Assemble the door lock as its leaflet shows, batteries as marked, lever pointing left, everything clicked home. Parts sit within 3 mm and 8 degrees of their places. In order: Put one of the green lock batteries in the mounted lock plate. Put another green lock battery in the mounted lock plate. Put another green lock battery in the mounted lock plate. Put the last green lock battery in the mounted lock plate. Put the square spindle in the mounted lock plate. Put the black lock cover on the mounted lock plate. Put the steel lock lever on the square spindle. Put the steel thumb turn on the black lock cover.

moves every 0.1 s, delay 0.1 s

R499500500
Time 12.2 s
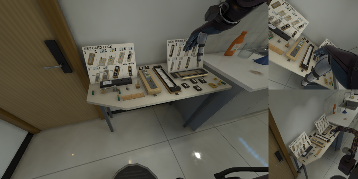C544 R561538340500600500492500600081t513490603i518589604m503590605r489590602l476588586e593501258

hold
Ri501500500r500491501l500498501
Rm501500500r500464495l502480506
Ri502500500m502500500r502446473l505455497
Rr502456456l506448473
Rl504466460
hold
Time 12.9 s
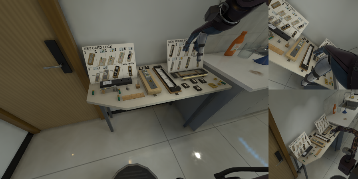C544 R561538340500600500492500600081t513490603i520589604m505590605r491534569l482535574e593501258

Rl500500487
Rr500500498l501500498
R499498499r500500498l500500498
R499494499e501495500
R498488499r500500498l500501498e501488500
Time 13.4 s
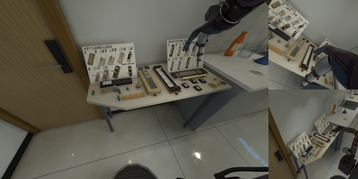C544 R561538340500600500492500600081t513489603i520589604m505590605r491533558l482532551e593502258

R498482499e501482500
R498478500e500479500
R499473500r500500499e499477500
R499472500e499477500
R499475499r500501499e500479500
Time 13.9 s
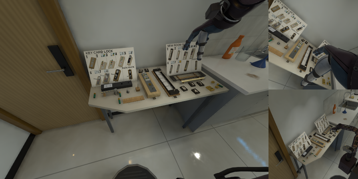C544 R561536340500600500492500600081t513489603i520589604m505590605r491533556l482533550e593501258

R499478499e501480500
R499479499e501480500
R499479500e501479500
R498478500e501478500
R498478500e501478500
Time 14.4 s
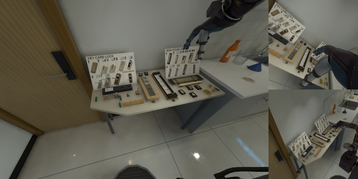C544 R561536340500600500492500600081t513489603i520589604m505590605r491534556l482533550e593501258

R499478499e501478500
R499476499e500478499
R499478499e500479500
R498478500e501479500
R498478500e501479500
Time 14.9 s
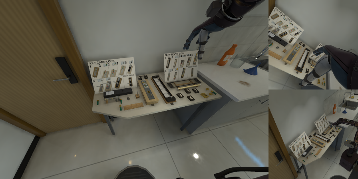C544 R561536340500600500492500600081t513489603i520589604m505590605r491534556l482533550e593502257

R499478500e501479500
R499478499e501479500
R499478499e501479500
R498479499e501479500
R498483500e502480500
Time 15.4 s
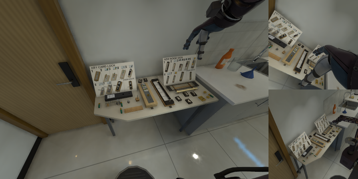C544 R561536340500600500492500600081t513489603i520589604m505590605r491534556l482533550e593501258

R499488500e502485500
R499494500e502492500
hold
hold
hold
B502497500
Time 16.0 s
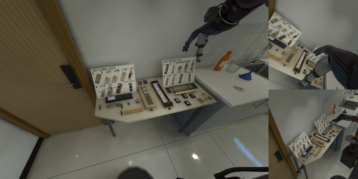C544 R561538340500600500492500600081t513489603i520589604m505590605r491534556l482533550e593502258

B507492501
B514484502
B521477503
B527470504
B533464505
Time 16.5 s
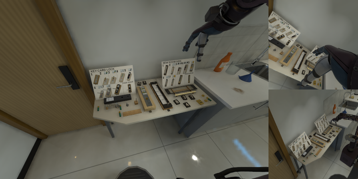C544 R561538340500600500492500600081t513489603i520589604m505590605r491534556l482533550e595502259

B537459505
B540455505
B543452506
B544451506
B544450506
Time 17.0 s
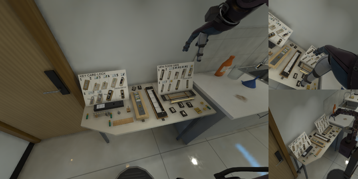C544 R561538340500600500492500600081t513489603i520589604m505590605r491534556l482533550e596502261

R497499499 B544450506
B542453506
B541455506
B537459506
B532464505
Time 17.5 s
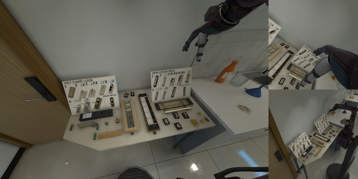C544 R560538340500600500492500600081t513489603i520589604m505590605r491534556l482533550e593501257

B526471503
B519478502
B514484502
B507492501
hold
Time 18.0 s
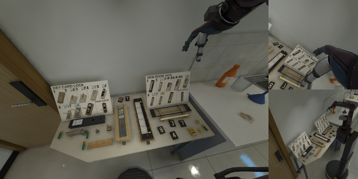C544 R560538340500600499492501600081t513489603i520589604m505590605r491534556l482533550e592501256

hold
hold
hold
hold
hold
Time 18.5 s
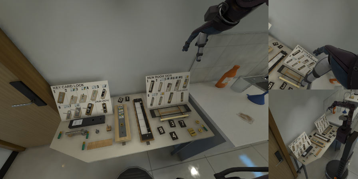C544 R561538340500600500492500600081t513489603i520589604m505590605r491534556l482533550e594502258

hold
hold
R511501502501505501500t500506501i500492501m500493500
R527503505502510502500t500512501i500485501m500488500
R541505507503514504500t500513501m500488500
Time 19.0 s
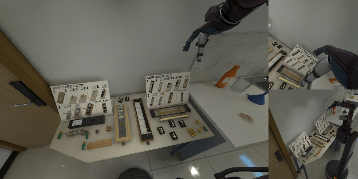C544 R564538341499600501497499600080t513493604i520584605m505586605r491534556l482533550e596503257

R550507507504517505500t500512500i500489500m500488500
R562513505504521505500t500512500i500489500m500488500
R570518502504524506500t500513500i500488500m500488500
R574524498504526506500t500513500i500488500m500488500
R572528494503526506500t500511500m500488500
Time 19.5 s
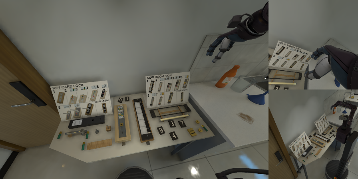C544 R595545344490599509532494595041t513512605i520564605m505567605r491534556l482533550e605514251

R569534490501525505500t500508500i500494500m500495500e517526488
R566539486500524505500t500503500m500495500e515525489
R563545482500524504500t500499500m500499500e514526489
R558549479499523503500t501509497i499494498m500493498r500500499l500500499e512526490
R551554477498521503500t500501500i500499500m500499500r500499500l500499500e509522492
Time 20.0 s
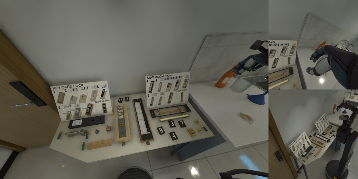C544 R629565337486598517569498572024t513520605i520557605m505557605r491534556l482533550e613528245

R546559475497521503500t501510498i500496499m500496499r500500499l500500499e506517495
R539563473496519502500t499497501i501503501m500502501r500500501l500500501
R532566472495518500500
R523569474494516499500
R515574476493514499500i500501500
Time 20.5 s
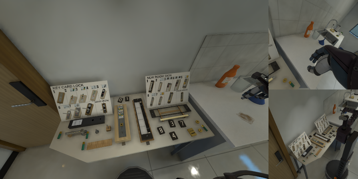C544 R649593326486598516588505547018t513525604i520555605m505555605r492534556l482533550e615535244

R507577480493511498500
R499578485494508497500r500500499
R490578493494505496500
R483577499494503496500
R480571506495501495500
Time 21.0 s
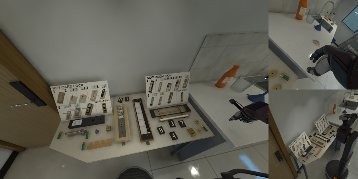C544 R652637316492600506595506530021t512522604i520556605m505556605r492534555l482533550e617562250

R478565510496499495500
R479552513498497496500
R482539512499497496500
R486527510499498497500
R489519508499498498500
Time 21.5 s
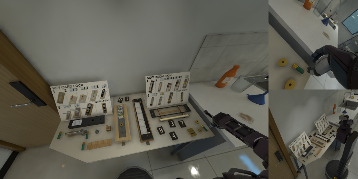C544 R644664321498600500595502532021t512522604i520556605m505556605r492534555l482533550e610584255

R493511504
hold
hold
hold
hold
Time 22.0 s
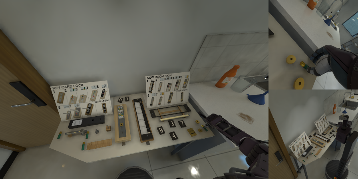C544 R641669323500600499594500534021t512522604i520556605m505556605r492534555l482533550e607590258

hold
R499498499
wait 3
R498504500
R498509500501501499500
R498513500
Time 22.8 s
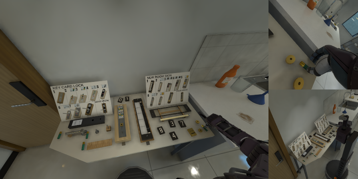C544 R641670323500600499594500534021t512522604i520556605m505556605r492534555l482533550e607590258

R499514499
R499513499
R499509500
R499504500
hold
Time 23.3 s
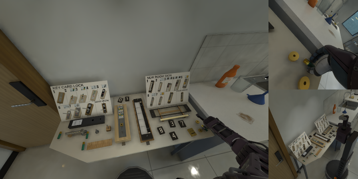C544 R641676323500600500594500533021t512522604i520556605m505556605r492534555l482533550e603595260

hold
Rt500505500i500495500m500495500
hold
Ri500495500m500495500
Rt500504500i500495500m500494500
Rt500501500i500495500m500494500
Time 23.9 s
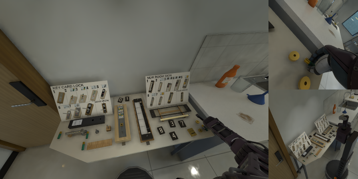C544 R641677323501600500594499533013t512526605i520552605m505551606r492534555l482533550e603595260

Ri500499500m500499500
Rt501507498i499498499m500498498l501500499
Rt501513496i499497498m500497497r500500498l501500498
Rt502516495i499495498m500494497
Rt501514496i499494498r500500497l501500498
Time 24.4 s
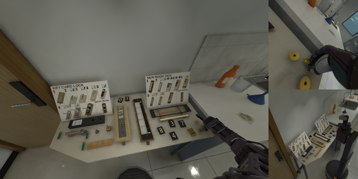C544 R641677323501600500594499533011t512527604i520550605m505550605r492534555l482533550e603595260

Ri499493498m499493497l501500498
Rr500500498
Rr500500498l500500498
hold
Rr500500498l500500498
R499498499
R499491499r500500498l500500498
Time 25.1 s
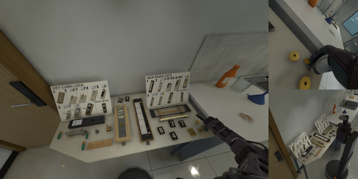C544 R641677323501600500594499533010t512528604i520550605m505550605r492533551l482533546e603595260

R499482500
R499473499
R499468499
R499463500r500501499l500501499
R499463500
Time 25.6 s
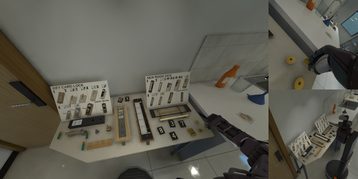C544 R641667323501600500594499533010t512528604i520550605m505550605r492533549l482533544e608588257

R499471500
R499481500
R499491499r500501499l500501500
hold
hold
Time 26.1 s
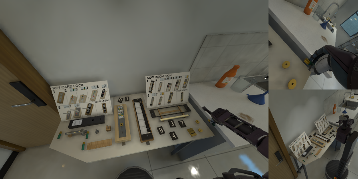C544 R641654323501600500594499533010t512528604i520550605m505550605r492535547l482534543e612579254

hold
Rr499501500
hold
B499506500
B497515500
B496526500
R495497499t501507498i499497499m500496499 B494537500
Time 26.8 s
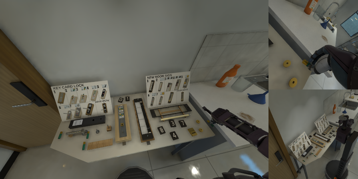C544 R640655323500600500594500533000t513537602i519545604m505545603r491536547l482535543e609579253

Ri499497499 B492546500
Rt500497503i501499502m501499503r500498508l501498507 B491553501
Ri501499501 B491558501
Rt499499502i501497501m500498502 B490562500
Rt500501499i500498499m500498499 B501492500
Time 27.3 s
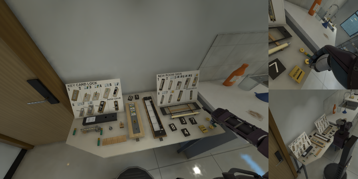C544 R640654323501600500594499533000t513535604i520545606m506544605r491534553l482533548e612579254

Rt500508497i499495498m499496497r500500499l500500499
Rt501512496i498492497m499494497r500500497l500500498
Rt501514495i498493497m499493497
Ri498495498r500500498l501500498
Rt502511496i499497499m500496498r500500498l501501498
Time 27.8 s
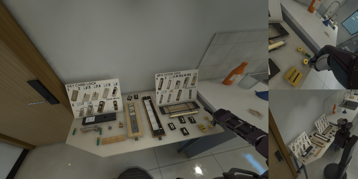C544 R638659323498600500594502533000t512536604i520540605m505541605r491534553l482533548e602580255

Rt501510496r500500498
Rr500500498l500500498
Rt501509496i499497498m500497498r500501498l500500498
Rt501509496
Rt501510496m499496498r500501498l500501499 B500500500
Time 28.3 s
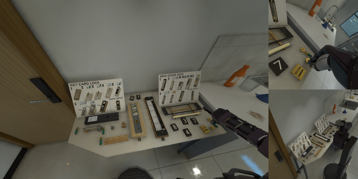C544 R641655323500600500595499533000t512537604i520540605m505541605r491534550l482533545e612580255

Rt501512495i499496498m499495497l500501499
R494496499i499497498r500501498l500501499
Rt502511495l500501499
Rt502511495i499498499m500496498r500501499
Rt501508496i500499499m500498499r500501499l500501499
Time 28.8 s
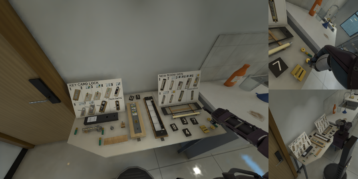C544 R641654323501600500594499533000t512537603i520539604m503541604r492535548l482535544e613579254

Rt500501499i501502500m501501500l500500499 B501493500
Rr500500501l501499501 B502482500
Ri501503501m501500500r500499502l501499502 B504470500
Rr500499503 B505462499
Rl500499502 B505459499
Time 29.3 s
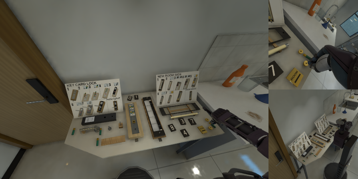C544 R642654323501600500594499533000t512536603i521540605m504542605r492535548l482534544e616579255

Ri500501500 B504463499
Rr500500501 B503472499
B501484500
hold
Rm500499500
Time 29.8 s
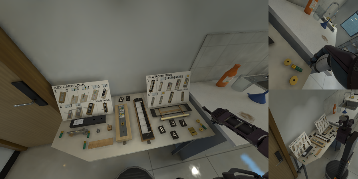C544 R639655323500600500594500533000t512536603i520540605m504542605r492535550l482534546e610579254

hold
hold
hold
Rm500499499
hold
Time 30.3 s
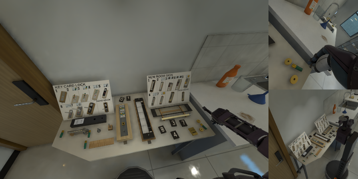C544 R641654323501600500594499533000t512536603i520540605m504542605r492535550l482534546e612579254

hold
R498506501500497500500t500501500i501503501m499500500r500499501l501500501
R499515504500494500500t500495501i502510502m500506501r500499502
R499525506500491500500t500488501i502514502m500513501r500499504l500499503
R498529507500490500500t500486500i501514500m500514500r500499504l500499503
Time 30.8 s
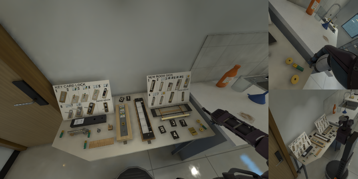C544 R641657324500600500593500537000t512535603i521542605m504543605r492534551l482533546e612581255

R497526506500492500500t500490500i500508499m501510500l500500503
R498520503i499508498m501504500
R499510500i499505499
R499503499
Rt501501501i499500500
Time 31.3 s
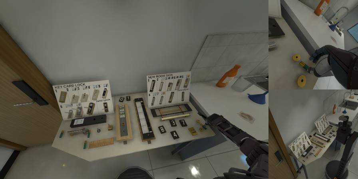C544 R640669326500600500589500546022t512522604i521557605m505557605r492533555l482533550e607590258

hold
R499499500
R499502500
R499506501
R499510501
R498513500
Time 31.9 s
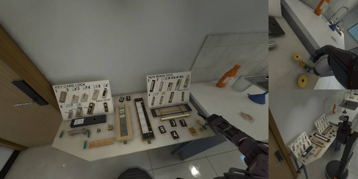C544 R641671326500600500589500546021t512523605i520556605m505557605r492533555l482533550e605592259

R499515499
R499514500
R499509500499500499500
hold
hold
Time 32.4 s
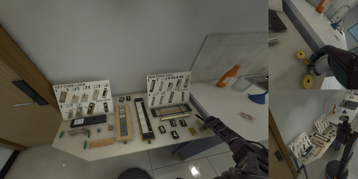C544 R641677327500600499589500546021t512523605i520556605m505556605r492533555l482533550e602596261

hold
R499501499t500506500i500495500m501495500
R499500499
Ri500494500m500495500
Rt500507500i500494500m500494500
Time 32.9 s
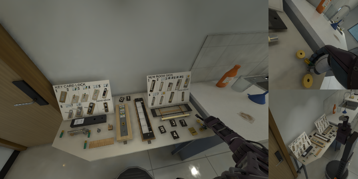C544 R641677326500600499589500546014t512526605i520552606m506552605r492533555l482533550e602596261

Rt500502500i500494500m500494500
Rt500504499i500498499m500499499
Rt501510497i499497498m499498498
R499496499t501516495i499495498m499496497r500500498l500500498
R499487499t502518494i499493498m499494497
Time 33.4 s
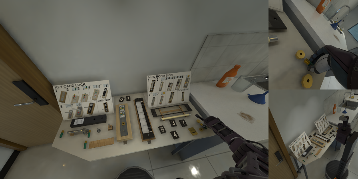C544 R640676326500600499589500546011t512527605i520550605m505550605r492533555l482533550e602596261

R499477500m500493497r500500497l501500498
R499470500i498491497l501500498
R499465499t502515495r500500498
R498462499r500500498l500500498
R498466499
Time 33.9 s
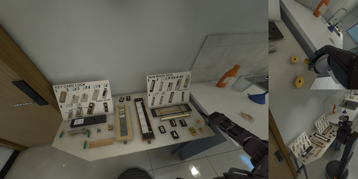C544 R641663326501600499589499546009t512528605i520550606m506550605r492533552l483533547e608588257

R499476500r500500498l500500498
R499487500
R499494500r500500498l500501498
hold
hold
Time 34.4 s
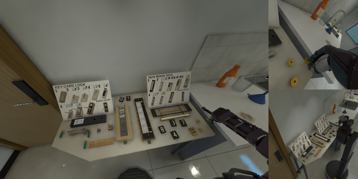C544 R640654326501600499589500546009t512528605i520550606m506550605r492533549l482534544e612580254

Rr500501499l500501499
hold
B499506500
B498516500
Rr499501499 B496527500
B494537501
B493546501
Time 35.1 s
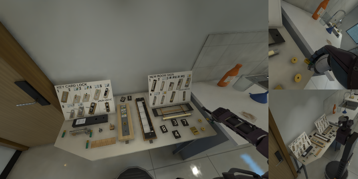C544 R639655326500600499589500546009t512528605i520550606m506550605r492534548l482535543e610580254

B492554500
B491560500
B490563501
B490564501
B490564501
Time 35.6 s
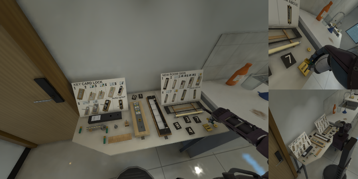C544 R640654326501600499589500546009t512528605i520550606m506550605r491535547l482535543e608580253

B490562501
B491557501
B492551500
B494543500
B495534500
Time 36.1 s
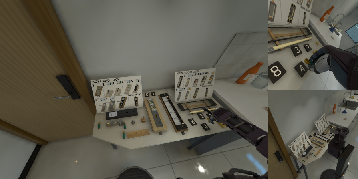C544 R641654326501600499589500546009t512528605i520550606m506550605r491535547l482535543e611580254

B496524500
B498512500
hold
hold
hold
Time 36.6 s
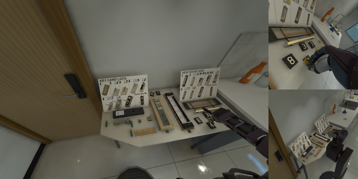C544 R641654326501600499589500546009t512528605i520550606m506550605r491535547l482535543e613580255

hold
hold
hold
hold
hold
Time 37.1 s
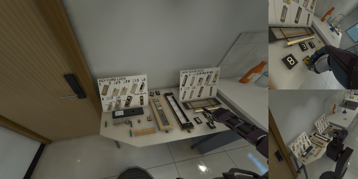C544 R640654326501600499589500546009t512528605i520550606m506550605r491535547l482535543e612580255

hold
hold
R489499504500501501500
R478500510499502502500
R462501517498504503500
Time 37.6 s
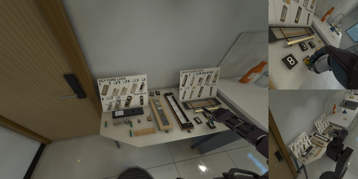C544 R638654327500600499589501545009t512528605i520550606m506550605r491535547l482535543e611582256

R449501523498505504500
R440501528498506504500
R437500529498507505500
R435500530498507505500e474514537
R435500530498507505500e476498543
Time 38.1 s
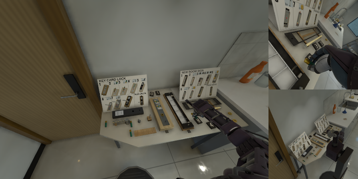C544 R614655338493600496593508537009t512528605i520550606m506550605r491535547l482535543e603592265

R435500529498507506500e476485548
R436500529498507506500r500501500e472481549
R438500529499507505500e466483545
R438500528499506505500e459489542
R440502526499506505500e454491538
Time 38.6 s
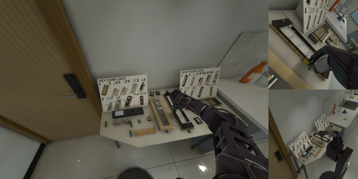C544 R580656354483598495595518525009t512528605i520550606m506550605r491535547l482535543e588586289

R445505524499506505500e451491533
R458507518500504504500e458494524
R474507511500503502500e469498514
R488505504
hold
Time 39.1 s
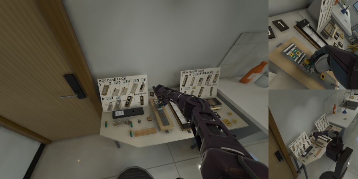C544 R556659365475597495595525515009t512528605i520550606m506550605r491536547l482535543e565583305

hold
hold
hold
R498503499500501500500
R498506498500502500500
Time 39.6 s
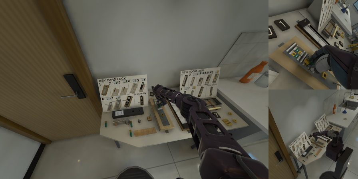C544 R555659366475597495595526515009t512528605i520550606m506550605r491536547l482535543e565583305

R498509498500502500500
R499509499
R500506499
hold
hold
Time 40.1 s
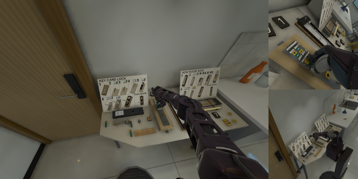C544 R555663366475597496596526513009t512528605i520550606m506550605r491536547l482535543e562586305

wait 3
R499500498
hold
hold
Rt502511496i499493497m499495498
Rt501504499i500498499m500498499
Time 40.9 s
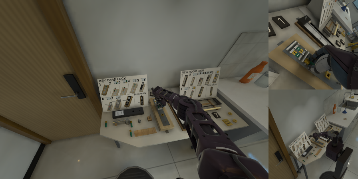C544 R555663365475597496596526513009t512528605i520550606m506550605r491536547l482535543e562586305

Rt500499500i500501500m500501500
Rt500497500i500504500m500504500
Rt500496500i500505500m500506500
Rt500494499i500507500m500508500r500500501l500499501
Rt500496499i500504500m499508500r500499505l500498504
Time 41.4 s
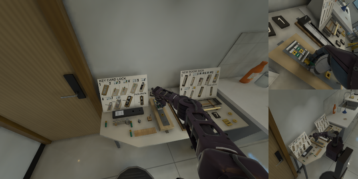C544 R555664365475597496596526513017t512524605i520554606m506554605r491536547l482535543e562586305

Rt500498500m499506500r500500504l500499503
Rm499504500r500499503
Rt500501500i500501500r500500502l500500501
Rm499502501l500500501
R500497498r500500502
R500494498l501500501
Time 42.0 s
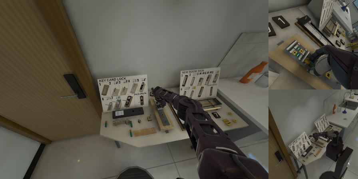C544 R555663365475597496596526513024t512522604i520557605m505560605r491535553l481534547e562586304

R500490498m500500501r500500502l501500501
R498487498501500499500l500500501e507490502
R494488498502500493500m500498500l500500501e498488506
R488490498502499487500m500497499r500499501l500500501e486489509
R485495498502498483500e477494509
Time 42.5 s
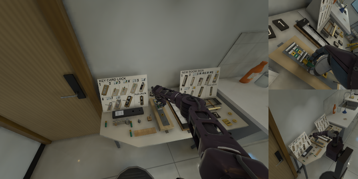C544 R554659365481598497597519514023t512522604i520557605m505559606r492535555l482533548e562581307

R485500497503498483500m500498500l500500501e474498507
R491506497502499489500e479503503
R497510498e485505501
R500513499
R499515498
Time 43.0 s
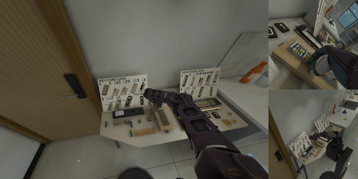C544 R551660365500600500599500516021t512522604i520556605m505556605r492534555l482533549e554582308

R498515498
R497515498499499501500
Ri500503502m501503501
Rm501504502
Ri500504502
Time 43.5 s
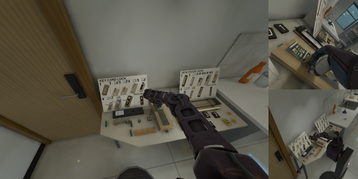C544 R551661366502600502599498516020t512522604i520555604m505554604r492534555l482533549e552583310

R497511498t501503499i500503501m500502501l501499500
R498504499t501500500i500502502m500503502e503496501
R498497499l501500501e505488503
R499491499t500499501e505484504
R491489494i501501501e503483504
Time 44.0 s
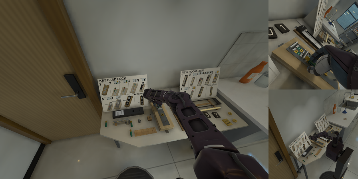C544 R551660365501600501599499517021t513523604i519556605m505556605r492534555l482533550e553580309

R477491485500500502500i500500499m500499499e499484505
R462495475i500499499e492485505
R452498469499500502500e482487506
R446502465e477494504
R443504464499501502500e473499502
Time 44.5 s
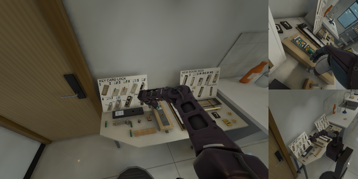C544 R537657356498600500599502517021t513522605i520556605m505556605r492534556l482533550e550572312

R443506464499501502500e468502500
R444508464499500502500e461503499
R447513466499500502500e460508495
R451517468e462514491
R463520475
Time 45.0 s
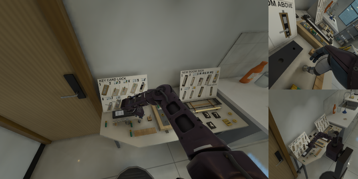C544 R508661338495600499599505516021t513522605i520556605m505556605r492534556l482533550e533574312

R477520485500500501500
R489515493
R496507497
hold
hold
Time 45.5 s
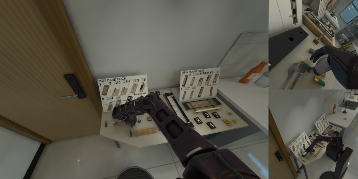C544 R497670331494600499599506516021t513522605i520556605m505556605r492534556l482533550e523581307

R500504500500501500500
R501508500
R501511499
R501512499e501514494
R502511499e503514495
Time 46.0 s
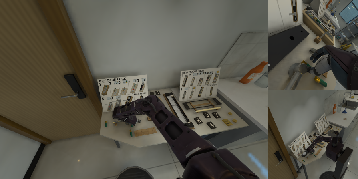C544 R498673332494600499599506515021t513522605i520556605m505556605r492534556l482533550e522585305

R503508499e505510496
R504505500
R504503500
R503503500
R502502499
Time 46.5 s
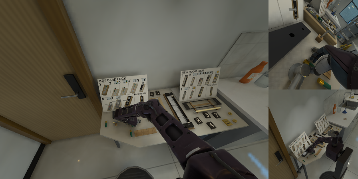C544 R499676332494600499599506515021t513522605i520556605m505556605r492534556l482533550e524588305

hold
hold
R500501499i500502501
Rm500501501
hold
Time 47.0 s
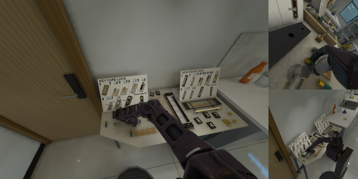C544 R500677332494600499599506515020t513522605i520555605m505556605r492534556l482533550e524589305

Rt500506500i500497501m500496501
Ri500496500m500495500
R500501499t500506500i500495500m500495500
Rt500506500i500494500m500494500
Rt500502499i500498500m500499500
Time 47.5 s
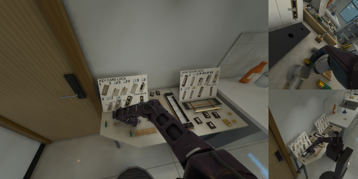C544 R500676332494600499599506515012t513527605i520551606m505552606r492534556l482533550e524588305

Rt500508498i500498499m500498499l500500499
Rt501513495i499496497m500496497r500500498l500500498
Rt501516494i499494497m500494497
Rr500500497l500500498
Rt501514495i499493498m499493497l501500498
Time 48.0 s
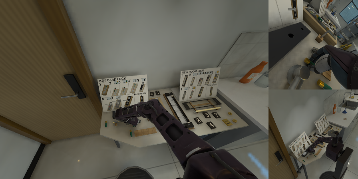C544 R500677332494600499599506515009t513529604i520551605m506551605r492534554l482533549e524588305

Rr500500498
Rr500500498l501500498
hold
R499499499r500500498l500500498
R499492499
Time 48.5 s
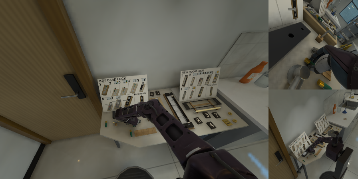C544 R500677332494600499599506515009t513529604i520551605m505551605r492533551l483533546e524589305

R499483499i499492498r500500498l500500498e505482508
R500473499e503472513
R500468499e503466513
R500463499e504463512
R500462499r500501499l500501499e504462510
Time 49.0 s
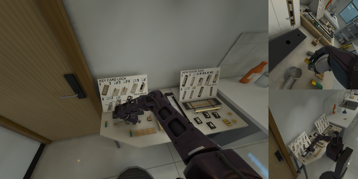C544 R500665332494600499599506515009t513529604i520551605m505551605r492533549l482533544e526579309

R499471499e503472506
R499482499e501482503
R499492499
Rr500501499l500501500
R500499499
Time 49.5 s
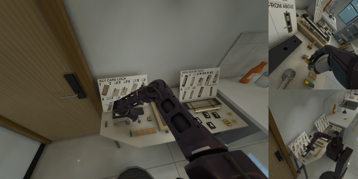C544 R500655332494600499599506515009t513529604i520551605m505551605r492534548l482534543e527566312

hold
hold
Rr499501500 B503500505
B512500520
B523501537
B530501548
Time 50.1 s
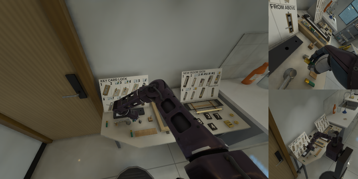C544 R500654333494600499599506515009t513529604i520551605m505551605r491536547l482535543e525566316

B531501549
B525501540
B513501521
hold
hold
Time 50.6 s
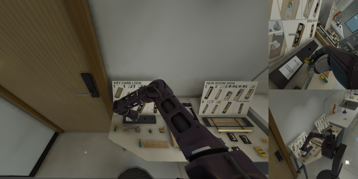C544 R500655330494600498599506515009t513529604i520551605m505551605r491536547l482535543e528566309

hold
hold
hold
hold
hold
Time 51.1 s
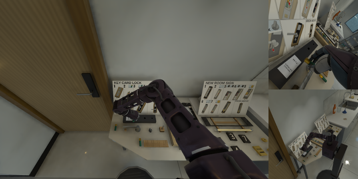C544 R500655332494600499599506515009t513529604i520551606m505551605r491536547l482535543e527566312

hold
R511500502500501501500
R524501506
R542501511500502503500
R555500514500503504500e548489504
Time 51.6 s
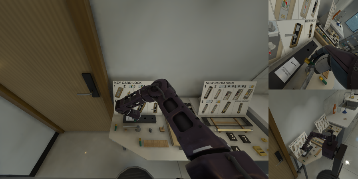C544 R505655333493600499599507514009t513529604i520551606m505551605r491536547l482535543e532566313

R565500516499504505500e553487501
R569500517499504505500
R569499518500504505500
R569499518500504505500e560505485
R570500518500504504500e557510480
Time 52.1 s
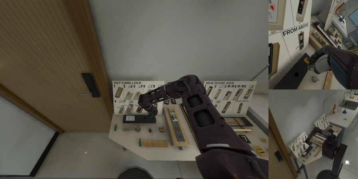C544 R541655343483599499598517507009t513529604i520551606m505551605r491536547l482535543e565562310

R571501517500504504500e551514477
R566502517500504504500e539513478
R560505515500504504500t501513496i498491497e526512483
R545508512501503503500e513510490
R528509507
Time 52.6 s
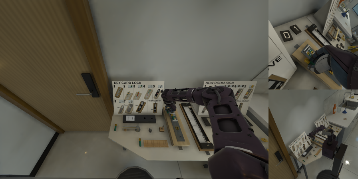C544 R574657352475597499597525500009t513529605i519551605m505551605r491536547l482535543e582568301

R513506503
hold
hold
hold
hold
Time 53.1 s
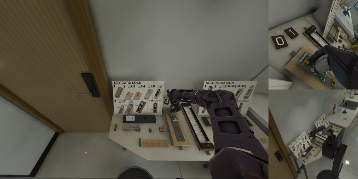C544 R580659353475597500597525500009t513528605i519550605m505550605r491536547l482535543e582570301

hold
R498499500
hold
R499499499500500501500
hold
Ri500492497m500495498
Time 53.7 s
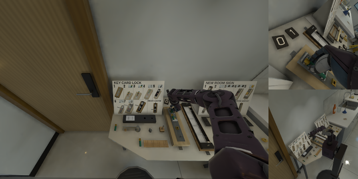C544 R580659353474597500597526499009t513528605i519550605m505550605r491536547l482535543e582570301

hold
R499501499
R499504498
R499507498501500500500
R499509499
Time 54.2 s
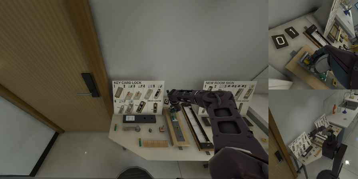C544 R580661353474596500596526500009t512528605i520549605m505550605r491536547l482535543e582571301

R499508499
hold
hold
hold
Rt501508498i499496499m500497499
Rt499500500i500499500m499500500
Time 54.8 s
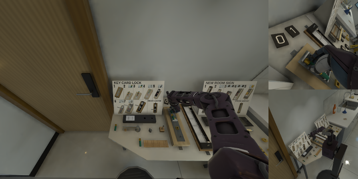C544 R580663353474597501597526500009t513528605i520549605m505550605r491536547l482535543e581573301

Rt500498500i500502500m500502500
Rt500496500i500504500m500504500
Rt500494500i500506500m500507500r500500501l500500501
Rt500495499i500506500m500507500r500499504l500498504
Rt500498499i500503500m500507500r500499503l500499503
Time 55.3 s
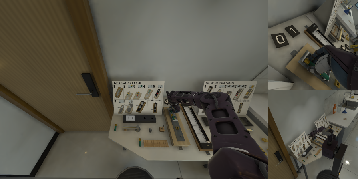C544 R580663353474597501597526500017t512524605i520554605m505554605r491536547l482535543e581573301

Rr500499505l501498504
Rr500499504l501499503
Rr500499504
R500498499r500500502
R500496499m500500501l500500501
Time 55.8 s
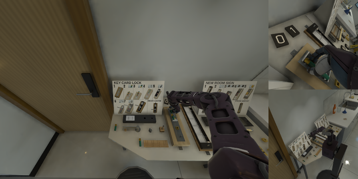C544 R580663353474596501596526500024t512522604i520557605m505560605r491534554l482533549e581573301

R499492499r500500501l500500501
R499488499m500499500
R496488498500500496500m500498500
R491489499499500489500m500497500
R487493499499501483500e481504511
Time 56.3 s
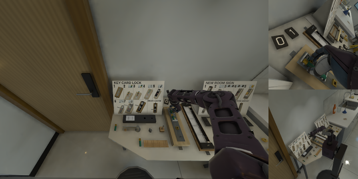C544 R579659353478597501597522500023t512522604i520557605m505559605r491534555l482533550e581569302

R485498500499501481500e475508511
R488504499500501485500
R494509499500500492500
R498512499
R499514498
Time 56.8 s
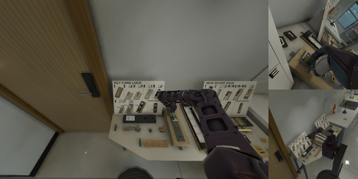C544 R576660353500600500600500499022t512522604i520557605m505557606r491534555l482533550e573573305

R498515498
hold
Ri500502501
Ri499502502m500503502
Ri499503502
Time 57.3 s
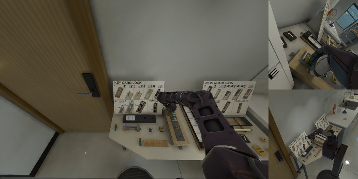C544 R576661355503600501600497498020t512522604i520555604m505555604r491534555l482533550e571575307

R498513498t500496500i499508502m500508502
R498507498i500509502m500509502
R498500498i500509502m501510502
R500494498i500508502m501509502
R500488498499499503500
R488482495499490507500i500499500m500499500
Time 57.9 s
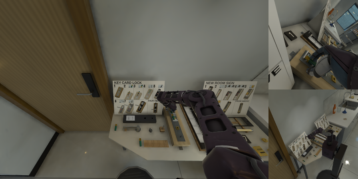C544 R575659353501600500600499499034t512518604i520564606m506565606r491534555l482533550e574572305

R474479492499479510500i500496499m500496499e521474494
R460482488498468510500m500495499e517474495
R450487486498460508500
R445492486497456506500
R443495486497454504500i500499500e502498499
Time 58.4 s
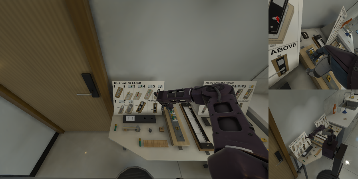C544 R560652349489599495591512540031t512518604i520561606m506561606r491534555l482533550e580563304

R443497485498454503500
R443498485498455502500e495507502
R443499485498455501500
R443501485499455501500
R442502485500454501500
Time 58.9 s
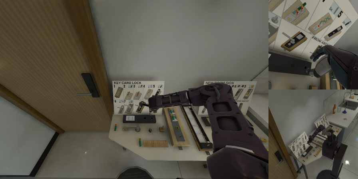C544 R531650342495598482533519593030t512518604i520560606m506561606r491534555l482533550e577564305

R442503484500454500500e473497512
R442505484501455500500e471502511
R443506484501455501500e470508509
R444508484501455502500e468507508
R444509484502455502500e464508507
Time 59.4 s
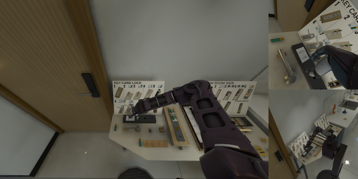C544 R502652334510598484454518587030t512518604i520560606m506561606r491534555l482533550e563565310

R444512484503455503500e458507506
R446516484502456505500e457511503
R455517487502464506500e465516499
R465518491502473506500e473518496
R472518493502478506500e479525494
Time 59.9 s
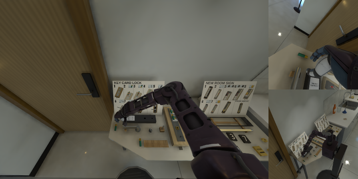C544 R476660327511599497405512529030t512518604i520560606m506561606r491534555l482533550e543571313

R478520494502482507500e491534490
R485522496501487508500e500540486
R494517498501493506500e503531488
R499508499
hold
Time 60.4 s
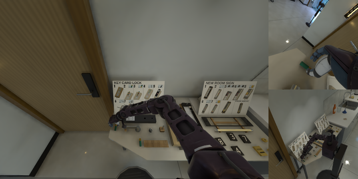C544 R465669324500600500400500502030t512518604i520560606m506561606r491534555l482533550e538586308

hold
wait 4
R500500499
hold
hold
R499508500500499500500t500501501i500497500m500497500
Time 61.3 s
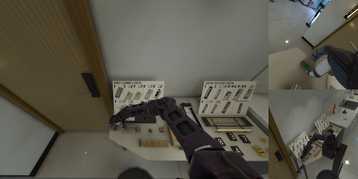C544 R465670325500600501400500502030t512518604i520560606m506561606r491534555l482533550e539587307

R499517500t500504501i500494500m500494500
R499519500499499499500i500494500
R499514500t500506500i500494500m500494500
R499508499t500506500i500494500m500494500
Rt500506500i500494500m500494500
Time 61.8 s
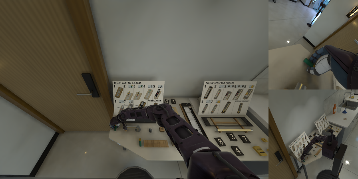C544 R465677325500600499400500500018t512522605i520553606m506554606r491534555l482533550e537594303

Rt500507500i500494500m500494500
Rt501508499i500493499m500494499
Rt501504499i500497499m499498499
Rt501510497i499497498m499497498r500500499
Rt502515495i499495498m499496497r500500498l500500498
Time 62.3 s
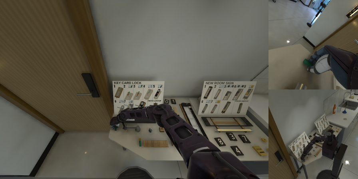C544 R465677325500600500400500500011t512524605i520547606m505548605r491534555l482533550e536595303

Rt502519494i498493498m500494497r500500497l501500498
hold
Rt501516495i498492497r500500498l501501498
Rt502516495m499493497r500500498
R500497500r500500498l500500498
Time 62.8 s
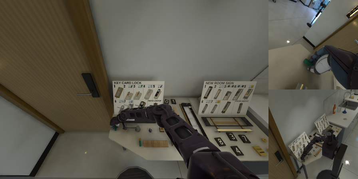C544 R465677325500600500400500500009t512526605i520547606m506548605r492534552l483533547e536595303

R500488500
R504476500501504499500r500500498l500500498
R513466501500510498500e517458521
R523465501499517497500e529462516
R529473501498522496500r500501498l500501498e535477507
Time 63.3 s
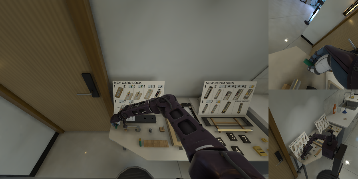C544 R471665326503600500401503513009t512526605i520548606m505548605r492534550l482534545e544581310

R532478502498525496500e540491499
R534482503498527495500e539500494
R543483506497534494500e542503490
R552484508496541493500e545501487
R558486508494545493500r500501499l500501500e541499486
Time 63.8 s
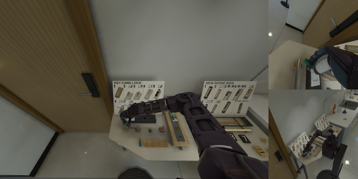C544 R489656328509599493419512558009t512526605i520548606m505548605r492534548l482534543e561579308

R560489508493546494500e537496486
R560492508492546495500e533495486
R560494509491546497500e531494485
R560496508490546498500
R561497508490546499500
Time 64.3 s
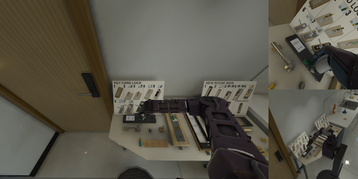C544 R523651332500596471495529596009t512526605i520548606m505548605r492535547l482535543e583577298

R562499507490546501500
R563500507491546502500
R562502506492546504500e524492481
R562504506493545505500
R561505506494545506500
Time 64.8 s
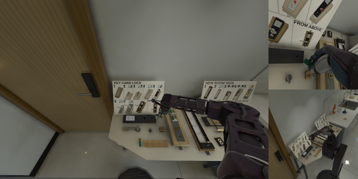C544 R555651336468590470563544563009t512526605i520548606m505548605r492535547l482535543e596574288

R561507504495545507500
R559511504496544507500
R553515503498539507500
R538517502499528505500
R523517501500518503500
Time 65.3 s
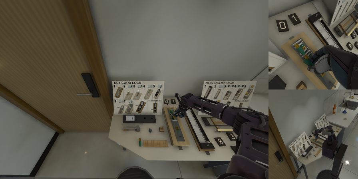C544 R581657339444583495582556508009t512526605i520548606m505548605r492535547l482535543e601575281

R510511501
hold
R499500499500500499500
hold
hold
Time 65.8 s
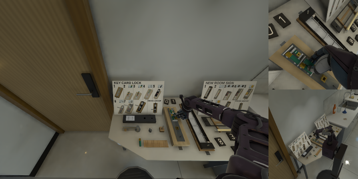C544 R585661339442582501582558499009t512526605i520548606m505548605r492535547l482535543e601578280

R499501499501502500500
R498504498501503500500
R498507498
R499508499
hold
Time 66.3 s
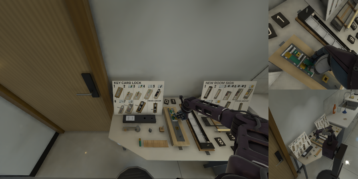C544 R585663339442582503582558498009t512526605i520548606m505548605r492535547l482535543e601579280

R499502499
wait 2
Rt500508498i499496499m500497499
Rt500501500i500500501m500499500
Rt500498500i500502500m500502500
Rt500496500i500504500m500505500
Rt500494500i500511500m500509500r500500501l500500501
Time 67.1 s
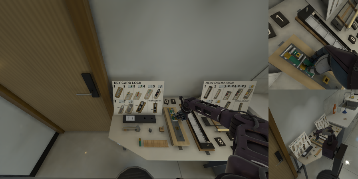C544 R585664339442582503582558498013t512523605i520548606m505549605r492535547l482535543e600579280

Rt501495499i500508499m500509500r500498503l501498504
Ri500507499m500509500r500499505l500499503
Rt501501499i501506500m500508501l500498504
Rt500503500i501505501r500500502l500499503
Ri501505501m500507502r500500502l501499503
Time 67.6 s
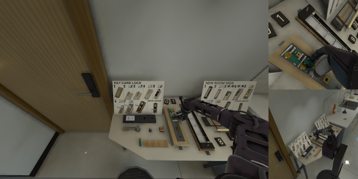C544 R585663339442582503582558498022t513520604i520555604m505556603r492534552l482533548e601579281

R500500499
R500499499i501505501m500507503r500500502
R502496499499500496500r500500502l500500501
R504492500499498488500
R505491500499497481500i500501501
R505492500499498477500i500498500m500496499
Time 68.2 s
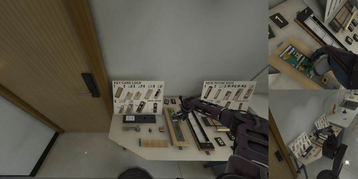C544 R586662339448586501586552498027t512522604i521560605m505562606r492534555l482533550e600578281

R504497499499500480500i499497500m500495499
R502504499500500487500m500495499
R500510500500500494500
R500512499i500499500
R500513499t501503500
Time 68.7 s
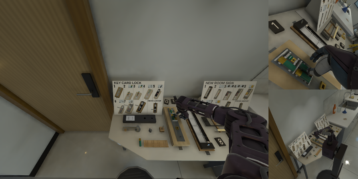C544 R589663340474597500597526499026t512519605i520557606m505557605r492534555l482533550e597579285

R499513498t502505500
R499513498t502507500
Rt502508500
R500513499t502509500
Rt502510499
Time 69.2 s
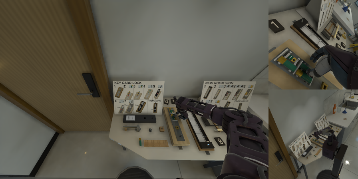C544 R590664341473596501596527499027t512517605i520557606m505557605r492534555l482533550e597580286

Rt503511499
Rt503513499
R500511499t502506500i500499500m500499500
R500505499t502508499i500496499m500497499l500500499
R500498499t502509499i500495499m500496499r500500498l500500498
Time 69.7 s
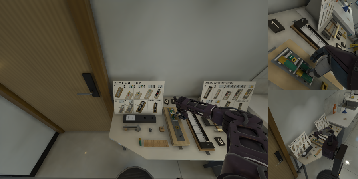C544 R590663341473596501596527499027t512517605i520556606m505557605r492534555l482533550e598580286

R500492499m500497499
R498487498500498498500r500500498l501500498
R489482494500489498500t500501500i500504501m500503501r500500502l500500502
R479479489500478498500r500500502l500500502e511485493
R469482485501466497500e512486490
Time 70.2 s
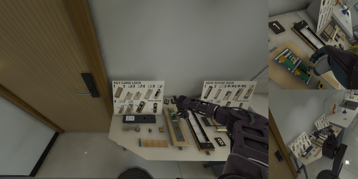C544 R586657338475597497597525509017t513524604i520554605m505555605r492534554l482533549e600575282

R463488481501458497500e510491490
R460493479501455497500e508494491
R459495479502454497500
R460496480503455498500
R460498479503455498500
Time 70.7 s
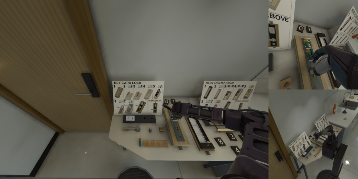C544 R570653329487598487570519569020t513523604i520556606m505556605r492534555l482533550e604573279

R460500479503455499500
R460501479503455499500e501499499
R460502478503455500500e500500500
R460503479503455501500e499500502
R460504478503455502500e497501504
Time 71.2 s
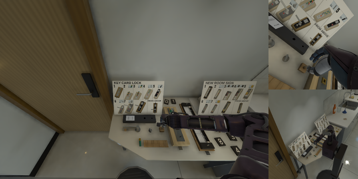C544 R548653317502599488490512599021t513523604i520556606m505556605r492534555l482533550e604573278

R461505479504455502500e494501508
R461507479503455502500e490502513
R461509479502454503500e485499520
R461512479502455503500e479497527
R462514480502456504500e470497533
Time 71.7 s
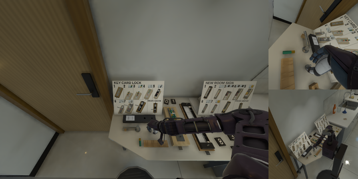C544 R529655308505600497425506566021t513523604i520556606m505556605r492534555l482533550e600574284

R463519481501457504500e460496539
R467524483500461503500
R476526488500472502500
R486523493500485501500
R495514496500494500500
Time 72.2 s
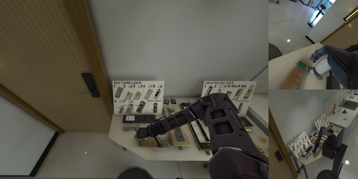C544 R513666299500600501400500502021t513523604i520556606m505556605r492534555l482533550e581574301

R499505498500498500500
hold
hold
hold
hold
R499504501499501500500
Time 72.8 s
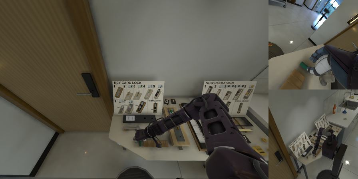C544 R511670298500600501400500496021t513523604i520556606m505556605r492534555l482533550e578576302

R499509502
R499513501
R499514500
R499513499
R499510499
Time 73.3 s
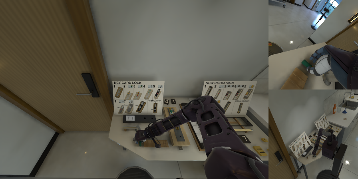C544 R511675299500600500400500497021t513523604i520556606m505556605r492534555l482533550e576579302

hold
hold
hold
Rt500504500i500494500m500495500
hold
Rt500504500i500494500m500495500
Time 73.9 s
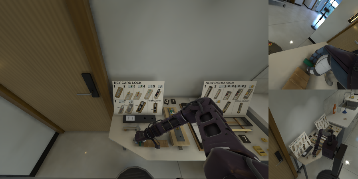C544 R511677299500600500400500497020t513523604i520555606m505556605r492534555l482533550e576581301

Rt499504500i500493499m500495499
Rt499500500i500493499m500495500
Ri500498500m500499500
Rt501506498i499497499m500498499
Rt502513496i499496498m500497498r500500498l501500498
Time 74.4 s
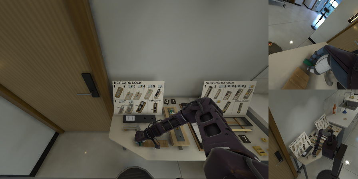C544 R511677299499600500400499497012t512525605i521548606m505549606r492534555l482533550e576581301

Rt502516495i499494497m500495497
Rr500500497
Rt502513496i498492497m499494497l501500498
Rr500500498
Rr500500498l500500498
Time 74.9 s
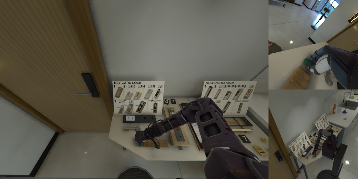C544 R511677299500600500400500497009t513527604i520549605m505550605r492534552l483533547e576581301

hold
Rr500500498l500500498
R499499500
R499492500r500500498l500501498
R500482500500502499500
R506471504500509498500
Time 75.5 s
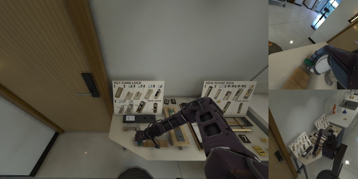C544 R511675299500600500400500497009t513527604i520549605m505550605r492534549l482533544e576579302

R514465510500518496500r499501499l500501499
R523466518499530494500
R530472524497540493500
R534479527496545493500
R534485528495545492500t501513496r500501499e522496481
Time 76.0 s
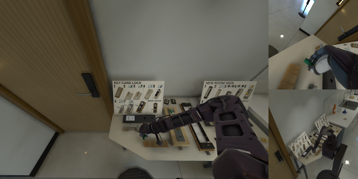C544 R522659307508600495411509544009t513527604i520549605m505550605r491534548l482535543e593571292

R535488529494546493500e515494487
R535491529494545494500e509494492
R536493529493545495500e506494495
R536494529492545496500e503495498
R536496529492546498500e502496499
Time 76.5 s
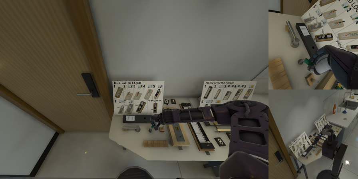C544 R542654321506597476472525593009t513527604i520549605m505550605r491535547l482535543e598569288

R536497528492545500500e501497500
R537498527491545501500e500497501
R538499528491545502500e498500502
R538500528493545503500e497501503
R537502526494545504500e495503505
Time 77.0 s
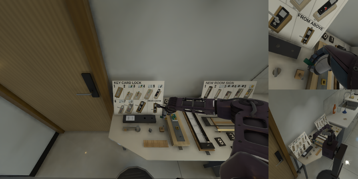C544 R559653334482592465540539583009t513527604i520549605m505550605r491535547l482535543e598568288

R538503525494546506500
R537505524495544507500
R536508523497543507500
R532510520498539506500
R524512515499530505500
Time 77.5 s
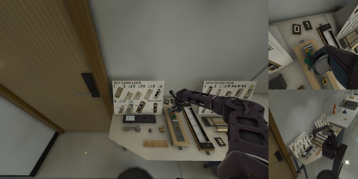C544 R579656349447584488582554519009t513527604i520549605m505550605r491535547l482535543e593573291

R515513510500519503500
R507509504501509501500
hold
hold
hold
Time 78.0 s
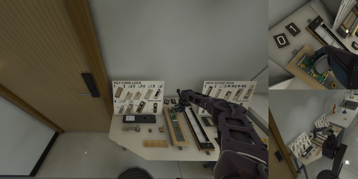C544 R584660353442581501581558499009t513527604i520549605m505550605r491535547l482535543e590577293

hold
R499502499500501499500
R500505499500502500500
R500507498
R499507498
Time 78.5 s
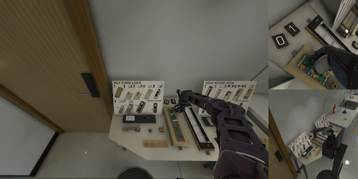C544 R585662353442582502582558498009t513527604i520549605m505550605r491535547l482535543e589579293

R499505498
hold
hold
Rt502511497i499495499m500497499r500501500
Rt501504499i500498500m500499500
Rt500499500i500501500m500501500r500499500
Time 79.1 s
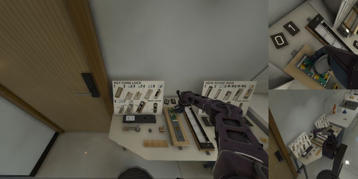C544 R585663353442582502582558498010t512526604i520549606m505549605r492536547l482535543e588579293

Rt500497500i500503500m500503500r500499500
Rt500496500i500505500m500505500
hold
Rt500497500m500504501
Ri500503500m500503500
Rt500501500m499503500
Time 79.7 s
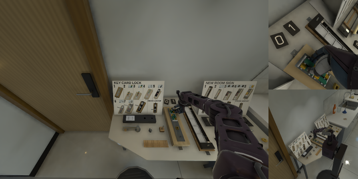C544 R585663353442582502582558498020t512521604i520553605m505554604r492535547l482535543e588579293

Rt500501500i500503500
Rm499503501
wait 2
R499498499i500502500
R500496499500500498500
R502493499500499492500m500502501
R505491499499498484500i500501500m501500500r500500501l500500501
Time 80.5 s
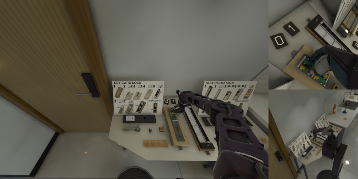C544 R585662353446584502584554498021t512522604i520555605m504557605r492535547l482535543e589578293

R506491499499499479500l501498502e496487508
R506494500499500478500r500499505l500499504e491490510
R503501500500500484500r500499504l500499503e490498509
R500507500500500491500
R500510499500500496500r500500502l500500501
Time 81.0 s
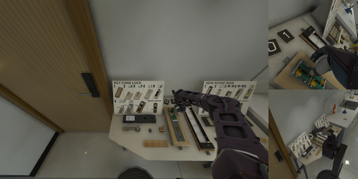C544 R589661354473596500596527499024t511520605i520556605m505557605r492534552l482533547e586575297

R500513498t501502500l500500501
R500513499r500500502
R499514498t502506499r500500502l501500501
R499513498l501500501
Rt503509499l500500501
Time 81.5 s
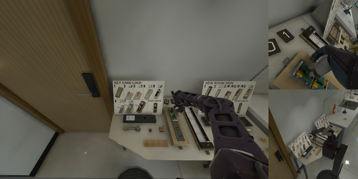C544 R590663355474596501596526499027t511517604i520556605m505557605r492534554l482533548e585577299

Rt502510500l500500501
Rt502511500l500500501
Rt503512500
Rt503513499
Rt503514499
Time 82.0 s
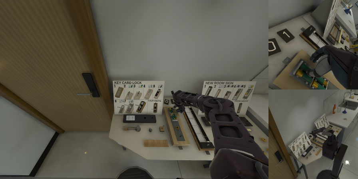C544 R590663355473596501596527499027t512517605i520556605m505557605r492534555l482533549e585577299

R500509499t503515499
R501502499t503515499
R501492499t503515498
R501480499t503514498
R500477499
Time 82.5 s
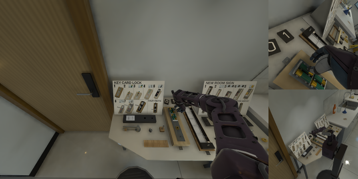C544 R589661353474597500597526499015t514528604i520556605m505557605r492534555l482533549e586575297

R498485498t499495500
Rt498490501r500500501
Rl500500501
hold
Rt499497500i500501500
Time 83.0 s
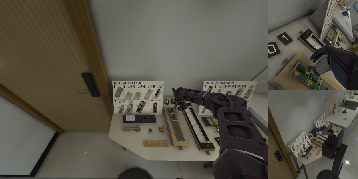C544 R589656353474597500597526499020t513524604i520556605m505557605r492534555l482533550e588571296

R499499499t499495501i500505502m500497498
Rt499486502i498516503m499487489
Rt500476501i497525501m500481474
Rt500472498i496526497m501484464
Ri495517496m501493471
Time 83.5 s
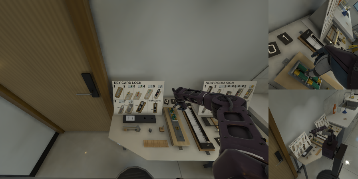C544 R589656353474597500597526499046t513501606i517581607m505537579r492534556l482533550e588571296

Rt500489497i496508497m501498486
Rm500499495
Rm500500497
Rt500499500
hold
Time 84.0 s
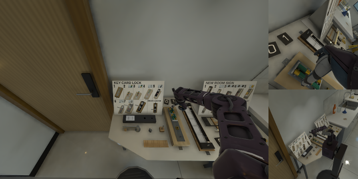C544 R589656353474597500597526499059t513490603i513586605m505536563r492534556l482533550e588571296

hold
R499497499t500516501i499489500
R497494497500498499500t500512501i499488500
R490494490500488498500t500513500i500489500
R481495482501477496500t500510500i500490500e514488492
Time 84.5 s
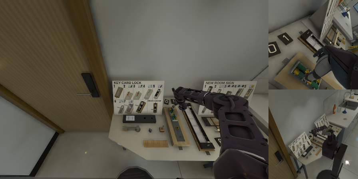C544 R588654353475597499597525501042t513501605i512575605m505536563r492534556l482533550e589571296

R473497474502466494500t500513500i500488500e517486488
R467498469502460494500t500514500i500488500
R465499466503457494500t500511500i500489500
R464500465504456494500t500508500i500495500
R464501465505456495500t500502500i500496500e516505481
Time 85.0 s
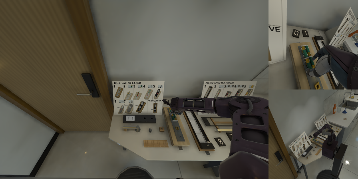C544 R572654337492599492572512568016t513519605i513559606m505536562r492534556l482533550e598566288

R465502466505457496500
R467502467506459497500t500503499i501494499m500500499r500500499l501500499e514511479
R469503470506462499500t500499500i500499500m500501500r499500500l501500500
R476504476505471500500t500501500r499500500
R484505484503480500500m500500501r500500501
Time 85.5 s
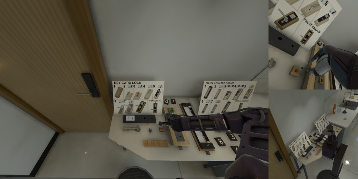C544 R557655322500600499512501599014t513520604i513556605m505537562r491534555l482533550e604570280

R492503492501490500500t500501500
R497501498
R499500500500500500500
Rr500500499
hold
R500505500500501500500t500505500i500494500
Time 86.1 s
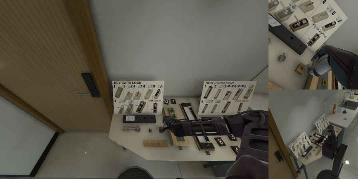C544 R555656320501600500503500600013t513521604i513557606m505536563r492534556l482533550e604570279

R501514501500503500500
R500518501500504500500i500494500
R499516501500503500500t500504500i501494500
R499511501t500504500i501494500
Rt500504500i501494500
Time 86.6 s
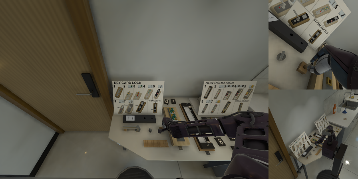C544 R555663320500600500508500600004t513527604i513549606m505536563r492534555l482533550e602574280

Rt500504500i501494499
Rt500501500i500497499
R500500499t500506498i501493497m500500498r500500499l500500499
Rt501508497i501492497m500500497r500500497l500500498
Rt501509497
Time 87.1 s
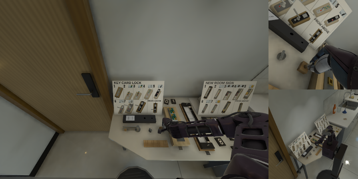C544 R555663320500600500508500600000t513528605i514545605m505536562r492534555l482533550e602575280

Ri501492498m500500497l501500498
Rm500500497r500500498l501500498
Rr500500498
Rm500500497r500500498l500500498
R499499500
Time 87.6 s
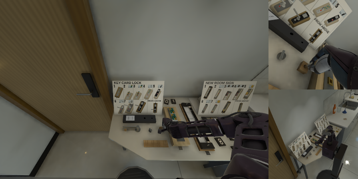C544 R555663320500600500508500600000t513529604i514545606m505537557r492534551l483533546e602575280

R499494499m500500498r500501498l500500498
R499488499
R499481500
R500477500500499500500m500501499r500501499l500501499
R505472499500490500500
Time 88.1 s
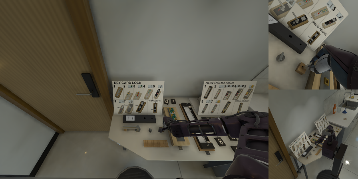C544 R555658320501600500508500600000t513529604i514545606m505537555r492534549l482533545e603573279

R510469499500479500500
R517474498499468500500
R520482497499462500500e519482463
R517489499500467501500
R511493501501477501500
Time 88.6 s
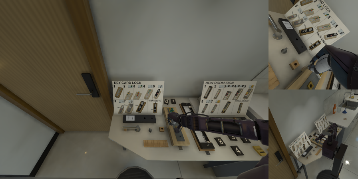C544 R563645320500600499457501590000t513529604i514545606m505538554r492535549l482534544e613561264

R507497501501483500500
R506498500500486500500
R506499499500486500500
R507498499500486499500
R508498500500486499500
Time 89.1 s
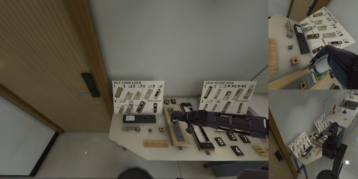C544 R567644319500600500436500577000t513529604i514545606m505538554r492535549l482534544e614557263

R508499500500485499500
R508500499500484500500
R507500499500483500500
R507500499500482500500
R507499499500482500500
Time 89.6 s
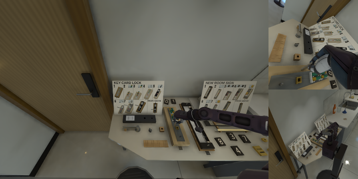C544 R572644319500600500418500557000t513529604i514545606m505538554r492535549l482534544e614557263

R510501499500478500500e498509502
R515504499500469500500
R517508499500466500500
R513511500500472500500
R508511499500482500500
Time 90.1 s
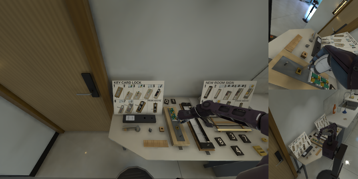C544 R580647319500600500400500508000t513529604i514545606m505538554r492535549l482534544e611562269

hold
hold
hold
R499500498500502503500
R498501497500504506500
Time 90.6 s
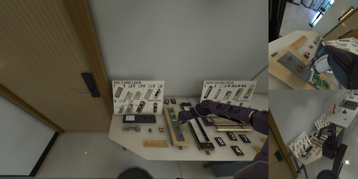C544 R581648319499600500400499501000t513529604i514545606m505538554r492535549l482534544e610564270

R498502498
R499503499
R499506499
R499508499
R499506499
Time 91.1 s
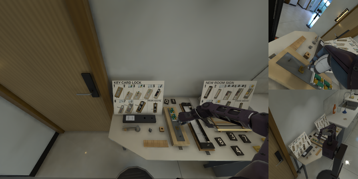C544 R580651318494600500400494505000t513529604i514545606m505538554r492535549l482534544e610566270

hold
hold
hold
hold
Rt501507498i502491496
R498499500
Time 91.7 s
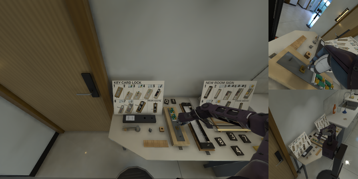C544 R580652318494600500400494505000t513529604i514545606m505538554r492535549l482534544e610566270

hold
hold
hold
R499507500
R500514500500500499500
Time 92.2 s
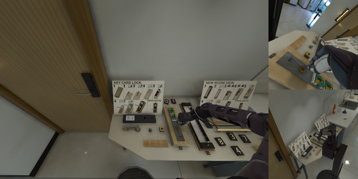C544 R580653318494600500400494505000t513529604i514545605m505538554r492535549l482534544e609567271

R500516499
R499515499e496513501
R499511499
R499507499
hold
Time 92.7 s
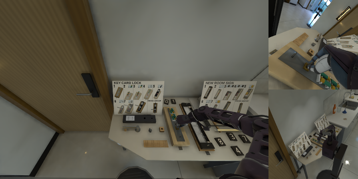C544 R580660318495600500400495505000t513529604i514545605m505538554r492535549l482534544e608572272

hold
hold
Rt501506498i500495498l500501500
Rt501497501i499508502m500498509
Rt500484503i499523503m499506533r500500502l500500501
Rt499469501i502535501m499528547l500500502
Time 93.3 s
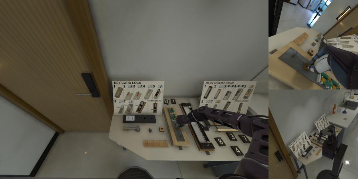C544 R580660318495600500400495505006t513525605i513553607m505535566r492535549l482535544e607572273

Rt500466498i504534497m500548540r500499505l501498504
Rt500475496i504519497l500499502
Ri502511497r499500503l500500502
Ri503506499m501514500r500500502l500500501
hold
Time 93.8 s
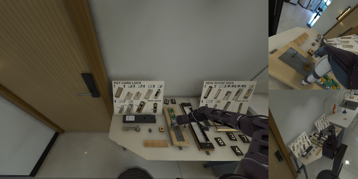C544 R580660318495600500400495505081t513491603i517586605m505582606r492534554l482534547e607572273

Rt500499500l500500501
Rr500499501l500500501
Rl500500501
Rl500499501
hold
R499497499t500506501i500495500m500495499
R499492499i500495500
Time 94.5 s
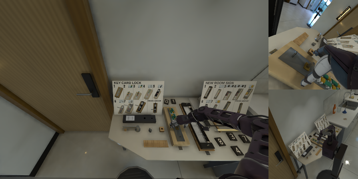C544 R580660318495600500400495505081t513491604i520586605m506588606r492533556l482533550e608572272

R499487499i500497500m500496500
R499483499t500505501i501503499
R493485501500504496500t500508502i500502500m500497501r500501498l501501499
R481491505499510489500t500501500i501505498m500499500r500501500l501500500
R469496510498517486500t500504501i500504499m500497500r500500499
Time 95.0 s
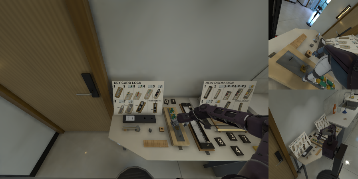C544 R579654319499600500400499509070t513500605i520581607m505583606r492534555l482533549e609568270

R462498513498522488500t500504501i500502500m500497500r500500498l500500498e492487519
R460499513497525491500t500496500m500500499r500500501l500500501e487483527
R461499513498525494500i500498500m500501500l500500501e480480535
R463500512498523496500m500502500e478484533
R465500510497521497500t500498499e479494527
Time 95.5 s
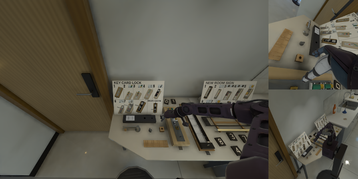C544 R561654325516598492413518546073t513497605i520583606m505582605r492534555l482533550e604560281

R466501509497521497500e484507518
R459503513498526497500e483520516
R448505518498534497500
R441506521499539498500
R438509522500541499500
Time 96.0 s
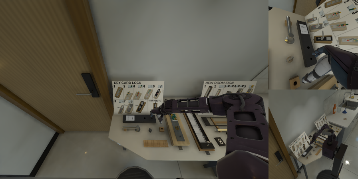C544 R536656333513597478450525583075t513496605i520583606m505583605r492534556l482533550e589568296

R442513520502539501500
R449517516505534501500
R462518510508526501500e462528509
R477519505510516501500e474523502
R490514502508507501500
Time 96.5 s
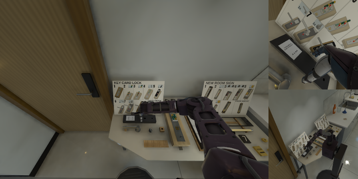C544 R513664341500599484499516599075t513496605i520583606m505583605r492534556l482533550e569584303

R496507500504503500500
hold
hold
hold
hold
hold
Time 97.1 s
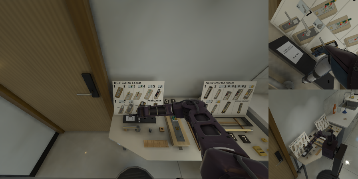C544 R512666342500599487501513599075t513496605i520583606m505583605r492534556l482533550e567586303

R501500498
hold
hold
hold
R500510500t500505500i500496500m500495500
R501520500
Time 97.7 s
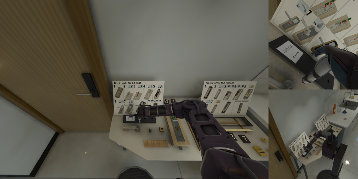C544 R513667341500599487501513599074t513496605i520583606m505583605r492534556l482533550e567587302

R500521499t500505500m500495500
R500516499t500504500i500497500m500495500
R499509499t500504500i500497500m500495500
R499503499t500504500m500495500
Rt500504500i500497500m500495500
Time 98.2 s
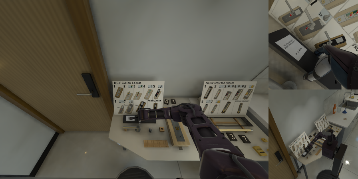C544 R513675342500599487501513599060t513503605i520576606m505575605r492534556l482533550e565591301

Rt500499500m500500499
Ri500497500
Ri500497500m500501500
hold
Rt500514500i500495500m500493500r500500499l500500499
Rt501530497i499488500m500485498r500500497l500500498
Rt503541491i499481498m499480496
Rl501500498
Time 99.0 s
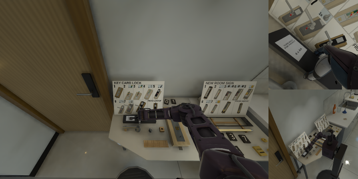C544 R513675341500599487501513599055t513506605i520573606m506573605r492534554l482533549e565591301

R499494500t503539490i499479497m499479495r500500498l501500498
R500485500t503538490r500500498
R504474499501503500500r500500498l500500498e512484504
R511464497501507500500e518479504
R526461494500517500500r500500498l500500498e527479498
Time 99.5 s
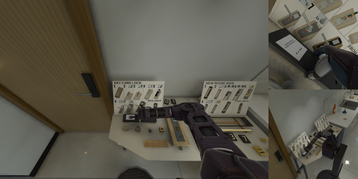C544 R514670341500599488503512599054t513507605i520573606m505573605r492534551l483533546e568588302

R545463491499529500500e535482490
R560469489499539500500e537477488
R566476488499544500500r499501498l500501499e532472490
R567484487499545499500e527467492
R570488487500546499500e523466492
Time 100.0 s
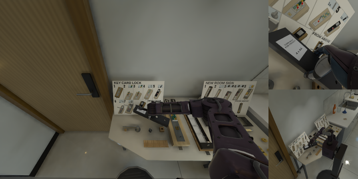C544 R537653337493599489552513585053t513506605i520573606m505573605r492534549l482533544e584576298

R570492487500546499500e522467490
R570495487499547500500e522479485
R565502488499543500500e520492483
R554510490500536499500
R537518493500525499500
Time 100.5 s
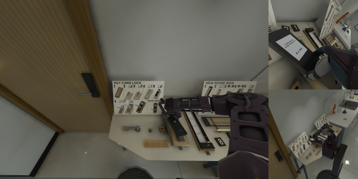C544 R575651331487599498598513515053t513506605i520573606m505573605r491535548l482534544e597564290

R516522496
R503519498500503499500t502538490m500480495r500501499l500501499
R498509499
hold
R499499499
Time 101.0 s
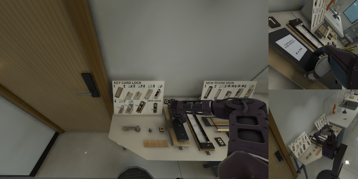C544 R582659329487599500599513499053t513506605i520572606m506573605r491535548l482535543e596568290

hold
R499500499
R499503499500500499500
R499507500
R499509500
R499509499
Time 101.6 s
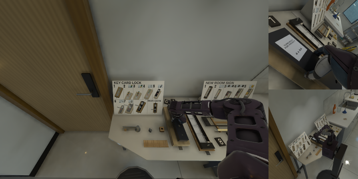C544 R582661330488599500599512499053t512506605i520572606m506573605r491535547l482535543e594570291

R499507499
R499505499
hold
Rt504539490r500501499
hold
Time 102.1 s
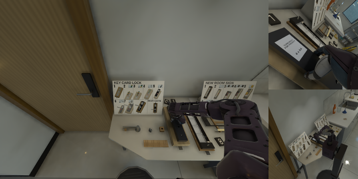C544 R582663330489599500599511499053t512506604i520572605m506572605r491536547l482535543e594571292

hold
R499497499
R499491499
R499491500
hold
hold
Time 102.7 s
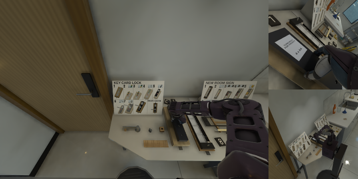C544 R582661329488599500599512499053t513506605i520572606m506572605r492536547l482535543e595570290

hold
hold
R499499499500501499500
R499500499e497498503
R499504499
R499507499
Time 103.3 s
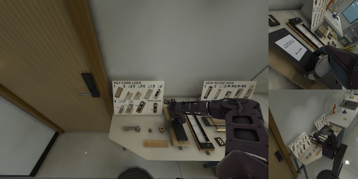C544 R582662330489599500599511498053t513506605i520572606m506572605r492536547l482535543e594570291

R499506498500499499500
R499502499500498499500
R499500499500501500500
R499499499500503500500
R499500499
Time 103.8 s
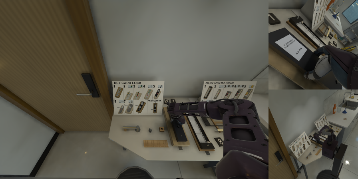C544 R581664329489599500599511498053t513506605i520572606m506572605r492536547l482535543e593571292

R499502499500499500500t505539490i498480497
hold
hold
hold
R500505499
R500509499
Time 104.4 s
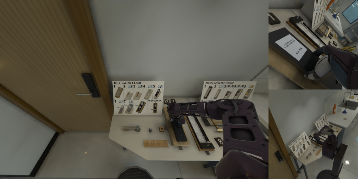C544 R582664329490599500599510498053t513506605i520572605m506572605r492536547l482535543e593572292

R499511499
R499513499t503540490i499482498
R499513499
R499511499
R499503499
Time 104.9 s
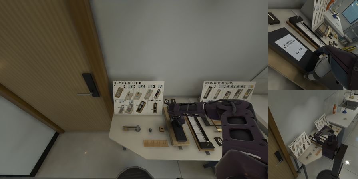C544 R583665331490599501599510498053t513505604i520571605m506571604r492536547l482535543e593573293

R499495499
R499494500
hold
hold
R499495499
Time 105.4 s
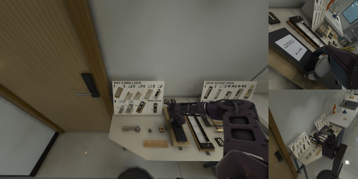C544 R582664329490599499599510498054t513506604i520572605m506572605r492536547l482535543e593572291

hold
hold
R499497499t501521498i499490500m499490499
R499499499t501500500i500500501m500499500
Rt500498500i500502500m500502500
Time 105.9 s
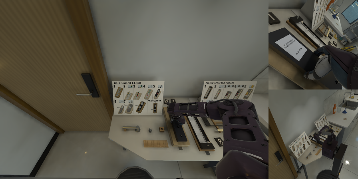C544 R582664329490600500599510498055t513505605i520573606m505573605r492536547l482535543e593572291

R499498499t500496500i500504500m500504500
R499495499t500490499i500509499m500509500r500500501l500500501
R499491499t500492500i500509500m500509500r500497503l501498502
R499483499t500497500i500503500m500503500r500499504l500498504e506488498
R497477500500499500500t500502500i500498500r500498504l500499503
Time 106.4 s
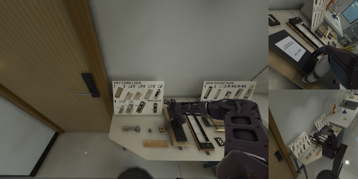C544 R582660329489599500599511498075t513495604i520583606m506582605r492534549l482533545e595569291

R485481508500491499500r500500506l500500502
R470490516500481499500l500501503
R452497516500470498500
R440500510501461497500r500500501l500500502e476499520
R434501502501456497500e475500519
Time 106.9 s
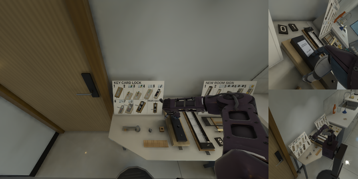C544 R564655335493600497593508537069t513498604i520579605m506580605r492534555l482534549e588567297

R434501497502456498500e475501517
R435502493502456498500l501500501e474502516
R435502491502456499500e473502515
R436504488502456499500e473504513
R438506484503457499500l500499500e476510509
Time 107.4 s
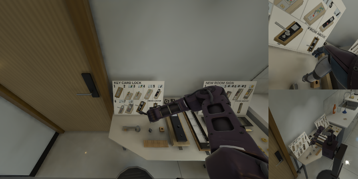C544 R534656333499600497545503589069t513498604i520579605m506580605r492534555l482533550e577568305

R441509480503459500500e481518504
R448511476502464500500e489523499
R464512477501475501500e493522497
R481511480501486501500e499518495
R493506488e502512495
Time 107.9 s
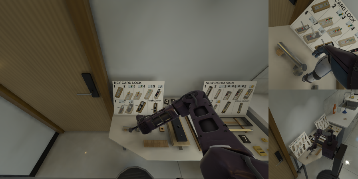C544 R509662322501600501485500599069t513498604i520579605m506580605r492534555l482532550e567578306

R498502495
R500501499500500500500
hold
hold
hold
R499504499t499507500i500496500m500495500
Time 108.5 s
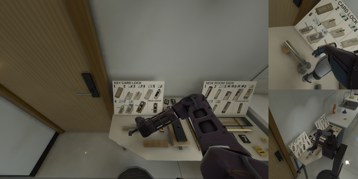C544 R509663321501600501483499599069t513498604i520579605m506580605r492534555l482532550e567580306

R499508500
R499510500i500496500m500495500
R500511500t500506500i500496500m500495500e502511495
R499510499t500506500i500496500m500495500e504512494
R500510499i500496500m500495500e503511494
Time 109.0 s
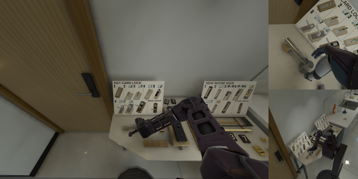C544 R509668321501600501483500599052t512508604i520573605m506573605r492534555l482532550e567584304

R500509500500500500500t500505500i500496500m500495500e501508496
R499509500t500505500i500495500m500495500
R499508500i500495500m500495500
R499508499499500500500t500504500i500495500m500495500
R499507499t500503500i500495500m500495500
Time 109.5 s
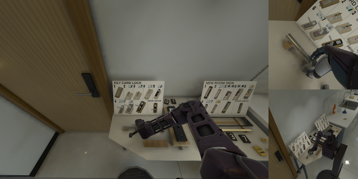C544 R509672322501600500483500599040t512514604i520567605m505566605r492534555l482532550e567587302

R499507499t500503500i500495500m500495500
R499506500t500503500i500495500m500495500
R499506499t500503500i500494500m500495500
R499505499t500503500i500494500m500495500
R500503499t500504500i500494500m500495500
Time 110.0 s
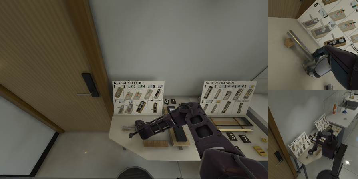C544 R509675322501600499483501599028t512518604i520559606m505558605r492534555l482532550e566589302

R499501500t500498500i500494500m500495500
R499501499i500499500m500495500
Rt500497500m500494499
R500501498500500500500m500494499
Rm500497500
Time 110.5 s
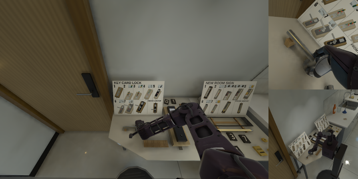C544 R509676322500600500484500599024t512517604i520555606m506552605r492534555l482532550e566590301

Rt501506499i499496499m500498499
Rt501513498i499492498m499497498r500500498l500501498
Rt502520495i499489497m499493496l501500498
Rt502519495r500500497
Rt502520494i498487496m500493497l501500498
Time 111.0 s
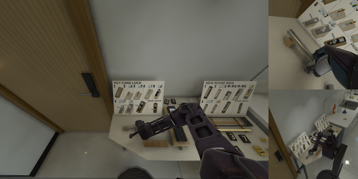C544 R509676322500600500484500599018t513521604i520554605m505548604r492534554l482533548e566590301

Rm500493497r500500498
Ri497486495r500500498l500500498
Rt501520494i498490497m500491496r500500498l500500498
R498495499
R498486499i499491497r500500498l500501498
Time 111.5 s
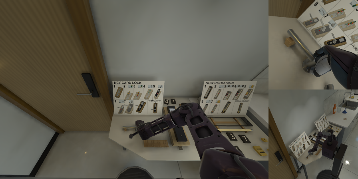C544 R509675321500600500484500599015t513522604i519551605m506549604r492534550l482533545e566590301

R503475500e509482505
R510466500e517474505
R524463499r500501499l500501499e529471499
R540465498e546473486
R554469497e558475472
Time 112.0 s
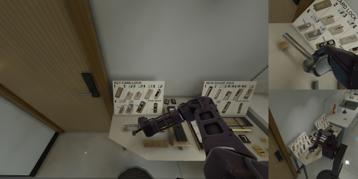C544 R519660321501600500484500599015t513522604i520551605m506549605r492534548l482534543e579578300

R561476497e561479460
R562483497r499501499e557481453
R563487497
R564490498
R566494498
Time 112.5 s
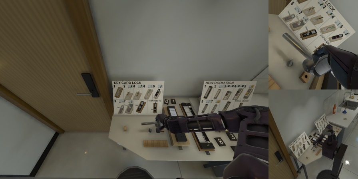C544 R548651320500600500483500599015t513522604i520551605m506549605r491535548l482535543e602569282

R564497498
R558500498
R548502499
R534504499
R519504499
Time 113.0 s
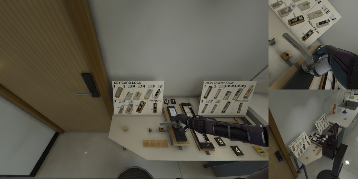C544 R578651320500600500483500599015t513522604i520551605m506549605r491535548l482535543e614562261

R507502499
hold
R499499500
hold
R499500500
R498504499500502500500
R498508499
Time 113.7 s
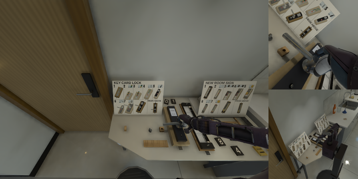C544 R581652320501600500484500599015t513522604i520551605m506549605r491535548l482535543e615562258

R499512500500502500500
R499512500
R499508499
hold
hold
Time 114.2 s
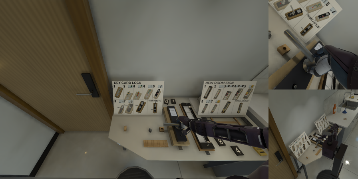C544 R581657320500600500486500599015t512522604i520550605m506549604r491535548l482535543e614565261

R498505500
R498509500
R498511499
R498512500
hold
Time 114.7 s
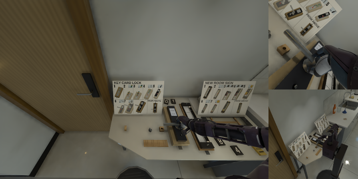C544 R582658321501600501487500599015t512521604i520550605m506548604r491535548l482535543e614565263

R498511499
R498504499
R498497499
R498495499
hold
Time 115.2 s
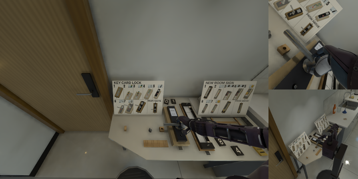C544 R581657319500600499486501599015t512522604i520550605m506549604r491535548l482535543e614564260

hold
hold
R497498500t501510498i499495499m499495498
R497499500t500499500i500499500m500499500
Rt500498500i500502500m500503500
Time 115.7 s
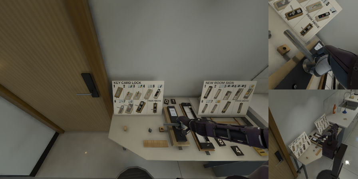C544 R581657319500600500486500599016t512521604i520550605m506549605r491535548l482535543e614564260

Rt500497500i500505500m501505500
R499494499t501494500i500510500m500513500r500500501l500500501
R500485499t501494500i500509500m500512500r500500503l500499503
R500471500t501498500m499508500r500499503
R498461500500498500500t501502500m499502500r500499506l501499504
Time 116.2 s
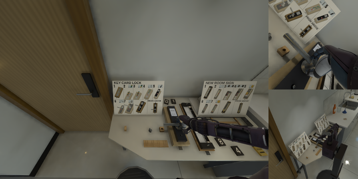C544 R581651319501600500486500599035t512514604i520561605m506562605r491535550l482534545e615562257

R488462499500488500500r500499504l500500503
R477470499500477500500t500502500r500500504
R466481500500466500500l500500501
R460490500500459500500l500500501
R458498500500456500500r500500501
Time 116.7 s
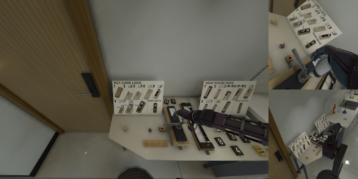C544 R569637319501600500445501583032t513517604i520561605m505562605r491534555l482534549e616559255

R457503500500455500500
R455509500500454500500
R454514499500453500500
R454522498500452500500
R454530498500453501500
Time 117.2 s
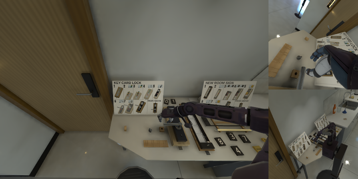C544 R549642319501600500403501524032t512517604i520561605m505562605r491534556l481534549e610560272

R459542498500458501500
R467552499500466501500e457538536
R480547499500479500500
R490535498501490500500
R497520498
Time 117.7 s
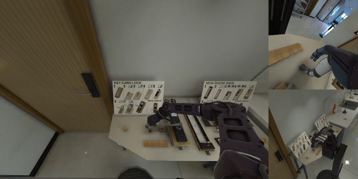C544 R533666318500600499406500465032t513517604i520561605m505562605r491534556l481534549e589580292

hold
R500501500
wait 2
R499499499
Rt500504500i500497500m500497500l501499501
R499503499500499499500t500505500i500496500m500495500
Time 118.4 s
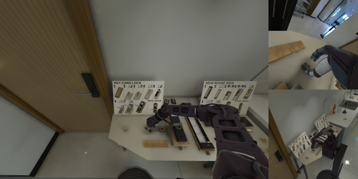C544 R533668319500600500406500465032t513517604i520561605m505562605r491534556l481534549e588581293

R499508499500498499500t500505500i500496500
R499511499500497500500t500504500i500496500m500495500
R499511499t500504500i500496500m500495500
R499509499500498500500t500504500i500496500
R500508499t500504500i500496500m500495500
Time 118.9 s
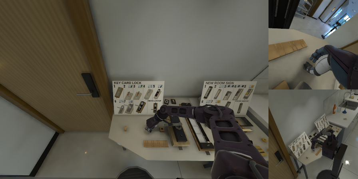C544 R533672318500600500408500462018t513524604i520555605m505554605r491534556l482533550e585585293

R500507499t500504500i500496500m500495500
R499506499t500504500i500496500m500495500
Rt500504500i500496500m500495500
Rt500504500i500496500m500495500
Rt500500499i500495500m500495500
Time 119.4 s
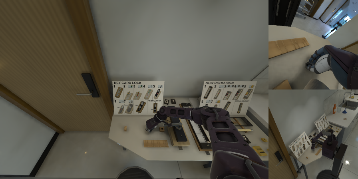C544 R533675318500600500408500461008t513528605i520550605m505548605r491534556l482533550e584587293

Rt500500499i500495500m500501500
R500501500t500504499i500498500m500499499
Rt500510498i499498499m500497499r500500499l500500499
Rt501511497i499498498m500495498r500500497l500500498
Rt501510497i499497498
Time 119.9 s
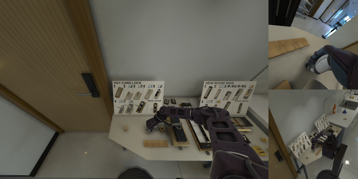C544 R533675319500600500408500461006t513528605i520547606m506546605r491534555l482533550e584587293

Rt501510497i499495498l501500498
Rt501510497m499495497r500500498l501500498
Rt501512496m499494497r500500498
R499498499
R499490499t501514496i498494498m499493497r500500498l500500498
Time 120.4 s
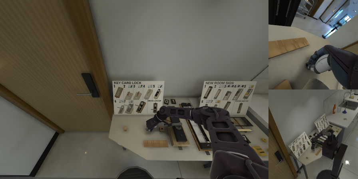C544 R533675319500600500408500461004t513530604i520546605m505546605r492534552l483533547e584586293

R501480496t501515495r500500498e511484500
R505472488500501500500e519477496
R513467479500503500500i499493497m500492496r500501498l500501499e529472487
R526465473500506500500
R538467470500509500500
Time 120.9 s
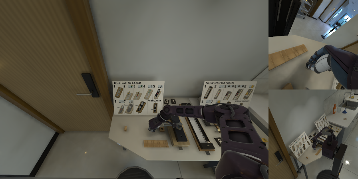C544 R537663313500600501407501464003t513530604i520547605m506546605r492534549l482533545e592578290

R548473470499512500500r500501498l500501499
R553480475499513500500
R557486480499514500500
R558492485499514500500
R555498494500514500500
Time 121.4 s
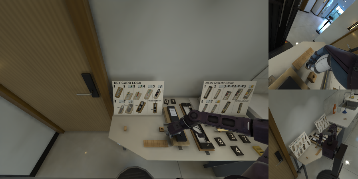C544 R563651300500600500401500485003t513530604i520546605m506546605r492535547l482535543e612566267

R545502502500512500500
R529504511500508499500
R514505514500504499500
hold
R499500503
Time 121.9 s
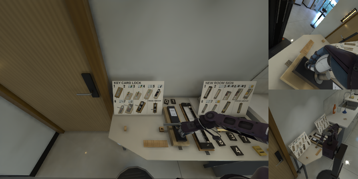C544 R581653303500600500400500501003t513530604i520546605m506546605r492535547l482535543e615564258

Ri499495498r500501499l500501499
hold
hold
R499500500
R499501500
R499504500
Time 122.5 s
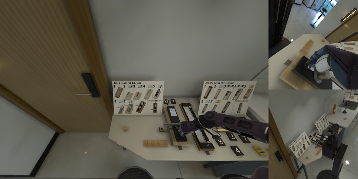C544 R580653303500600500400500501003t513530604i520547605m506546605r492536546l481536542e615564259

R499507500500499500500
R499509500
R499508500
hold
hold
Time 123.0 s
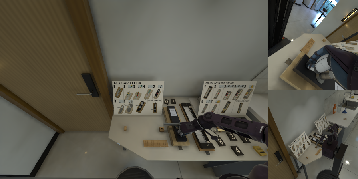C544 R581656303500600500400500500003t513530604i520547605m506546605r492536546l481536542e614566261

R499506499e498501506
R499509499
R499511499t501516494i499494498m499493497
R499513499
hold
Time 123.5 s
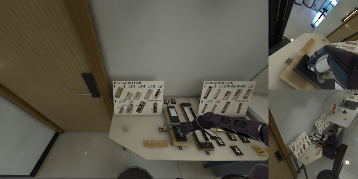C544 R581657304500600501400500500003t513530604i520546605m506545605r492536546l481536542e614566263

R500512499
R500505499
R500498499
R500496499
hold
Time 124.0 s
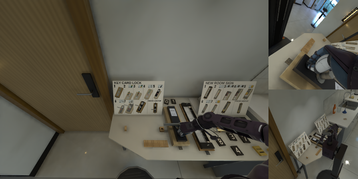C544 R581656304501600500400501500003t513530604i520547605m506546605r492536546l481536542e614565261

R498497499500500500500t501514495i498492497m498492496
R498497499
hold
R499498499t501508498i499496499m500496498
R499499499t500501500i501500500m501500500
R499500499t500498500i500502500m501502500
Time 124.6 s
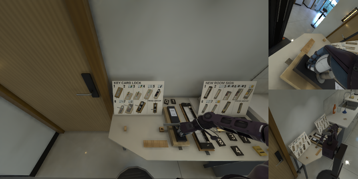C544 R580656303500600500400500500004t513530605i520547606m505546606r492536546l481536542e614565261

Rt500496500i500504500m501504500
R499498499t500490499i500510499m500513499r500499501l500500501
R499494499t500483499i500518499m500519499r500498505l501498503
R499489500t500487500i500515500m499515500r500499504l501497504
R499485500r500498504l500499503
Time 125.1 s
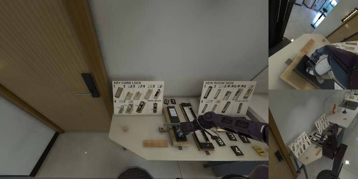C544 R580655303500600500400500500031t513517604i521561605m506562605r492535549l482534544e614565261

R500477500r500499504l500500502
R501465501l500500501
R507457506r500501503l500500501
R516453512r500500502l500500501
R521463516l500500501
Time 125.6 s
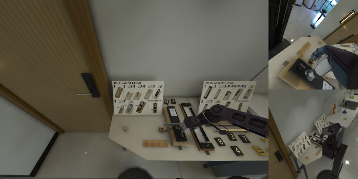C544 R583638305501600500400501500041t513513605i520566605m505566605r492534554l482533547e616560254

R521479516l500500501
R514493512l501499502
hold
R500500501
Rl500500501
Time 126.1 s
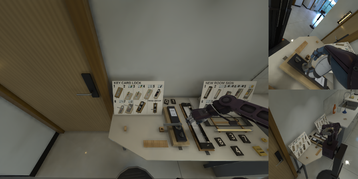C544 R590630311500600500400500500041t513513605i520566605m505566605r492533555l482533549e616559254

hold
hold
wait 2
R498500501
hold
hold
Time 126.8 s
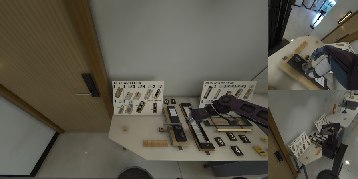C544 R590631311500600500400500500041t513513605i520566605m505566605r492533555l482533550e616559255

hold
hold
hold
hold
hold
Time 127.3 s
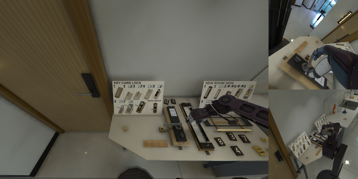C544 R590631311500600500400500500041t513513605i520566605m505566605r492533555l482533550e616559255

hold
hold
hold
hold
hold
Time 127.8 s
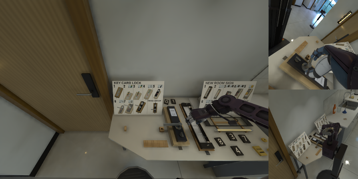C544 R590631311500600500400500500041t513513605i520566605m505566605r492533555l482533550e616559255

done
